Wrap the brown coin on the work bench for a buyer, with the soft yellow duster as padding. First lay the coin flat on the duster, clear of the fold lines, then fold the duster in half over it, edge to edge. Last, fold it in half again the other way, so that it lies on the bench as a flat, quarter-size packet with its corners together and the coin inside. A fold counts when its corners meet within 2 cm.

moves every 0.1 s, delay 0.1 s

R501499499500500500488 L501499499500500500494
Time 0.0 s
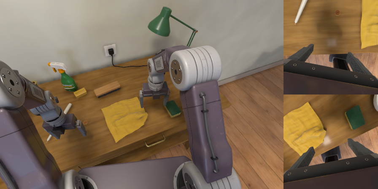C552 R515666359500600500599500512110e529558311 L418670319500600500599500512110e434549287

R498504498 L500501503
R493511497500500500469 L500504511500499500480
R487521495 L499509521500498500500
R481530493500500500471 L497513531500498500481
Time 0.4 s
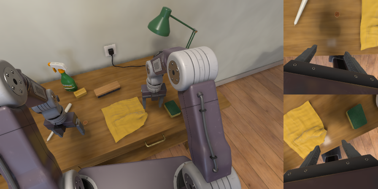C552 R512670359500600500599500512072e527560314 L417673324500600500599500514090e432552291

R476537492 L496517539501497500500
R474540491501500501484 L496521545501496500482
R475539491 L497526546501495500500
R477536491 L497530543501495500496
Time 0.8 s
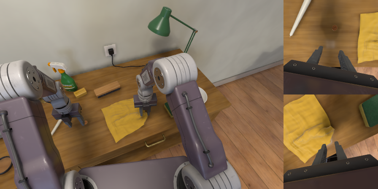C552 R502687355500600500599500512027e519570318 L416682342500600499598500519053e430564304

R481529493 L498531536501495500500
R487521494 L498531528501496501500
R493511496 L499526518
L501519510502499500500
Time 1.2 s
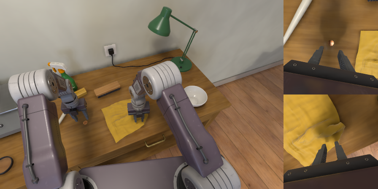C552 R495697353500600500599500512027e513577319 L414695354500600499597500524049e429580313

L501511504502499500500
hold
hold
hold
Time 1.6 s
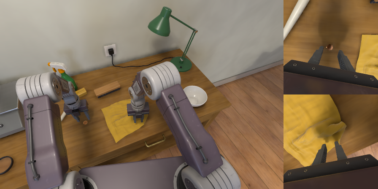C552 R495697353500600500599500512027e513577320 L414698355500600500597500525049e429582315

hold
hold
L502498499
R502499499
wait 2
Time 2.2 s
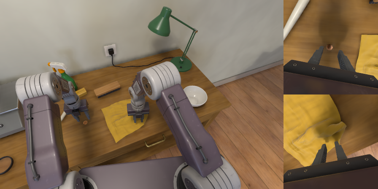C552 R495697353500600500599500512027e513577320 L414698355500600500597500525049e429582315

L500500499500500500495
L500508498
L499517497
L499521498
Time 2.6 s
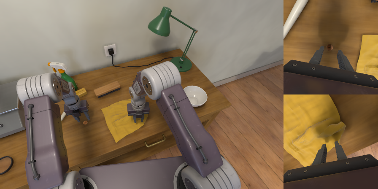C552 R495697353500600500599500512027e513577320 L414702355500600500597500525044e428585316

L499519498
L500511498
hold
hold
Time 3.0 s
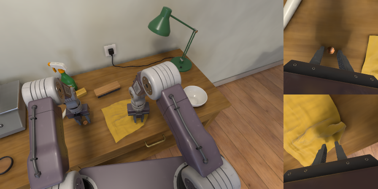C552 R495697353500600500599500512027e514577320 L414707355500600500597500525044e427589317

hold
L501500499
L501502499
L501504499
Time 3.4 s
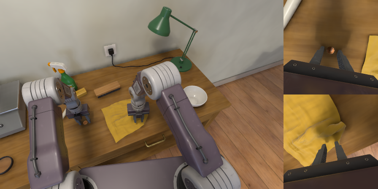C552 R495697353500600500599500512027e513577320 L414708355500600500597500525044e427589317

L501505499
L501505499
L501499499
hold
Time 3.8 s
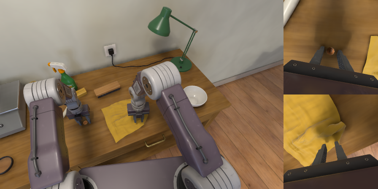C552 R495697353500600500599500512027e513577320 L413709355500600500597500525044e427591318

hold
hold
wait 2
L501499499500500500460
L501499498500500500460
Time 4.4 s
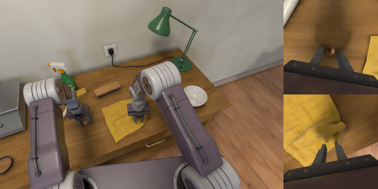C552 R495697353500600500599500512027e513577320 L414709355500600500597500525044e427590317

L501499499500500500460
L501499499500500500475
hold
hold
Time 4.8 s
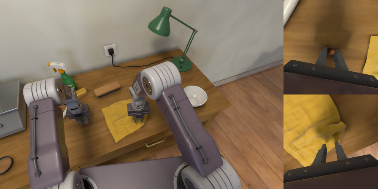C552 R495697353500600500599500512027e513577320 L414709355500600500597500525024e427590317

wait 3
L501497499
L501493499
L501486499
L501480499
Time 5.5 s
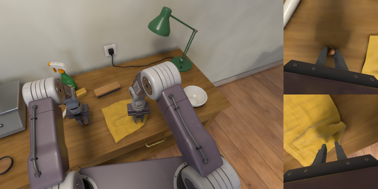C552 R495697353500600500599500512027e513577320 L414706354500600500597500525024e428588316

L501482499
hold
hold
hold
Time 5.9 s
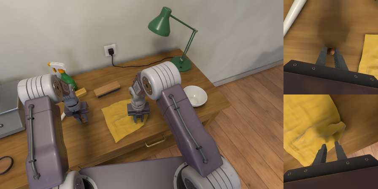C552 R495697353500600500599500512027e513577320 L414702355500600500597500525024e428585316

R501500499
R500505499
R500511498
R500516498
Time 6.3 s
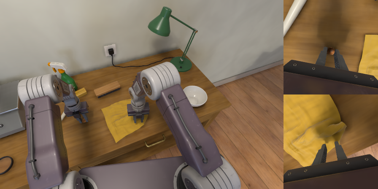C552 R495700353500600500599500512027e513579321 L414702355500600500597500525024e428585316

R499519498
R499518499
R499514499
R500510499
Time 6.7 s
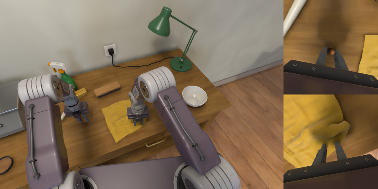C552 R495707352500600500599500512027e511585322 L414702354500600500597500525024e428585315

R501506499
hold
R501502499500500500493
hold
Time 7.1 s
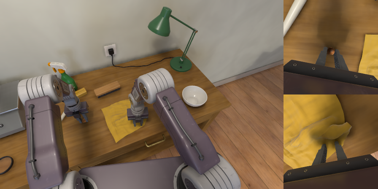C552 R494709353500600501599500512027e511586323 L414702355500600500597500525024e428585316

hold
hold
R501502499500500501493
hold
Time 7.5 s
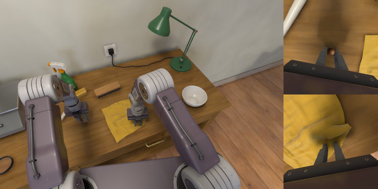C552 R494709353500600500599500512014e511586323 L414702355500600500597500525024e428585316

R501502498500500500494
hold
R501502498500500500495
hold
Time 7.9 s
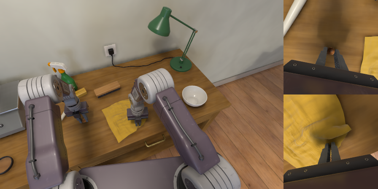C552 R494709353500600501599500512002e511586323 L414702355500600500597500525024e428585316

hold
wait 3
R501494498
R500486497
R498477496
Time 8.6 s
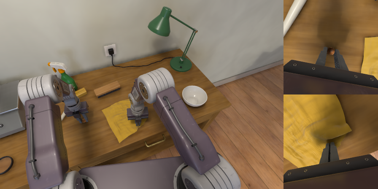C552 R494706352500600501599500512002e511584322 L414702354500600500597500525024e428585315

R498471495
R498468495
R498470495
R498476496
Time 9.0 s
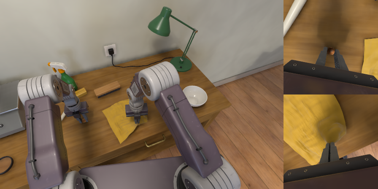C552 R493694350500600501599500512002e512574317 L414702355500600500597500525024e428585316

R499482497
R500490498
hold
hold
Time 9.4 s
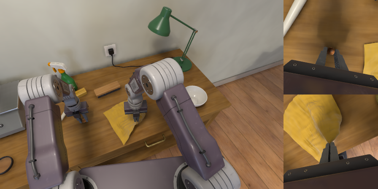C552 R492689350500600500599500512002e513571315 L414702355500600500597500525024e428585316

hold
hold
hold
hold
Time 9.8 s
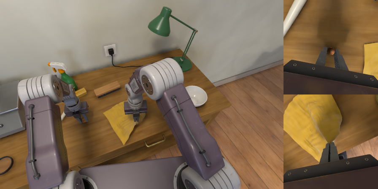C552 R492689350500600500599500512002e513571315 L414702355500600500597500525024e428585316

hold
hold
hold
hold
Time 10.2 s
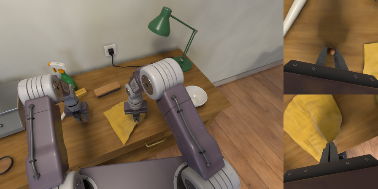C552 R492689350500600500599500512002e513571315 L414702355500600500597500525024e428585316

R500500500
R497507500
R492514501
R487518502
R484519502
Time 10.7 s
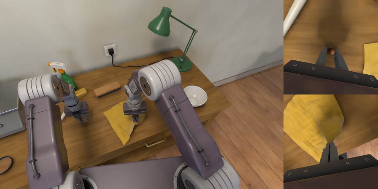C552 R490693351500600500599500512002e510576317 L414702355500600500597500525024e428585316

R481518503
R479516504
R477514504
R478512503
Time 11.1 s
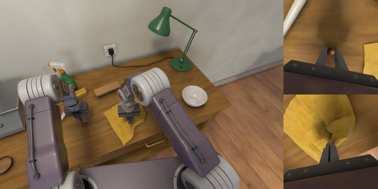C552 R481701352500600500599500512002e504585318 L414702355500600500597500525024e428585316

R480509503
R484506503
R491503501
hold
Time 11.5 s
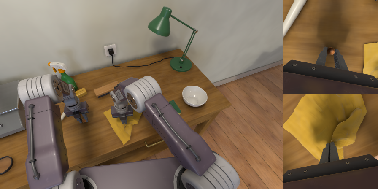C552 R473705354500600500599500512002e501591318 L414702354500600500597500525024e428585316

hold
hold
R501499499500500500512
hold
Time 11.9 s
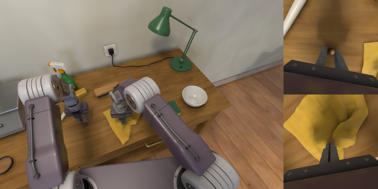C552 R473705354500600500599500512002e501591318 L414702355500600500597500525024e428585316

hold
hold
R501499499500500500508
R501498500
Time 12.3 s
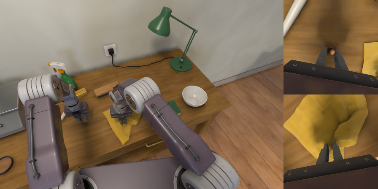C552 R473705354500600500599500512022e501591318 L414702355500600500597500525024e428585316

R502496500
R503489499
R506482498500502501497
R519479499500507500500
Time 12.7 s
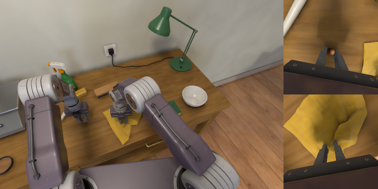C552 R473702354500600500599500512022e502587317 L414702354500600500597500525024e428585315

R534482499500512500486
R542491499500514500500
R542501499500514500500
R529509499500511500500
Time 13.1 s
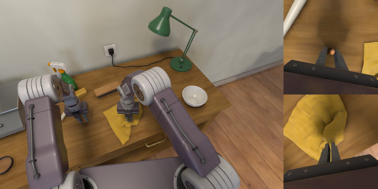C552 R487696354499600501600501495006e510579319 L414702355500600500597500525024e428585316

R516512499500507499500
R506508499 L500499499
R502502499500501500504
R500499499500500500504
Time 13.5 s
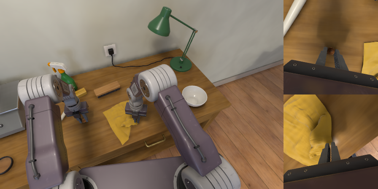C552 R493700354500600500599500486006e512580321 L414702354500600500597500525024e428585315

R501499499
R501500499500500500497
hold
hold
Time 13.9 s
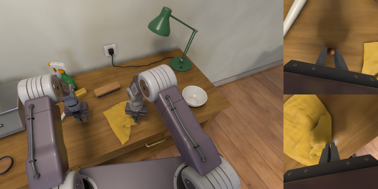C552 R493701354500600500599500486005e511581321 L414702355500600500597500525024e428585316

hold
R502505503
R503512507 L502498498
R503516509 L509495495
R503516508 L519492491
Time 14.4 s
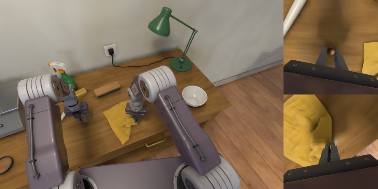C552 R493704356500600500599500486005e512585323 L414702354500600500597500525024e429584315

R502511504 L529488486
R502506501501499500500 L536485482500501500500
R506502504501495500500 L540486479
R511500509500491500497 L542489478
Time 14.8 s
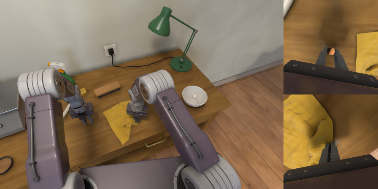C552 R494708358500600500599500487005e512589324 L427697348499600501597500524024e437574313

R515501512500487500500 L542492479499501499500
R516501512500484500500 L542495479
R517500509500483500507 L542497479499501500500
R517500507501484500500 L542499478
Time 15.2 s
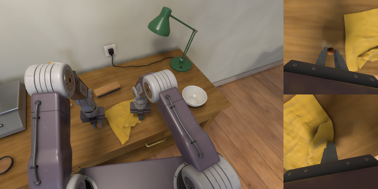C552 R499709363500600500600500504000e515590327 L442694341500600500597500523024e445569312

R517500505501484500500 L543501478500501499500
R518500503500483500500 L542503478
R519501502500483500500 L541506479500501499500
R520501501501484499500 L538509481
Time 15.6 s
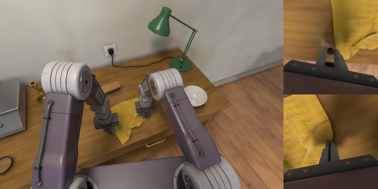C552 R506708366499600500595501531004e521590329 L462695331499600501598501522024e461567309

R519500500501487499500 L531510485499501499500
R516501499500490499500 L521509490
R509501499500494500500 L511505494
R504501499
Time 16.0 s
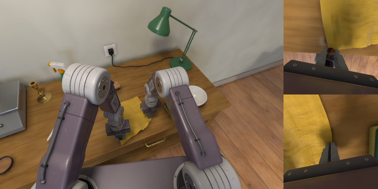C552 R513709366499600501588500547004e524589330 L473699326500600500598500521024e468569309

hold
R500501499500500499500
hold
hold
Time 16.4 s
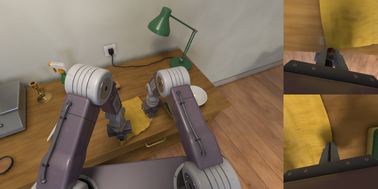C552 R514709367499600500588500548004e525589330 L474699326500600500598500521024e468569309

L500508500
R501501498 L500517500
R505501492500503500500 L500520500
R510501485500507500500 L500519499501500500500
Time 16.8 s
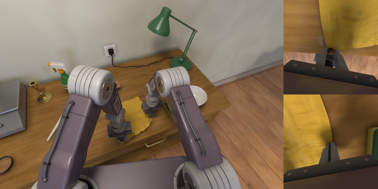C552 R514708366499600501588500548004e525588330 L473704326500600499598500521024e469575312

R513501480500510500500 L500513499
R514501476500513500500 L500507499
R514501475499514500500 L499503499500502500500
R514501475499515500500 L498501500500505500500
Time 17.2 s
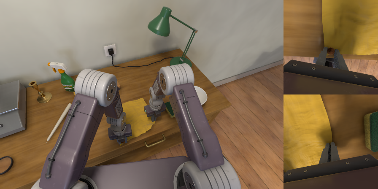C552 R519709358499600501594501534004e527583329 L473709326500600500598500521024e470578314

R512501476500516500500 L496501501500507500500
R511501475500516499500 L495502501500509500500
R511501475499515499500 L495501501500510500500
R510501475499513500500 L495501501500510501500
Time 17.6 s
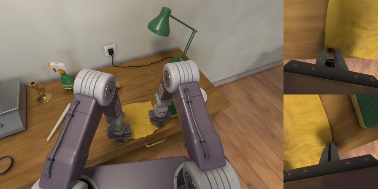C552 R524709349499600501599500513004e529580328 L472709327500600500600500510024e468578315

R509501477499511500500 L495502501500509501500
R507501480500508500500 L496501500500506500500
R504501488500505500500
R501501494 L498502500499501500500
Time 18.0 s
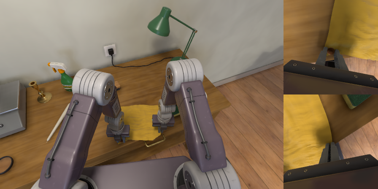C552 R528709341499600501600501499004e531578327 L470709327500600501600500499024e467578315

hold
L499501499
R500501498
hold
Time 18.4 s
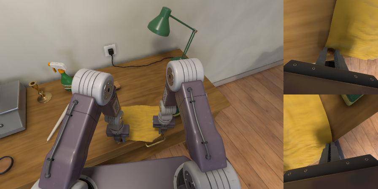C552 R528709341499600501600501498004e531578327 L471709327500600500600500498024e467578315

hold
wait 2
R500496498
R500491498499502500506
R499489500500515500500
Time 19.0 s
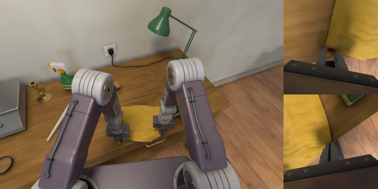C552 R528707340499600500600501497005e531577326 L470709327500600500600500498024e467578315

R497489502500530500514
R496491504500542500500
R496495506499549500505
R496499506499553500500
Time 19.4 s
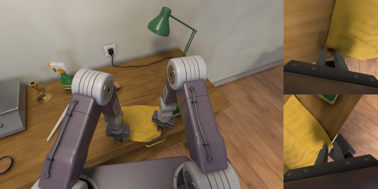C552 R527704342499600500583501444024e531574325 L471709327500600500600500498024e467578315

R496501505500553500500
R496504504500547500500
R496506503500538500500
R498508501500522500500
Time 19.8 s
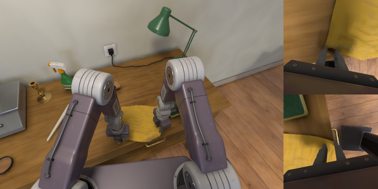C552 R526705344500600500534500406024e530575326 L470709327500600500600500498024e467578315

R499509500
R499508500
R499505500501500500493
R500502499
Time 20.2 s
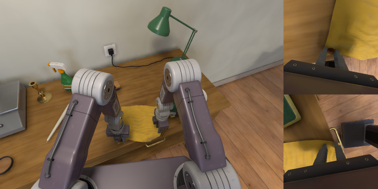C552 R525709345500600500522500402024e529579327 L470709327500600500600500499024e467578315

R500502499500500500492
hold
R500502499500499500493
hold
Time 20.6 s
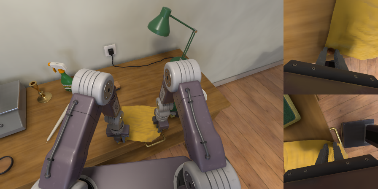C552 R525709345500600500522500402011e529579328 L471709328500600500600500498024e467578315

hold
hold
R500502499500500500495
R500502499500500500495
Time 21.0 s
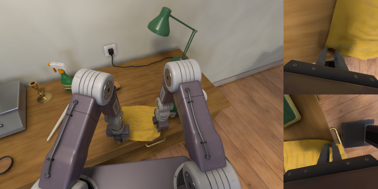C552 R525709345499600500522501403003e529579328 L471709328500600500600500498024e467578315

R500502499
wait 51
R497497492497501499500 L495501496
R493493485493502498500 L491501493
R491493479490503496500 L487501491
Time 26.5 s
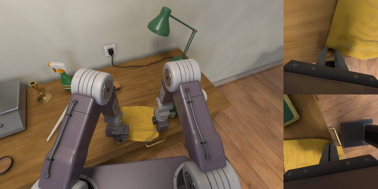C552 R524707342501600496521496402003e527578326 L469708326500600500600500499024e466578315

R491494476488504496500 L486501490
R491496474487505496500 L485501489
R492498473487505496500 L485501489
R494500476490503497500 L487501490
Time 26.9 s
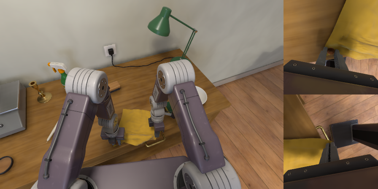C552 R521706331506597478513477404003e523580326 L463709323500600500600500498024e462577316

R496500481492502498500 L490501492
R498500489 L494501495
R499500495
hold
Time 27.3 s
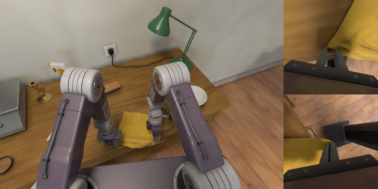C552 R520706326507595471511470405003e522581326 L461709321500600500600500498024e460577316

hold
hold
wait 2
R499500499
hold
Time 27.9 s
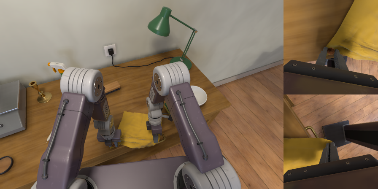C552 R519706326507595471511470405003e521581326 L461709321500600500600500498024e460577316

hold
R500499499
hold
L499497498
L500488499
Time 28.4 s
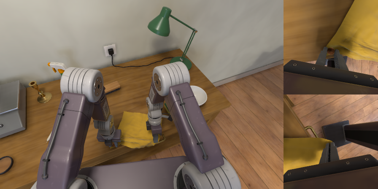C552 R519706326507595471511470405003e521581326 L461708321500600500600500498024e460577315

L503480508
L508475519500502500500
L512479532500503500500
L515488541500503500500
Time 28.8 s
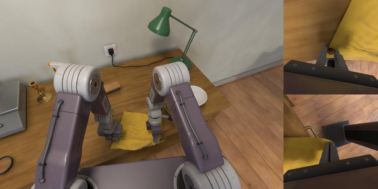C552 R519706326507595471511470405003e521581326 L464699329500600500600500496024e461570312

L517496547500504500500
L517498549501505500500
L517500548501505500500
L517501547501504500500
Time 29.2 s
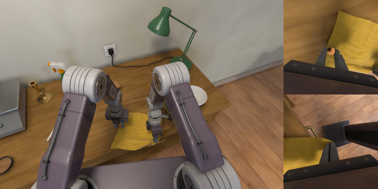C552 R519706326507595471511470405003e521581326 L471698349499600499599500490024e464577315

L516507544501504500500
L515516540501504499500
L511521531
L507520521502501500500
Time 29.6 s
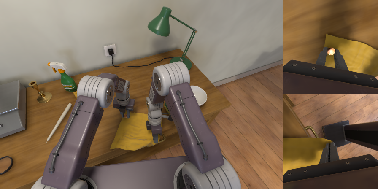C552 R519706326507595471511470405003e521581325 L476704366500600498599500485024e466593320

L504515511
L502509504
R498500502 L496504501501499499500
R494501509502498501500 L489501502501497499500
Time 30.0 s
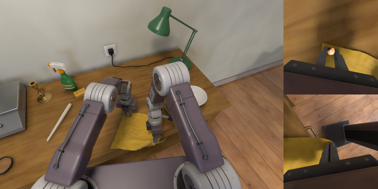C552 R519706327507595471511470405003e521581326 L477709369500600500599500485024e466599322

R490502515503495501500 L483502503500494500500
R488502519504493502500 L479502504500492500500
R488502520505492503500 L477501503500491500500
R489501520506491503500 L477501502500490500500
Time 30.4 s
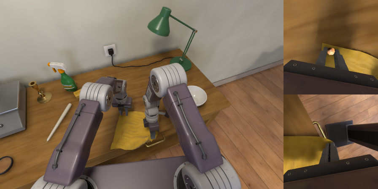C552 R515707334507597477521476405002e519583326 L469709371500600500600500495024e462599323

R489500520506491503500 L477501502500489501500
R490500521506490503500 L477501501500489501500
R491501521507490503500 L478501500500489500500
R491500521507490503500 L477501500500488500500
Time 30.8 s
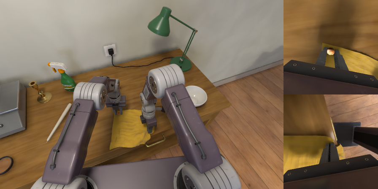C552 R510708343505599486535485408003e518584325 L460708372500600500599500511024e456599323

R490500521506491503500 L477501500500488500500
R490500521506491503500 L477501499500489500500
R491500521506491503500 L477501498500490501500
R491499521505492503500 L478501497500491501500
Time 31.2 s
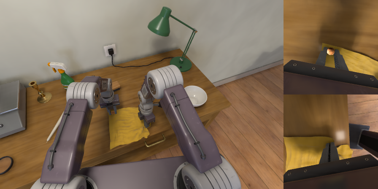C552 R506708352502600495548495413003e517585326 L451709372500600500596500526024e451599323

R492499520504493503500 L479501497500492500500
R493500517504494502500 L481501497500493500500
R495500512 L486501498
L493501498500498501500
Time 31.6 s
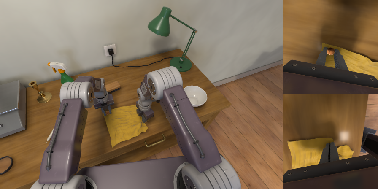C552 R503708359500600500555500417002e517587326 L444708372500600500594500535024e447599323

R500499500501500500500
hold
hold
R500499499500500500511
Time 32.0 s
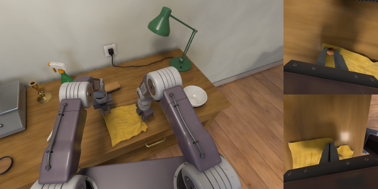C552 R503708360500600501555501417003e517587326 L444708372500600500593500536024e447599323

L499501498
hold
hold
R500499499500500500510
R500498499
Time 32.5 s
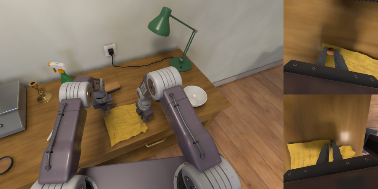C552 R503708360500600501556501417024e517587326 L443708372500600500593500536024e447599323

R500493499
R501486498500501500500
R505483490500502500493
R510484478500503500500
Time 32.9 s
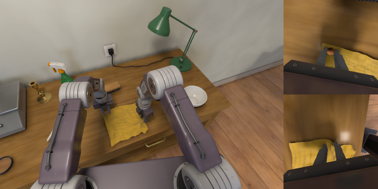C552 R503704360499600501555501416024e518582325 L443709372500600500593500536024e447599323

R513492470500504500487
R514504468500505500500
R512514475499504500500
R507517487
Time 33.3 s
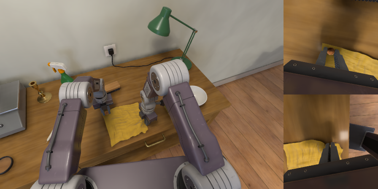C552 R509703348499600501550501413003e519577323 L443708372500600500593500536024e447599323

R502515495500501500500
R500510498
R503505496500502500500
R509501492500503500500
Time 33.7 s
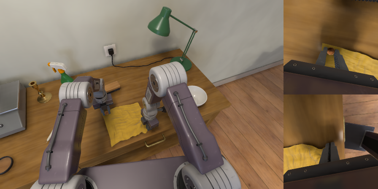C552 R510709346499600501548501412003e519581324 L443709372500600500593500536024e446599323

R515501488500505500500
R518501486500508500500
R518501486500508499500
R517501487499506499500
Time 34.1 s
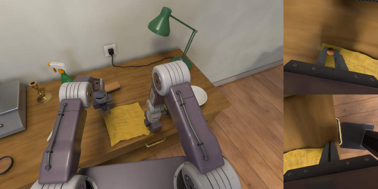C552 R516709342499600501540501408003e522579325 L443709372500600500593500536024e447599323

R512498490499504500500
R507491495500502502500
R504486498500500504510
R504486499499499506500
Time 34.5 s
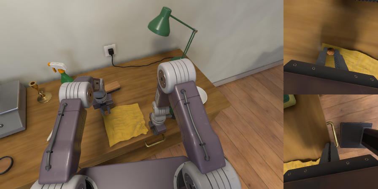C552 R520706339497600501536501407003e526575324 L443708372499600500593501536024e446599323

R504488501499499508500
R504488503500499509517
R506487504500499511500
R507486505500499511506
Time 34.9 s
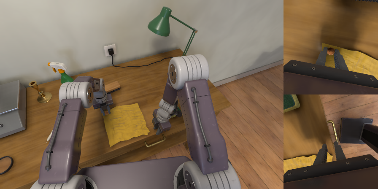C552 R522701340488599500536504407024e533572324 L443708372500600500593500536024e446599323

R507489505500499509500
R505492504500500506500
R502496501
hold
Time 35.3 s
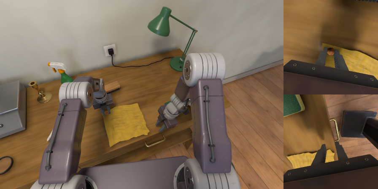C552 R524697342474597499536509407030e542570323 L443708372499600500593501536024e446599323

hold
hold
L501494497500502500500
L504486495500505500500
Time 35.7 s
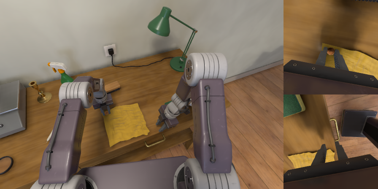C552 R524697342474597499536509407030e542570323 L443708372499600500593501536024e447598323

L508480492500510500500
L512479488500513500500
R501499498 L517488485500514500500
L519500484499514500500
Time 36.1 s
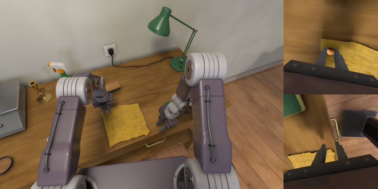C552 R524697342474597499536509407030e543570323 L447701368499600501598500521024e450588321

L515511488499513500500
L510517493500510499500
L506517495500507499500
L503513497500505500500
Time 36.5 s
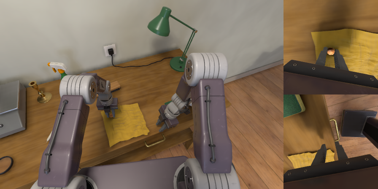C552 R524697342474597499536509407030e542570323 L453706364500600500600500504024e452591321

L501506497
L500501498501501500514
hold
hold
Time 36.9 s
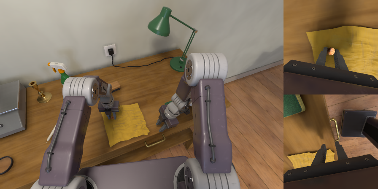C552 R525697342474597499536509407030e542570323 L454709364500600500600500500028e453592322

hold
hold
hold
L500499499
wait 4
L499499499
hold
L499500499
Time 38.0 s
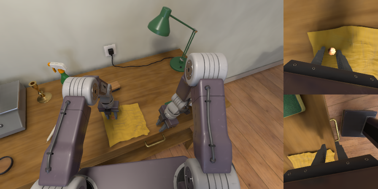C552 R525697342474597499536509407030e542570323 L454709364500600500600500500038e453592322

hold
hold
R492496500503499502500 L500491498
R485492501506498505509 L499483497499502502505
R479489501510498508500 L499478495499508505500
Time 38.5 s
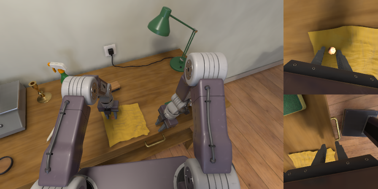C552 R522695342471596503537514408030e542569322 L453705363499600500600501499038e453589321

R477489502513498510521 L500478491500513508512
R473492503516497512500 L500478486500517512500
R468495506519497515507 L499479481499520515506
R468502508520497515500 L498483478498523516500
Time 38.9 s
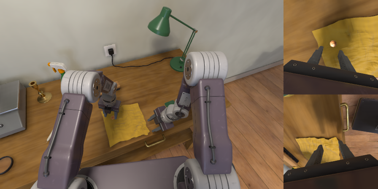C552 R509692344454586521535540415058e541570323 L453696358483598502595517475056e460580317

R472509507518497513500 L498488477498524517507
R478513505514498510500 L498492475499524517500
R484513503509499507500 L498494474499524517507
R491509500505499504500 L498498473499524517500
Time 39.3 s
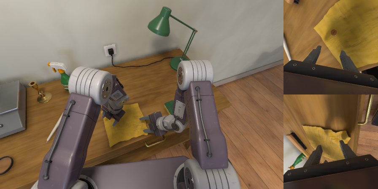C552 R500697346442573536530560426058e539584330 L453692348461592510574538444070e470574311

L497503472499523517500
R499500499 L497507473499521515500
L498510476499519513500
L498512480499515510500
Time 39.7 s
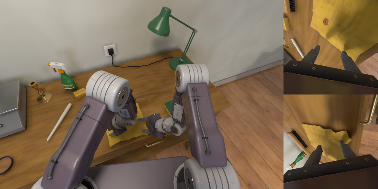C552 R499698347441572537530562428058e539586332 L452695337447581524543550425070e481578309

L498511484499509506500
L499507490499504503500
hold
L499500498500500500500
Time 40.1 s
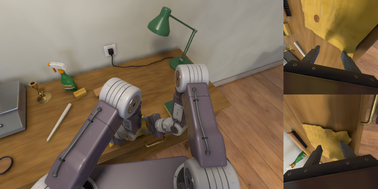C552 R499698347441572537530562428058e539586332 L452698333444578528533551421070e486582308

hold
hold
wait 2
R499505500 L500505499
R498511500 L500510500
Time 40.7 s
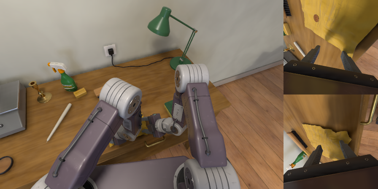C552 R499698347441572537530562428058e539587332 L451699333444578528533551421070e486583309

R498511500 L500510500
R499507499 L500507499
R501503495 L502503494
R503502491 L504503488
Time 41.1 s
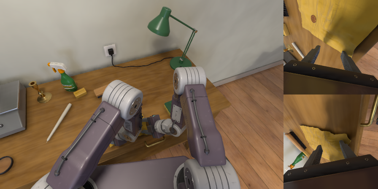C552 R499702347440571537530563428057e538591333 L452702333444578528533552421069e487585309

R505502487 L506503483
R505502485 L507502480
R505502486 L506502481
R503502489 L505502486
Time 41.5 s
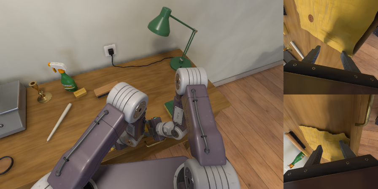C552 R501702343440571537530563428057e541592334 L454702327444578528533552421069e492585306

R501498492 L502499491
R502495494 L502495494
R509494489 L509493489
R517495480 L517495480
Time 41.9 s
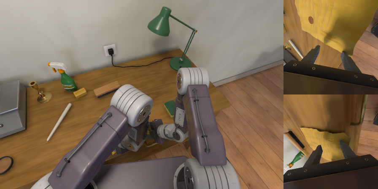C552 R502701340441572537530562427058e542591333 L456701323444578528533551421070e493584304

R517504476 L517504475
R511514478 L512513477
R504520488 L505520488
R499521498 L499522499
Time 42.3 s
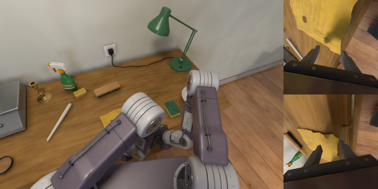C552 R508704332440571537530562428058e551600335 L462704315444578528532552421070e502588297

R495518506 L495519506
R494513510 L494513509
R497506506 L496506506
R499501501 L499501502
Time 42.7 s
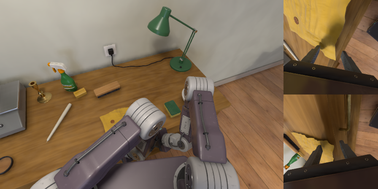C552 R507711334440571537530562428058e550604335 L461711317444578527533551421070e502594300

hold
hold
hold
L499500499
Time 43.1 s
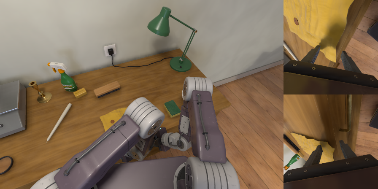C552 R507711334440571537530562428058e549604335 L461711317444578528533551421070e501594301

hold
hold
R499499499
hold
hold
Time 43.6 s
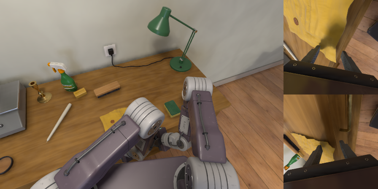C552 R507711334441572537530562428058e549604335 L461711317444578528533551421070e502594300

R498496506 L495499503
R498492511 L492498507
R499493507 L494495504
R500496500 L498491499
R501495496 L501490497
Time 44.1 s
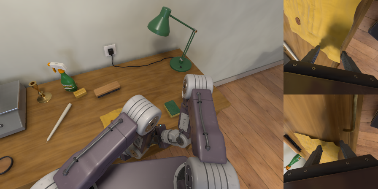C552 R507709337441572537530562427058e549601335 L459710319444578528533551421070e500592302

R501493496 L501491497
R500491499 L499491499
R498489501500500500478 L497490501500500500473
R497489502 L497490503
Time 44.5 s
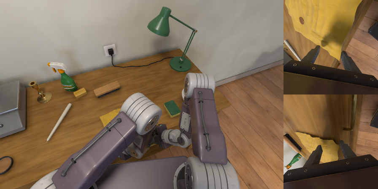C552 R507706337441571537530562428058e549597335 L459706319444578528533551421070e498588301

R497491503500500500460 L497491503500500500460
R499497500500500500467 L499497499500500500460
R501503495500500500482 L502503493500500500470
R503506492 L504506489
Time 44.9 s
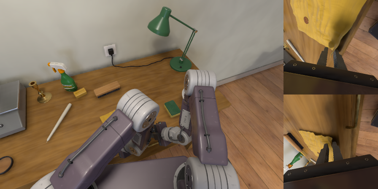C552 R507703337441572536530562427003e549595334 L459704319445579528533551421006e499587301

R503506491 L504506489
R502505492 L503505490
R501504494 L502505492
R500502496 L501504494
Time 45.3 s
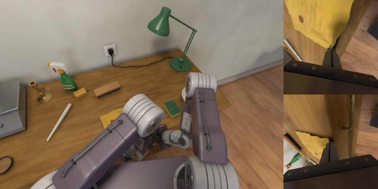C552 R508706334440572536530562427002e551599335 L461706315444578528533552421002e502589298

hold
hold
hold
R499491501 L498492500
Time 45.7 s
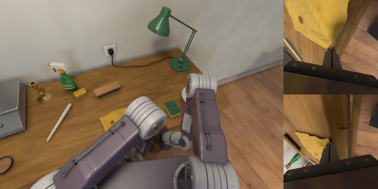C552 R508707334441572536530562427002e551600335 L461706315444578528533552421002e502590298

R498480503499500499500 L497482502498500499500
R494471509497501498500 L494472509497500498500
R490466517495501496500 L490467517495500496500
R487467526493500494500 L486468525494500495500
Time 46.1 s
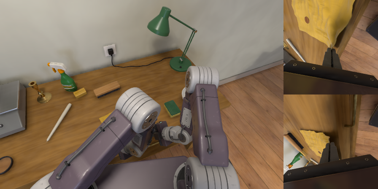C552 R506698337442574535530559425002e547590333 L460698317447581525534548419002e497581299

R484473532492500494500 L484473531493500494500
R483480537491500493500 L483480535492500493500
R483486539491501493500 L482486537491501493500
R485492539492502493500 L483493536491501494500
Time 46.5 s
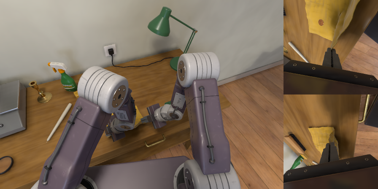C552 R500687351450583525536546419002e537569323 L454687331455588515539534414002e478567304

R485497537492502493500 L485499534492501494500
R485504536492501494500 L485505533493501494500
R485509537492501494500 L484510534493501494500
R485516535492501494500 L484517533492501494500
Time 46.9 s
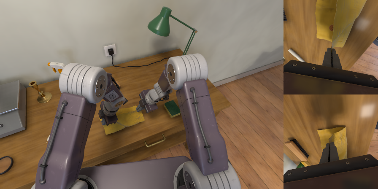C552 R493688368458590515539532414002e530571323 L446688346464593504541520411002e465569310

R487524533493502494500 L485524530493502494500
R490528526495502495500 L488528524495502495500
R494529516497501497500 L492528516498501497500
R497525508 L496524508
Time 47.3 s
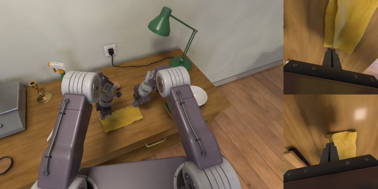C552 R488699381467594506540520411002e524593330 L440700358472596495541507409002e457586319

R499519502 L500518502
R500511499 L501511499500500500500
hold
R500501498
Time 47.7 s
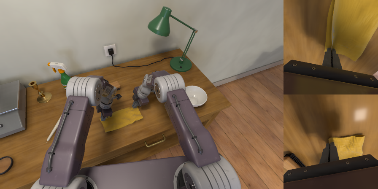C552 R487705382466594507540520410002e523599332 L440706360472596495541507409002e456592321

hold
L500500499
hold
R501499498
R502499498
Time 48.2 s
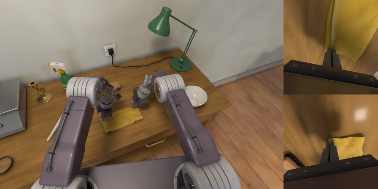C552 R487705382466594506540520410002e524599332 L440706360472596495541507409002e456592321

hold
hold
hold
R498498504500500499522 L498499504500500500522
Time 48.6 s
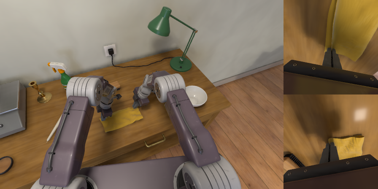C552 R488705382466594506540520410002e524599332 L440706360472596495541507409002e456592321

R496496509500500499540 L495498510500500500540
R494495513500500500540 L493498514500500500540
R493495515500500500540 L493496515500500500538
R494494514500500500516 L494494513
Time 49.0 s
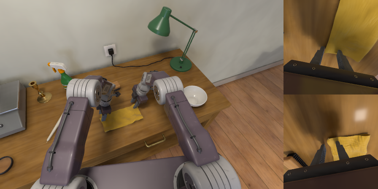C552 R485704388467594506540520410042e523604332 L437705365472596494541506409051e454596322

R495491510 L495491510
R497484505 L497485506
R499480501 L499481503
R500485499 L500486500
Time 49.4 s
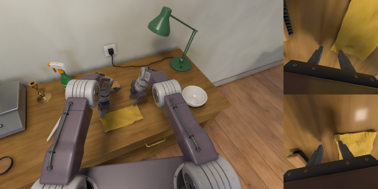C552 R484698391467594506540520410050e523605332 L436700369472596494541507409051e453594322

hold
L500499499
hold
R499499498500500501496 L500500498500500500481
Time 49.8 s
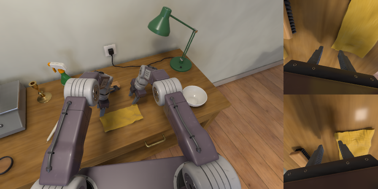C552 R484697391467594506540520410050e523604332 L436698369472596494541507409051e453594322

R494499493499500501500 L499503494501501496500
R488498487498500502486 L497506489502502492460
R479498478496500504500 L496509486502502488477
R471498472494500507489 L495511485502502486496
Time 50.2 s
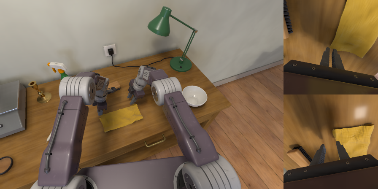C552 R478697386464593503539518410036e521602331 L435701365482598497540504408007e448590321

R466497469492499509500 L495510486501502487500
R464497466490499510490 L497507489501501490500
R465499465489499511500 L499504494
R465500465489499512492
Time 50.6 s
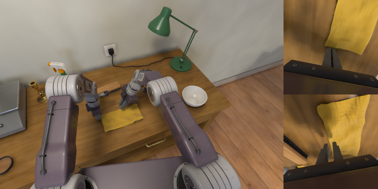C552 R464696373452587490538511408015e517602330 L434705361496600499539500408002e442589320

R465501465489499512500 L501499498500500500500
R464504466490499511500
R467507468491500510500
R471508472493500508500
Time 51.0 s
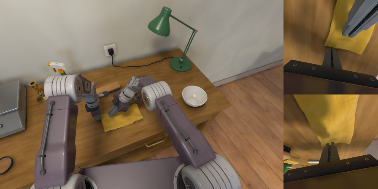C552 R448698359440577478538503407004e512607328 L433705361496600499539500408002e442588320

R479507479495499506500
R486505486497500504500
R494503492
hold
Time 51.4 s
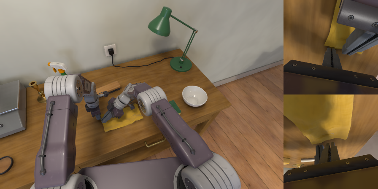C552 R442701353435572474538501407004e510612326 L434705361496600499539500408002e442589320

R501499499
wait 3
L501499499
L502499499
hold
hold
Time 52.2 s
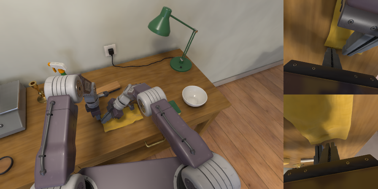C552 R442701353435572474538501407004e510612326 L434705361496600499539500408002e442589320

hold
R501504499 L501504499
R501510499 L501509499
R502510499 L501509500
R501507499 L501507500
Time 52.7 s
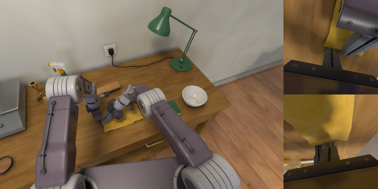C552 R442704353435572474538501407004e510615326 L434708361496600498539500408002e442591321

R501505499
R501503498
R501502496 L501502499
R502500494
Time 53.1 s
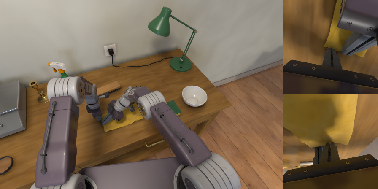C552 R442706353435572474538501407004e510617327 L434708362496600499539500408002e442592321

R503500490500499500497
R503499488
R503499488
R503500490500500500506
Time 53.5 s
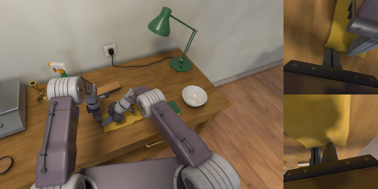C552 R443706349435572474538501408000e509612327 L434708362496600499539500408002e442592321

hold
hold
R501499499
hold
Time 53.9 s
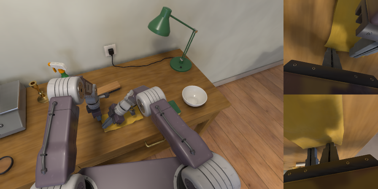C552 R443706347435572474538501408002e509611327 L434708362496600499539500408002e442592321

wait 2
R500495502
R499491506
R498493511
R497498514
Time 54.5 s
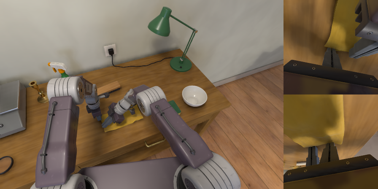C552 R443704349435572474538501408002e509612327 L434708362496600499539500408002e442592321

R497503511
R499506506
R500506502
R500504499
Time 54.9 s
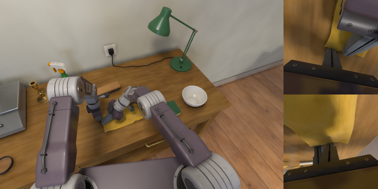C552 R442706353436572474538501408002e510619326 L434708362496600499539500408002e442592321

R501501497
R502501493
R502501490
R503501487
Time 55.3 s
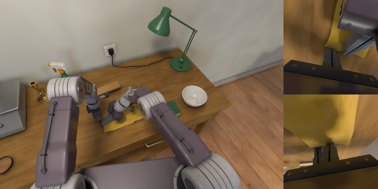C552 R442706352435572474538501408002e510617327 L434708362496600499539500408002e442592321

R503501487
R503501489
hold
hold
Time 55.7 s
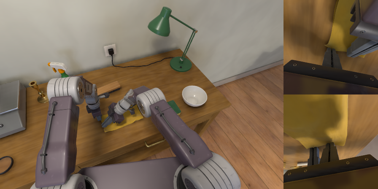C552 R443706348435572474538501408002e509612327 L434708362496600499539500408002e442592321

hold
R501496499
R500491502
R498492509 L500498499
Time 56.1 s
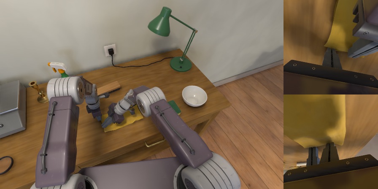C552 R443705348435572474538501408002e509612327 L434708362496600499539500408002e442592321

R497496514 L500495499
R498501511 L499495498
R499502505 L498497498
R500503500 L499502497
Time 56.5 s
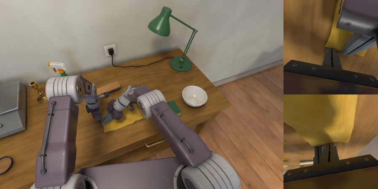C552 R441705353436572474538501408002e510617326 L433707361496600499539500408002e442590320

R500504499 L500506498
R501504499
R501503499
R502502497
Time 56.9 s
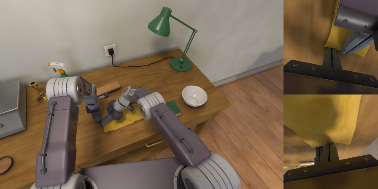C552 R441706353435572474538501408002e510619326 L433708361496600499539500408003e441591321

R503501494 L500501499
R504501491
R505501489
R505501489
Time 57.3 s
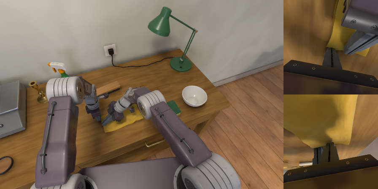C552 R442706351435571474538501408002e509615327 L433709361497600499539500408002e441591321

R505501490
hold
hold
R501501497
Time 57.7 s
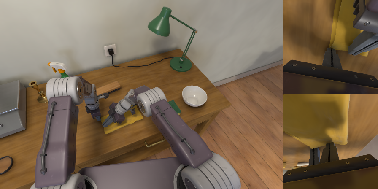C552 R443706349435571474538501408002e509613327 L433708361497600499539500408003e441591321

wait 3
R500498498
R500495499
R501489500 L502501500
R503483500 L503500500
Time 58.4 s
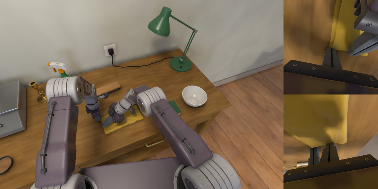C552 R443704349435572474538501408002e509610327 L433708361497600499539500408002e441591321

R506480501 L502495500
R508481502 L500487499
R508486501 L498476498
R507492501 L496471496
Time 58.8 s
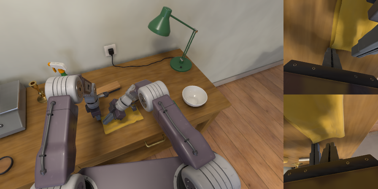C552 R446697350435572474538501408002e511603327 L433703361496600499539500408002e442587319

R505496500 L496479496
hold
L500499499
hold
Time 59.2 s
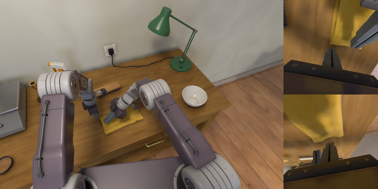C552 R447696350435572474538501408002e512602327 L432698360496600499539500408002e441583318

hold
hold
R511493500501498499506 L508497498500496500509
R523485502503495498511 L515496498500490500523
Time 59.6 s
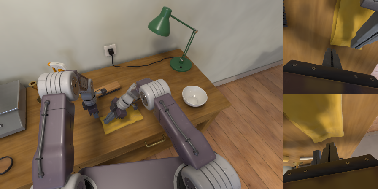C552 R448696350436572474539501408002e512602327 L432698360496600499539500408002e441583318

R535479505506491496500 L522495497501483500500
R543476506508487495514 L528494497501478500514
R550475506509484494500 L530494497501474499500
R554477507510482492507 L530494497501471499513
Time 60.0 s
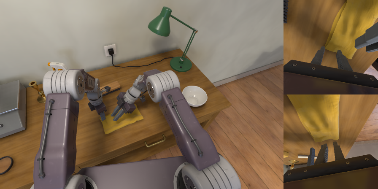C552 R465686353445579472554508417020e519589328 L443696359497600499566501425040e448580318

R556481508511480491500 L528495497501470499500
R557485508512479491507 L527497496500470499513
R558489508513478491500 L527499496500470499500
R559492509513478490507 L527500497501469500514
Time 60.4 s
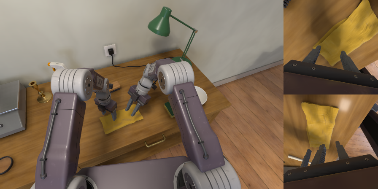C552 R486680357461588473575513435034e525581327 L453695359498600498590501456066e452579317

R560494509513478490500 L527502497501469500500
R560495509513478490507 L527503497501470499514
R559496509513478490500 L527505496501470499500
R559496509512479490500 L528507496501470499500
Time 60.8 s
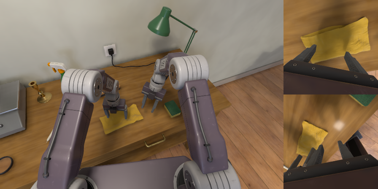C552 R514678362482597483594512468048e534572324 L466697358499600499600501505094e461580317

R559496509511481491500 L528508497501473499500
R558496509511482492500 L526509497501477499500
R552496507509485493500 L521508497500484499500
R544496506507488494503 L516506498500491499500
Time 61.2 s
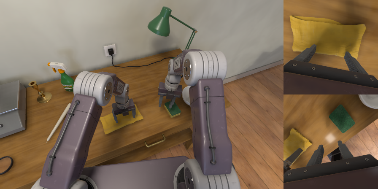C552 R535676366494600494600506492048e540567321 L476700357499600500593501536094e466583317

R532497505505492496500 L509503498500496500500
R521498503503495497500
R511499501
hold
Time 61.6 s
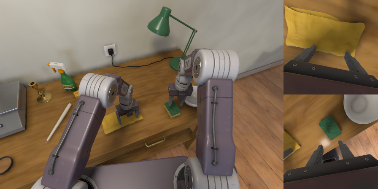C552 R547676368499600500600501502051e545565320 L480701357499600499591501542094e469585317

hold
hold
hold
hold
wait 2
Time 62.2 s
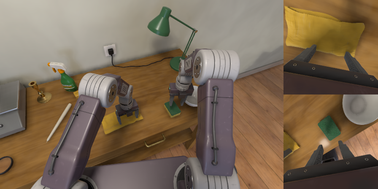C552 R548676368499600500600501503051e546565320 L480701357499600500591501541094e469585317

R498499499 L498500499
hold
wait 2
R492502502501495500495 L502498502502500497488
R484506505501488499489 L505496506503500493469
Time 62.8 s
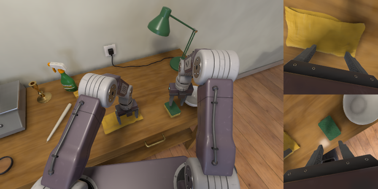C552 R547676368499600500600501503051e545565320 L479702357500600500591500541094e468584317

R477509509501481499500 L506496510504501489500
R472511512501475499493 L507496512506501486480
R471512512501470498500 L508496513507501483500
R472512511502468498494 L508497512507500483483
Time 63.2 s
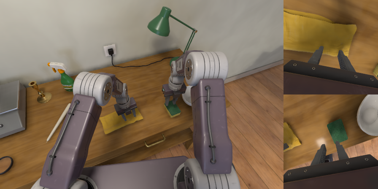C552 R537680373501600501594499534033e539571324 L483700362517598507590482540045e462583318

R473511511502468499500 L508498512508500483500
R474511511502468499495 L509498512508501482482
R475510510501468499500 L509499513508501482500
R475510510501468499494 L510500514508501482497
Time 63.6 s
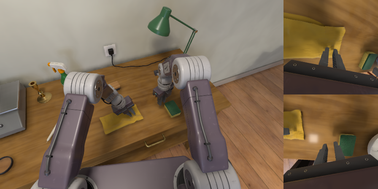C552 R526686378502600504568496574022e532577327 L486700367541590517582456536009e455586320

R476510510502468499500 L510501514508501483500
R476511511502468498494 L509501514507501485500
R475511511502468498500 L508501511505500488500
R474512511502468499497 L506500508504500492500
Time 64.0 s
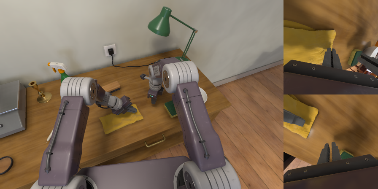C552 R516690382502600506526493596010e526585328 L490701373560576525570435530002e450595322

R474514510502468499500 L503499503503500496500
R473517509502469499500 L501499500501500498500
R473521509502471499500
R474524508501475499500
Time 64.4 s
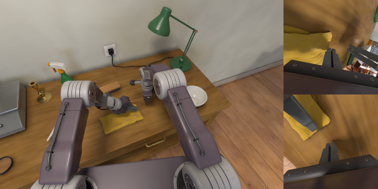C552 R504697387501600509480491598003e520597330 L491701375564572527566431528002e449597323

R479522505501485500500
R486517503
R493509501
hold
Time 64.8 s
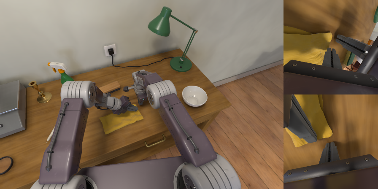C552 R496706389500600509462491592003e517608330 L491701375564572527566431528002e449597323

hold
hold
hold
L501500499
R501499499 L502500499
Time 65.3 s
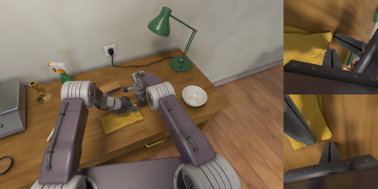C552 R496706389499600510462491592003e517608330 L491701375564572527566431528002e449598323

hold
hold
R501499498
hold
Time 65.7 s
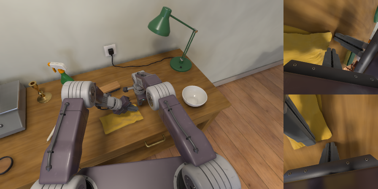C552 R496706389499600510462491592003e517608330 L492701375564572527566431528002e449598323

R500499499500500500533 L500500498
R499499500 L500503496
R497500501500500500540 L500506494
R495501500500500500538 L500506494
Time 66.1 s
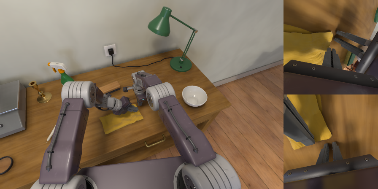C552 R495707390499600510462491592043e517610330 L492702374564572527566431528002e449598323

R495501497 L500506495
R492500495 L500505497
R491500494 L500504498
R494501496 L500503499
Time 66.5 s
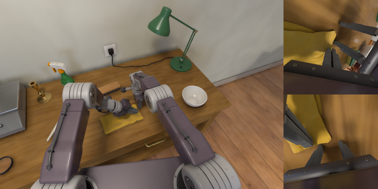C552 R492707389499600510462491592052e515612329 L492705373564572527566431528002e449600323

R498502497 L500502499
R500502498 L501503499
L501504499
L501503496
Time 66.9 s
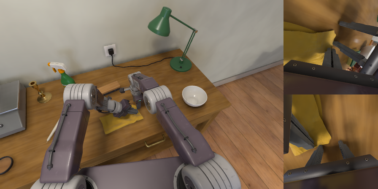C552 R491708389500600510462491592052e515612329 L492706373564572527566430528002e449601324

L502502493
L504502491
L505502491
L504502493
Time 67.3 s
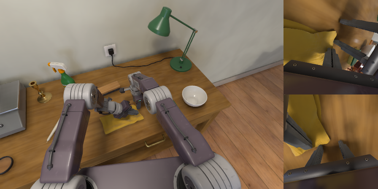C552 R491708389500600509462491592052e515613329 L493706371564572528566430528001e450601324

L502502495
hold
hold
L501499497
L501495497
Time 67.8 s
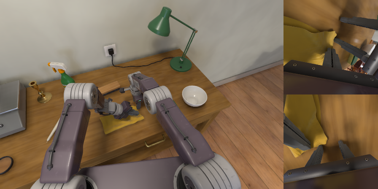C552 R491708389500600509462491592052e515613329 L493706371564572527566430527001e450600324

R501499500 L500489497
R503497500 L498484497
R507496502 L496482495
R512493503 L494483493
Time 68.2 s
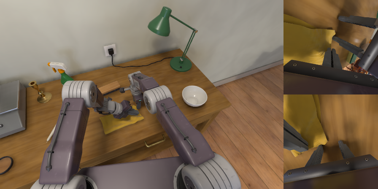C552 R492707389499600509462491592052e516612329 L493702369564572527566431528002e449594322

R518485503 L494488493
R522478503 L495493494
R516483502 L498496496
hold
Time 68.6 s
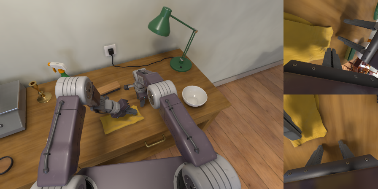C552 R500701391499600510462491592052e520603331 L490697367564572527566431528002e448590321

hold
hold
hold
hold
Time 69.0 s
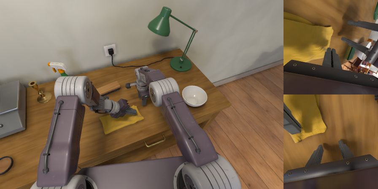C552 R500701391499600510462491592052e520603331 L490697367564572527566431528002e448590321

hold
R500499498
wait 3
R505491495500506500500 L496500496498500505518
R509483492500513501500 L491501493495500511540
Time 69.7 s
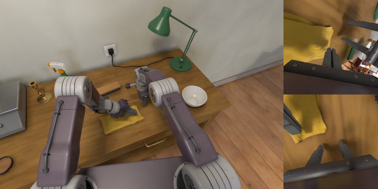C552 R500701391499600510462491592052e519603331 L490697367564572527566431528002e448590321

R512477490500520501500 L488500490492499517540
R515476488499524501500 L486501489490499522540
R516477487498526501500 L486501490490499524530
R515481488498525501500 L487501492491499524526
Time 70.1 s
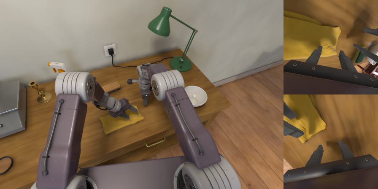C552 R505691387501600509493491599052e522588329 L484698363542589517582455536072e455582318

R515483488499526501500 L487502493491498523500
R516484487499528501500 L486504492490498524500
R517484486498529502500 L487507492491499521500
R518486485498529502500 L490509494494499515500
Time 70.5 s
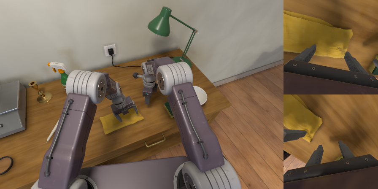C552 R512684382502600507533493594052e526579326 L479699360511599504590489541094e465583317

R519488485498530501500 L495512494497499508500
R519490485498530501500 L499515493
R519491484499529501500 L502515493500500501500
R520492483499529501500 L503512492
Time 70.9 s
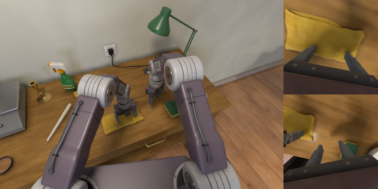C552 R520679376501600504570496571052e531572323 L477705358500600500591500542094e468588319

R522493482498529501500 L503508492
R523494482498530502500 L501505495
R523495481498528501500 L500503495500504500500
R522495482499524501500 L499502492499510499500
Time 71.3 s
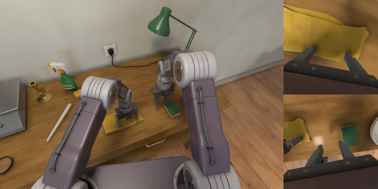C552 R529677369500600502594499535052e536566320 L478708356500600500591500542094e468589319

R519496485499519501500 L499502489497517499500
R515496488499514500500 L498501487496521499500
R508498492499508500500 L498501487496523499500
R503499496 L497501487495524500500
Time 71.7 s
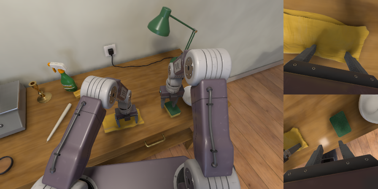C552 R537675364499600501600501509052e540562318 L478708353501600496598500518094e468589319

L497501488495524500500
L498501489495524500500
R499499499 L498501489495524501500
L498501490495524501500
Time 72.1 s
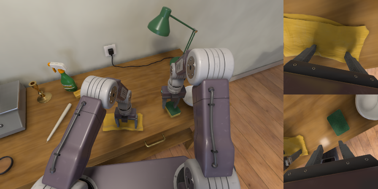C552 R538676363499600500600501508052e541562318 L478708348498600490599500483095e469589319

L499501490495524502500
L499501491496525502500
L499501492496525502500
L499501492496524503500
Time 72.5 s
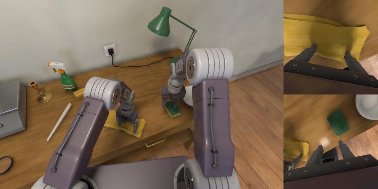C552 R538675363499600500600501508052e540562318 L477708345492599486587500450095e472590318

L500501493497524503500
L500501493497524503500
L501501494497524504500
L501501495497524504500
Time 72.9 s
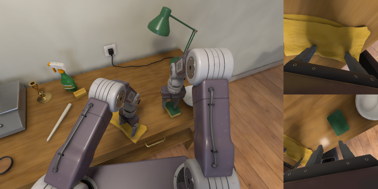C552 R538675363499600500600501508052e540562318 L478708343483598486565500424094e476590317

L501501495498522503500
L501501496498518503500
L501501497499512502500
hold
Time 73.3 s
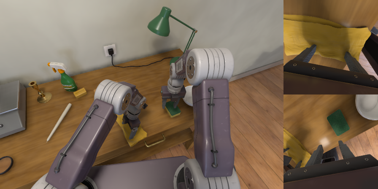C552 R537675364499600500600501508052e540562318 L479708342475596489541500409095e480591315

L499497498
L499491498500500500490
L504487495503500502500
L513486490509500504485
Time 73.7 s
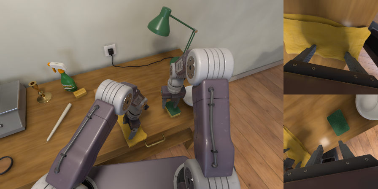C552 R538676363499600500600501508052e540562317 L479705342474596490539501408084e481587313

L519486485515500507500
L524486481521500509488
L525489478524500510500
L525495476525500510500
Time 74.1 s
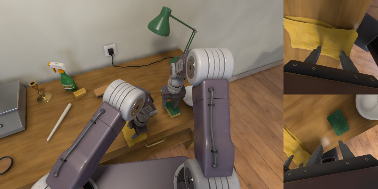C552 R537675363499600500600501508052e540562318 L488700335464592514537528411060e495581300

L520503477523500509500
L514510479519500507500
L507517486512499504500
L501524495
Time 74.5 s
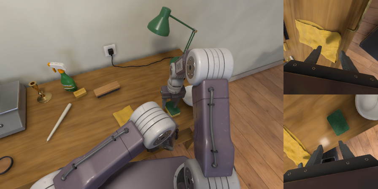C552 R537675364499600500600501508052e540563318 L495701327454580539531555423060e508587289

L496523504
L494517509
L496509508
L498503503
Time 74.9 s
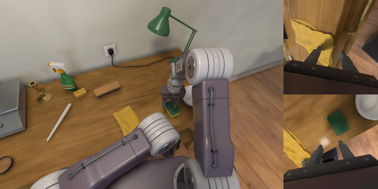C552 R537676364499600500600501508052e540563318 L495711328452578541531559425060e510598290

hold
hold
hold
hold
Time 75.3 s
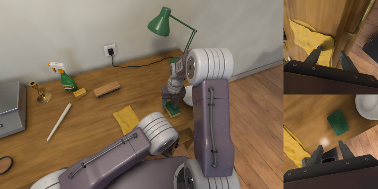C552 R537675364499600500600501508052e540562318 L494711329452578541531559425060e510598290

hold
R498499500 L498499499
R498499500 L498499499
hold
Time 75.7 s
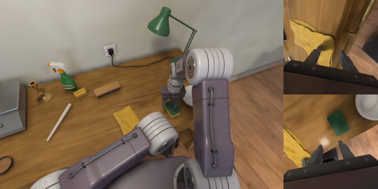C552 R537675364499600500600501508052e540563318 L494711329452578541531559425060e510598290

hold
L502493493
L504485489
L503474497
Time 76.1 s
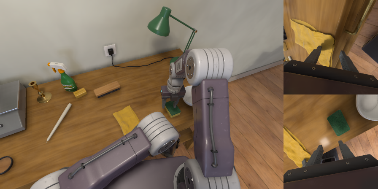C552 R537676364499600500600501508052e540563318 L495708327453578541531559425060e511595288

L500468509
L490478525
L482493535
L486505526
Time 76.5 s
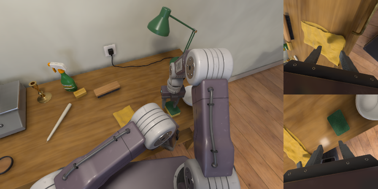C552 R537675364499600500600501508052e540563319 L492700336453578541531558425060e505588294

L495510509
L501507496
L502501492
L501498494
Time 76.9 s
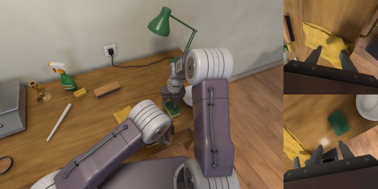C552 R537675364499600500600501508052e540563318 L491702338452578541531559425060e505590295

L501494495
L504492487
L508495476
L510505472
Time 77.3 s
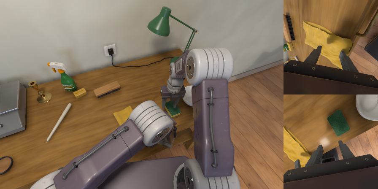C552 R537676364499600500600501508052e540563318 L494700332453578541531559425060e507587290

L509515476
L504521487
L499522498
L496518506
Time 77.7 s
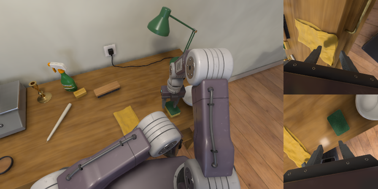C552 R537675364499600500600501508052e540563319 L496708327452577541531559425060e511595288

L495513510
L497506507
L498501501
hold
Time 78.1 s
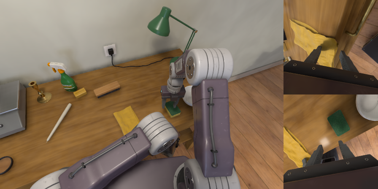C552 R537676364499600500600501508052e540563318 L495711329452578541531559425060e510598290

hold
hold
hold
L496499504
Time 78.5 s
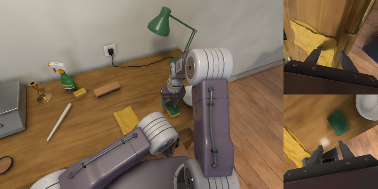C552 R537676364499600500600501508052e540563318 L495711329452578541531559425060e510598290

L494498507
L496495504
L498491499
L499490497
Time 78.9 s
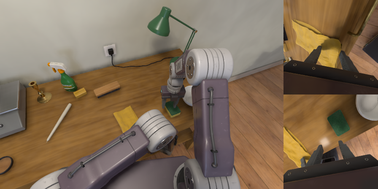C552 R537676364499600500600501508052e540563318 L494709331453578541531558425060e509596291

L500491498
L499491500
L498490502500500500476
L497490503
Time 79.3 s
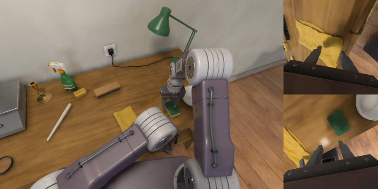C552 R537676364499600500600501508052e540563318 L493705332453578541531559425057e508592291

L497492503501500500460
L498494502502500501474
L500502495500500500484
L502506492
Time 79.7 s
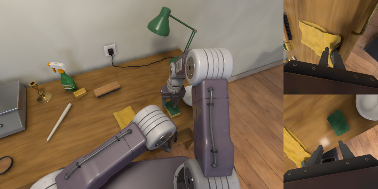C552 R537676364499600500600501508052e540563318 L493704332453578541531559425003e508591291

L503506491
L503505492
L502504493
hold
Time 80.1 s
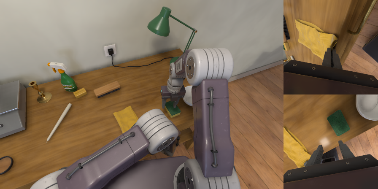C552 R537675364499600500600501508052e540563318 L495706329452577542531559425003e510593289

hold
hold
hold
L498492501498500498500
L497481504497500497500
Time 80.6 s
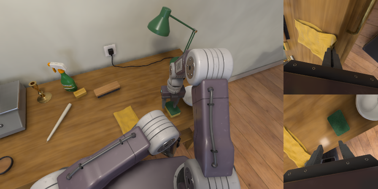C552 R537676364499600500600501508052e540563318 L495706329453578542531559425003e509592290

L493471510494499495500
L490466517492498493500
L486470527491498492500
L483478534491498491500
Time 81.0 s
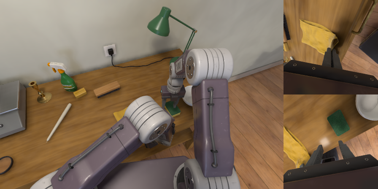C552 R537675364499600500600501508052e540563318 L492694335460585533537548421003e497577296

L482489538490499491500
L481497539490499490500
L481505539490499490500
L481512538490499490500
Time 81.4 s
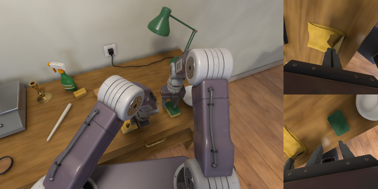C552 R537676364499600500600501508052e540563318 L484691351472594518545530416003e482576307

L481518536491499491500
L482521534492500492500
L485521529494500494500
L488519524497500496500
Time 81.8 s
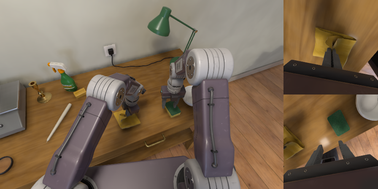C552 R537675364499600500600501508052e540562318 L477699366484599504549512414003e472592318

L491515517499500498500
L494511510
L497505504
hold
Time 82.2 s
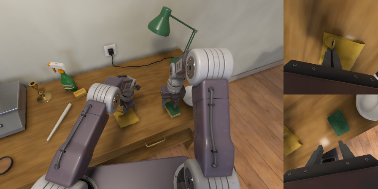C552 R537675363499600500600501508052e540562317 L473705373487599502550508414003e469601321

L499500499
hold
hold
hold
L497499504500500500521
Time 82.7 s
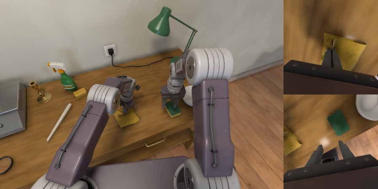C552 R537675364499600500600501508052e540563318 L473705374486599502549509414003e469601321

L494498509500500500540
L492497512500500500540
L491496514500500500530
L492494513
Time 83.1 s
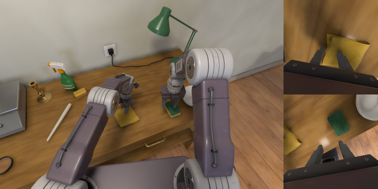C552 R537675364499600500600501508052e540563318 L470704379486599502550508414043e467607322

L493492510
L496486505
L498481502
L499485500
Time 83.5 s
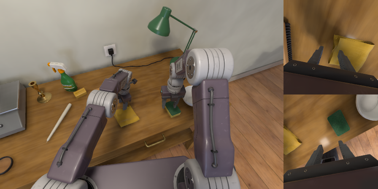C552 R537675364499600500600501508052e540562317 L469699382486599502550508414050e465608322

hold
hold
hold
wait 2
L500499497
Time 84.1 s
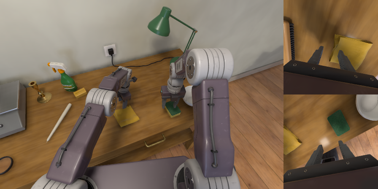C552 R537676364499600500600501508052e540562317 L468698382486599502550509414050e465607322

hold
hold
hold
L506499492501501499494
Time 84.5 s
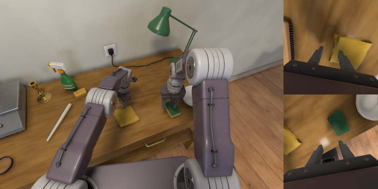C552 R537675364499600500600501508052e540562318 L469697382486599502550509414050e465607322

L513499485501501497479
L521498476501500495500
L527498469501500493484
L532497464501500491500
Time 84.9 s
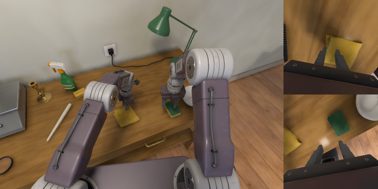C552 R537676363499600500600501508052e540562317 L477697373493600504549507413012e469593319

L533499462501500489495
L528508467501501490500
L521517476500501491500
L511521487500500493500
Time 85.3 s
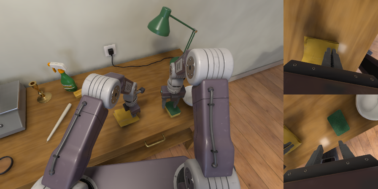C552 R537675364499600500600501508052e540563318 L489701361506600506549502413004e472585317

L503518495500500496500
L499511499500500498500
L498503501
L498499501
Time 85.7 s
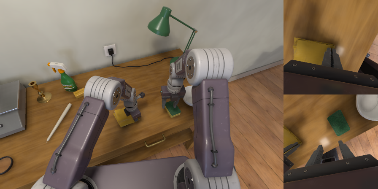C552 R537676364499600500600501508052e540563318 L490706360510599506550500413004e471588317

L498499502
L498499503
L497499502
hold
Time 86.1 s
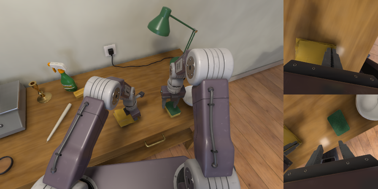C552 R537675364499600500600501508052e540563318 L489706361510599506549500413004e470589318

hold
hold
R491502502500501503495 L500490499
R482506507500501507490 L498482500
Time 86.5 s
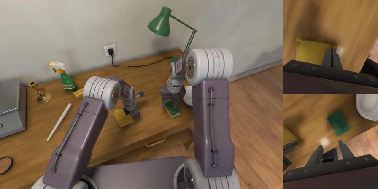C552 R536676364498600500600502508052e540563318 L489704361510599506550500413004e470588318

R475509510501502512500 L489478501
R471511512501503516495 L478480502
R469511513501503518500 L470487503
R469511513501504519496 L466494504
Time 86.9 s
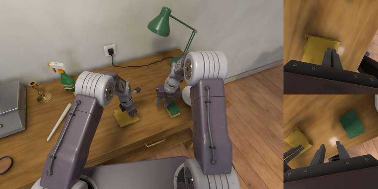C552 R524681369477597501597523504037e541569323 L481697363511599506549500413004e465582317

R471510513501504520500 L464498504
R472509512501504520495 L464499504
R473509512501504520500 L464499504
R473509512502504520495 L466498503
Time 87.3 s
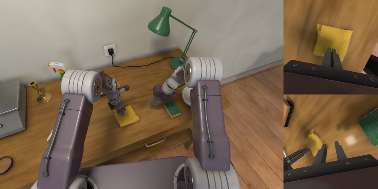C552 R512685374451587503587549499028e545579329 L466697365511599506549500413004e456581318

R473510512502504520500 L472498502
R472511512501504520495 L480499501
R469513512501504520500 L489500500
R468516512501504519500
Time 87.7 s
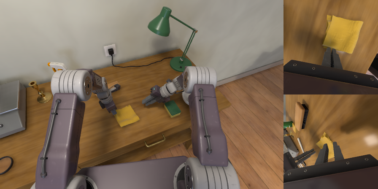C552 R500691380429570506570571495018e547594334 L457696366511599506549500413004e450581318

R466521511501503516500 L500499499
R466525509501503511500
R473523505501502506500
R482517502
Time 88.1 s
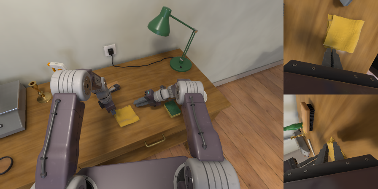C552 R487700384419557509557582494018e543613335 L457696365510599506550500413004e450581318

R491509500
hold
hold
hold
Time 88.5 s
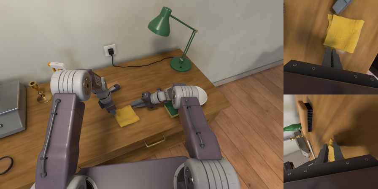C552 R485703384418557509557582494018e541616335 L457696366510599506550500413004e450581318

hold
hold
hold
R501499498 L500499500
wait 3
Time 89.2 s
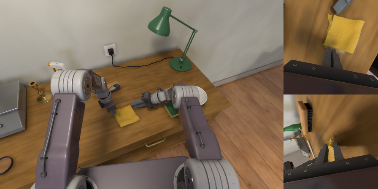C552 R485703384418557510557582494018e542616335 L457696366510599506550500413004e450581318

R496499501
R493499503
R492500503
R492500502
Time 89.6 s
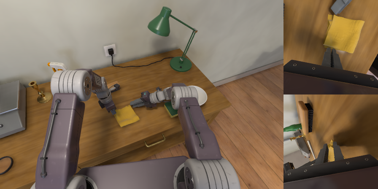C552 R483703385418557509557582494018e540618335 L457696366510599506550500413004e451581318

R493499500
R494498498
R495498497
R495499497
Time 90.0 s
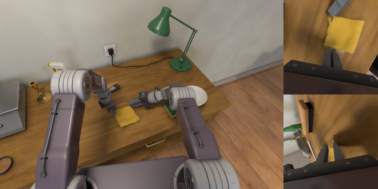C552 R480703385418557509557582494018e539618335 L457696366510599506550500413004e451581318

hold
R499499498
hold
hold
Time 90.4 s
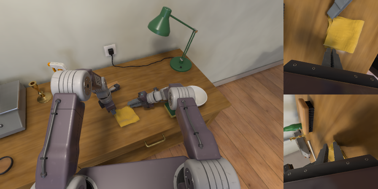C552 R479703385418557510557582494018e538617335 L457696366510599506550500413004e451581318

R502498500
R504498500
R506498501
R507499501
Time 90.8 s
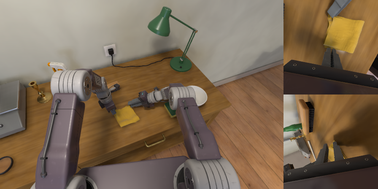C552 R480703385418557510557582494018e539617335 L457696366510599506550500413004e451581318

R507499501
R506499501
hold
R501499499
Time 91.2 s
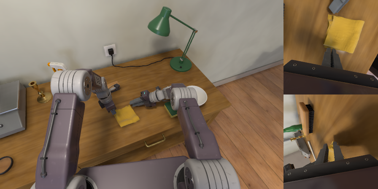C552 R483703386418557510557582494018e541619335 L457696366510599506550500413004e450581318

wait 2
R498500500
R496501501
R494502500
R493501499
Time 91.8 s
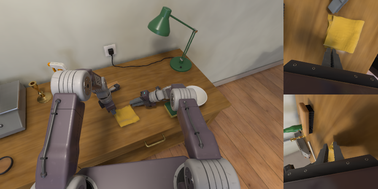C552 R482703387418557509557582494018e540620334 L457696366510599506550500413004e450581318

R493500499
R494499498
R495499497
R496499497
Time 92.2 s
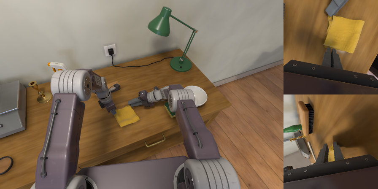C552 R479704387418557509557582494018e538621334 L457696366510599506550500413004e451581318

hold
R499499498
hold
hold
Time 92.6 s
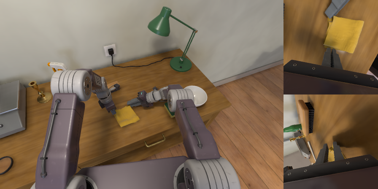C552 R478704386418557510557582494018e538620334 L457696366510599506550500413004e451581318

R500498498
R500497497
R501497496
R501498495
hold
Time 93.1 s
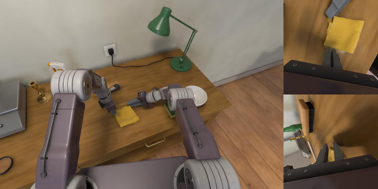C552 R479703386418557510557582494018e538618334 L457696366510599506550500413004e451581318

hold
hold
R500499499500500500482
hold
hold
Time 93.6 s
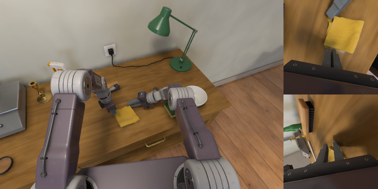C552 R479703385418557510557582494002e538618334 L457696366510599506550500413004e451581318

hold
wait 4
R500499499
R500499501
R500499502
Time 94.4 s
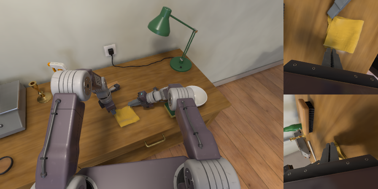C552 R479703386418557510557582494002e538618334 L457696366510599506550500413004e451581318

R500499503
R500499504
R500499505
R500499504
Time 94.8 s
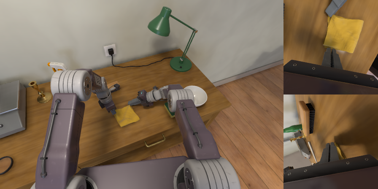C552 R479703388418557509557582493002e538622334 L457696366510599506550500413004e451581318

R500499502
hold
hold
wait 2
R499499500
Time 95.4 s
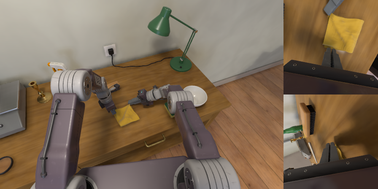C552 R479703389418557510557582493002e538623334 L457696366510599506550500413004e451581318

R498499500500500500512
R498499499
R498498499
hold
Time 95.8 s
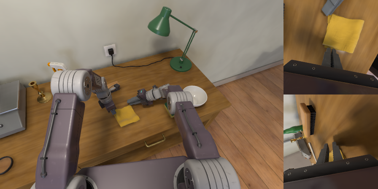C552 R478703389418557509557582493014e538624333 L457696366510599506550500413004e451581318

hold
R499497498
R499496499
R501496500
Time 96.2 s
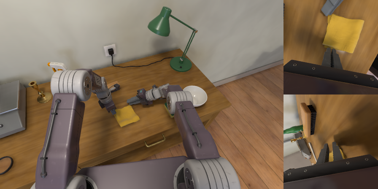C552 R477703390418557510557582493014e537623334 L457696366510599506550500413004e450581318

R505497501
R510496503
R513496503
R514495501
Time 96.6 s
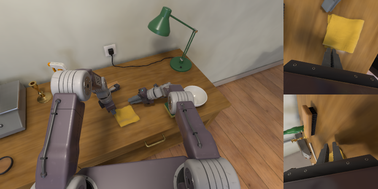C552 R481701391418557510557582493014e540624334 L457696366510599506550500413004e451581318

R513494498
R508495497
hold
hold
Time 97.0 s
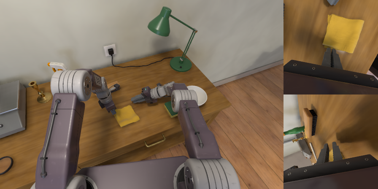C552 R485700391418557510557582493014e542621334 L457696366510599506550500413004e450581318

hold
R507492497500500500509 L505501496499502502531
R514484496501500500523 L510501494498503504540
R522477496 L512501493498504505540
R526472495500500500513 L513502493497504506539
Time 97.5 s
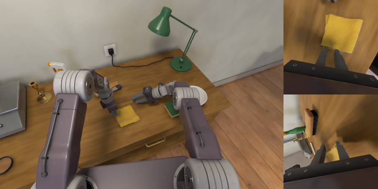C552 R489696390418557510557582494037e545614335 L460697364507600504547500412048e455582318

R528470494 L512502493497504505500
R526471495 L510503494498503504500
R521476496 L506509496499502502500
R515482496 L502516497
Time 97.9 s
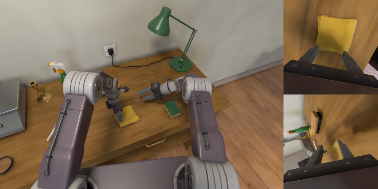C552 R500684389418557511557582494050e551602334 L465698363500600500542500409078e459585319

R507490498 L499520498
L499520500
L499515500
L500508499
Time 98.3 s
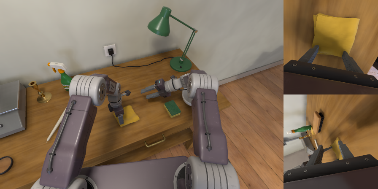C552 R503681389419557510557582494050e552600334 L465707362500600499542499409078e460591321

R500499498 L500503498
L499501498
L499496498
L499490499
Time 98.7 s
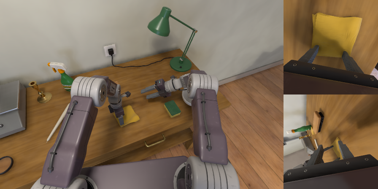C552 R503681389418557510557582494050e552600334 L465707363500600500542500409078e459591321

L500478499
L500470498
L500478498
hold
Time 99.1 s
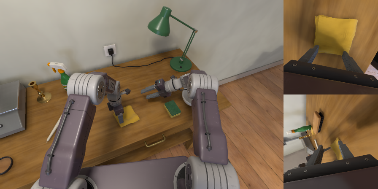C552 R503681389418557510557582494050e552600334 L465699362500600500542500409078e459583318

L499499499
hold
hold
hold
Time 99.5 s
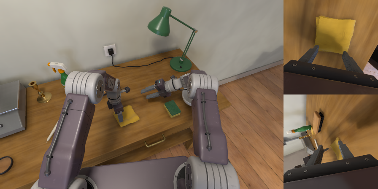C552 R503681389418557510557582494050e552600334 L465698362500600500542500409078e459583318

L508499501
L517499505501499499496
L528500509502497497500
L536501513503496495500
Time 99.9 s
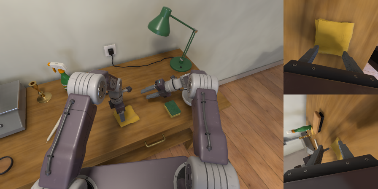C552 R503681389418557510557582494050e553600334 L470698364501600500543500410074e463585319

L537506514503496494500
L533513511503496494500
L521518507503497495500
L508520502502498497497
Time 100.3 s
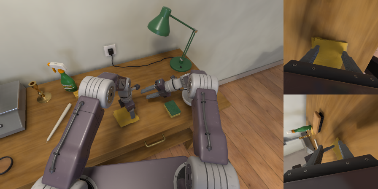C552 R503681389418557510557582494050e552600334 L483701369507600504548500412074e467591319

L500515499501499498500
L499509499
hold
hold
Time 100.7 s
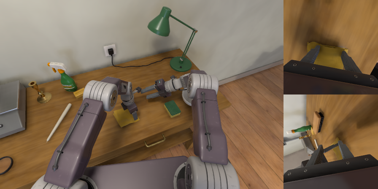C552 R503681389418557510557582494050e552600334 L486708370510599506549500413071e467596321

L499496499
L499488499
L499478499
L499472498
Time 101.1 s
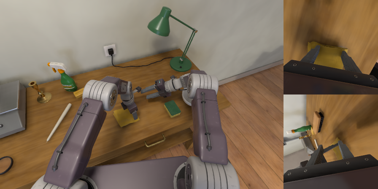C552 R503681389418557510557582494050e552600334 L485705370510599506549500413071e467594320

L499480498
hold
L499499499
hold
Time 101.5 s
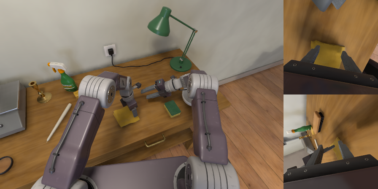C552 R503681389418557510557582494050e552600334 L485698370510599506549500413071e467589319

hold
hold
L500489496
L499479493
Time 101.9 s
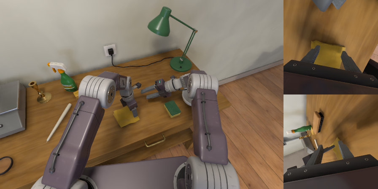C552 R503681389418557510557582494050e552600334 L485698370510599506549500413071e467587318

L493469486
L486464479
L476466473
L467472468
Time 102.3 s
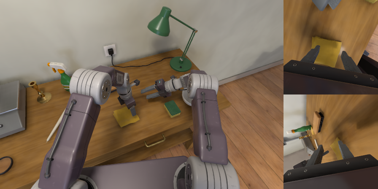C552 R503681389418557510557582494050e552600334 L482685364510599506549500413071e463572312

L465478467
L467482469
L474487475
L482491483
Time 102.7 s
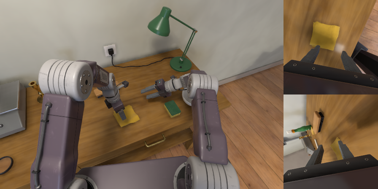C552 R503681389418557510557582494050e553600334 L468676351511599507549500413071e456560304

L490495491
hold
hold
hold
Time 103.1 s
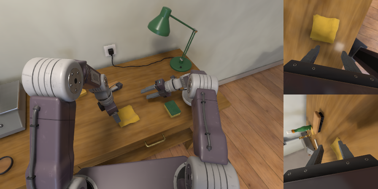C552 R503681389418557510557582494050e552600334 L465674348511599506549500413071e454558302

hold
hold
hold
hold
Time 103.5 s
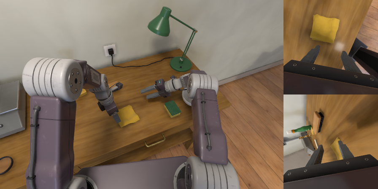C552 R503681389418557510557582494050e553600334 L465674348510599506549500413071e454558302

hold
hold
hold
hold
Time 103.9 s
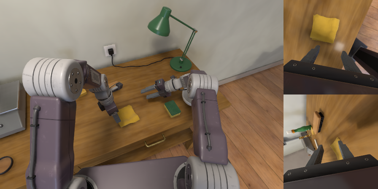C552 R503681389418557510557582494050e552600334 L465674348510599506549500413071e454558302

done
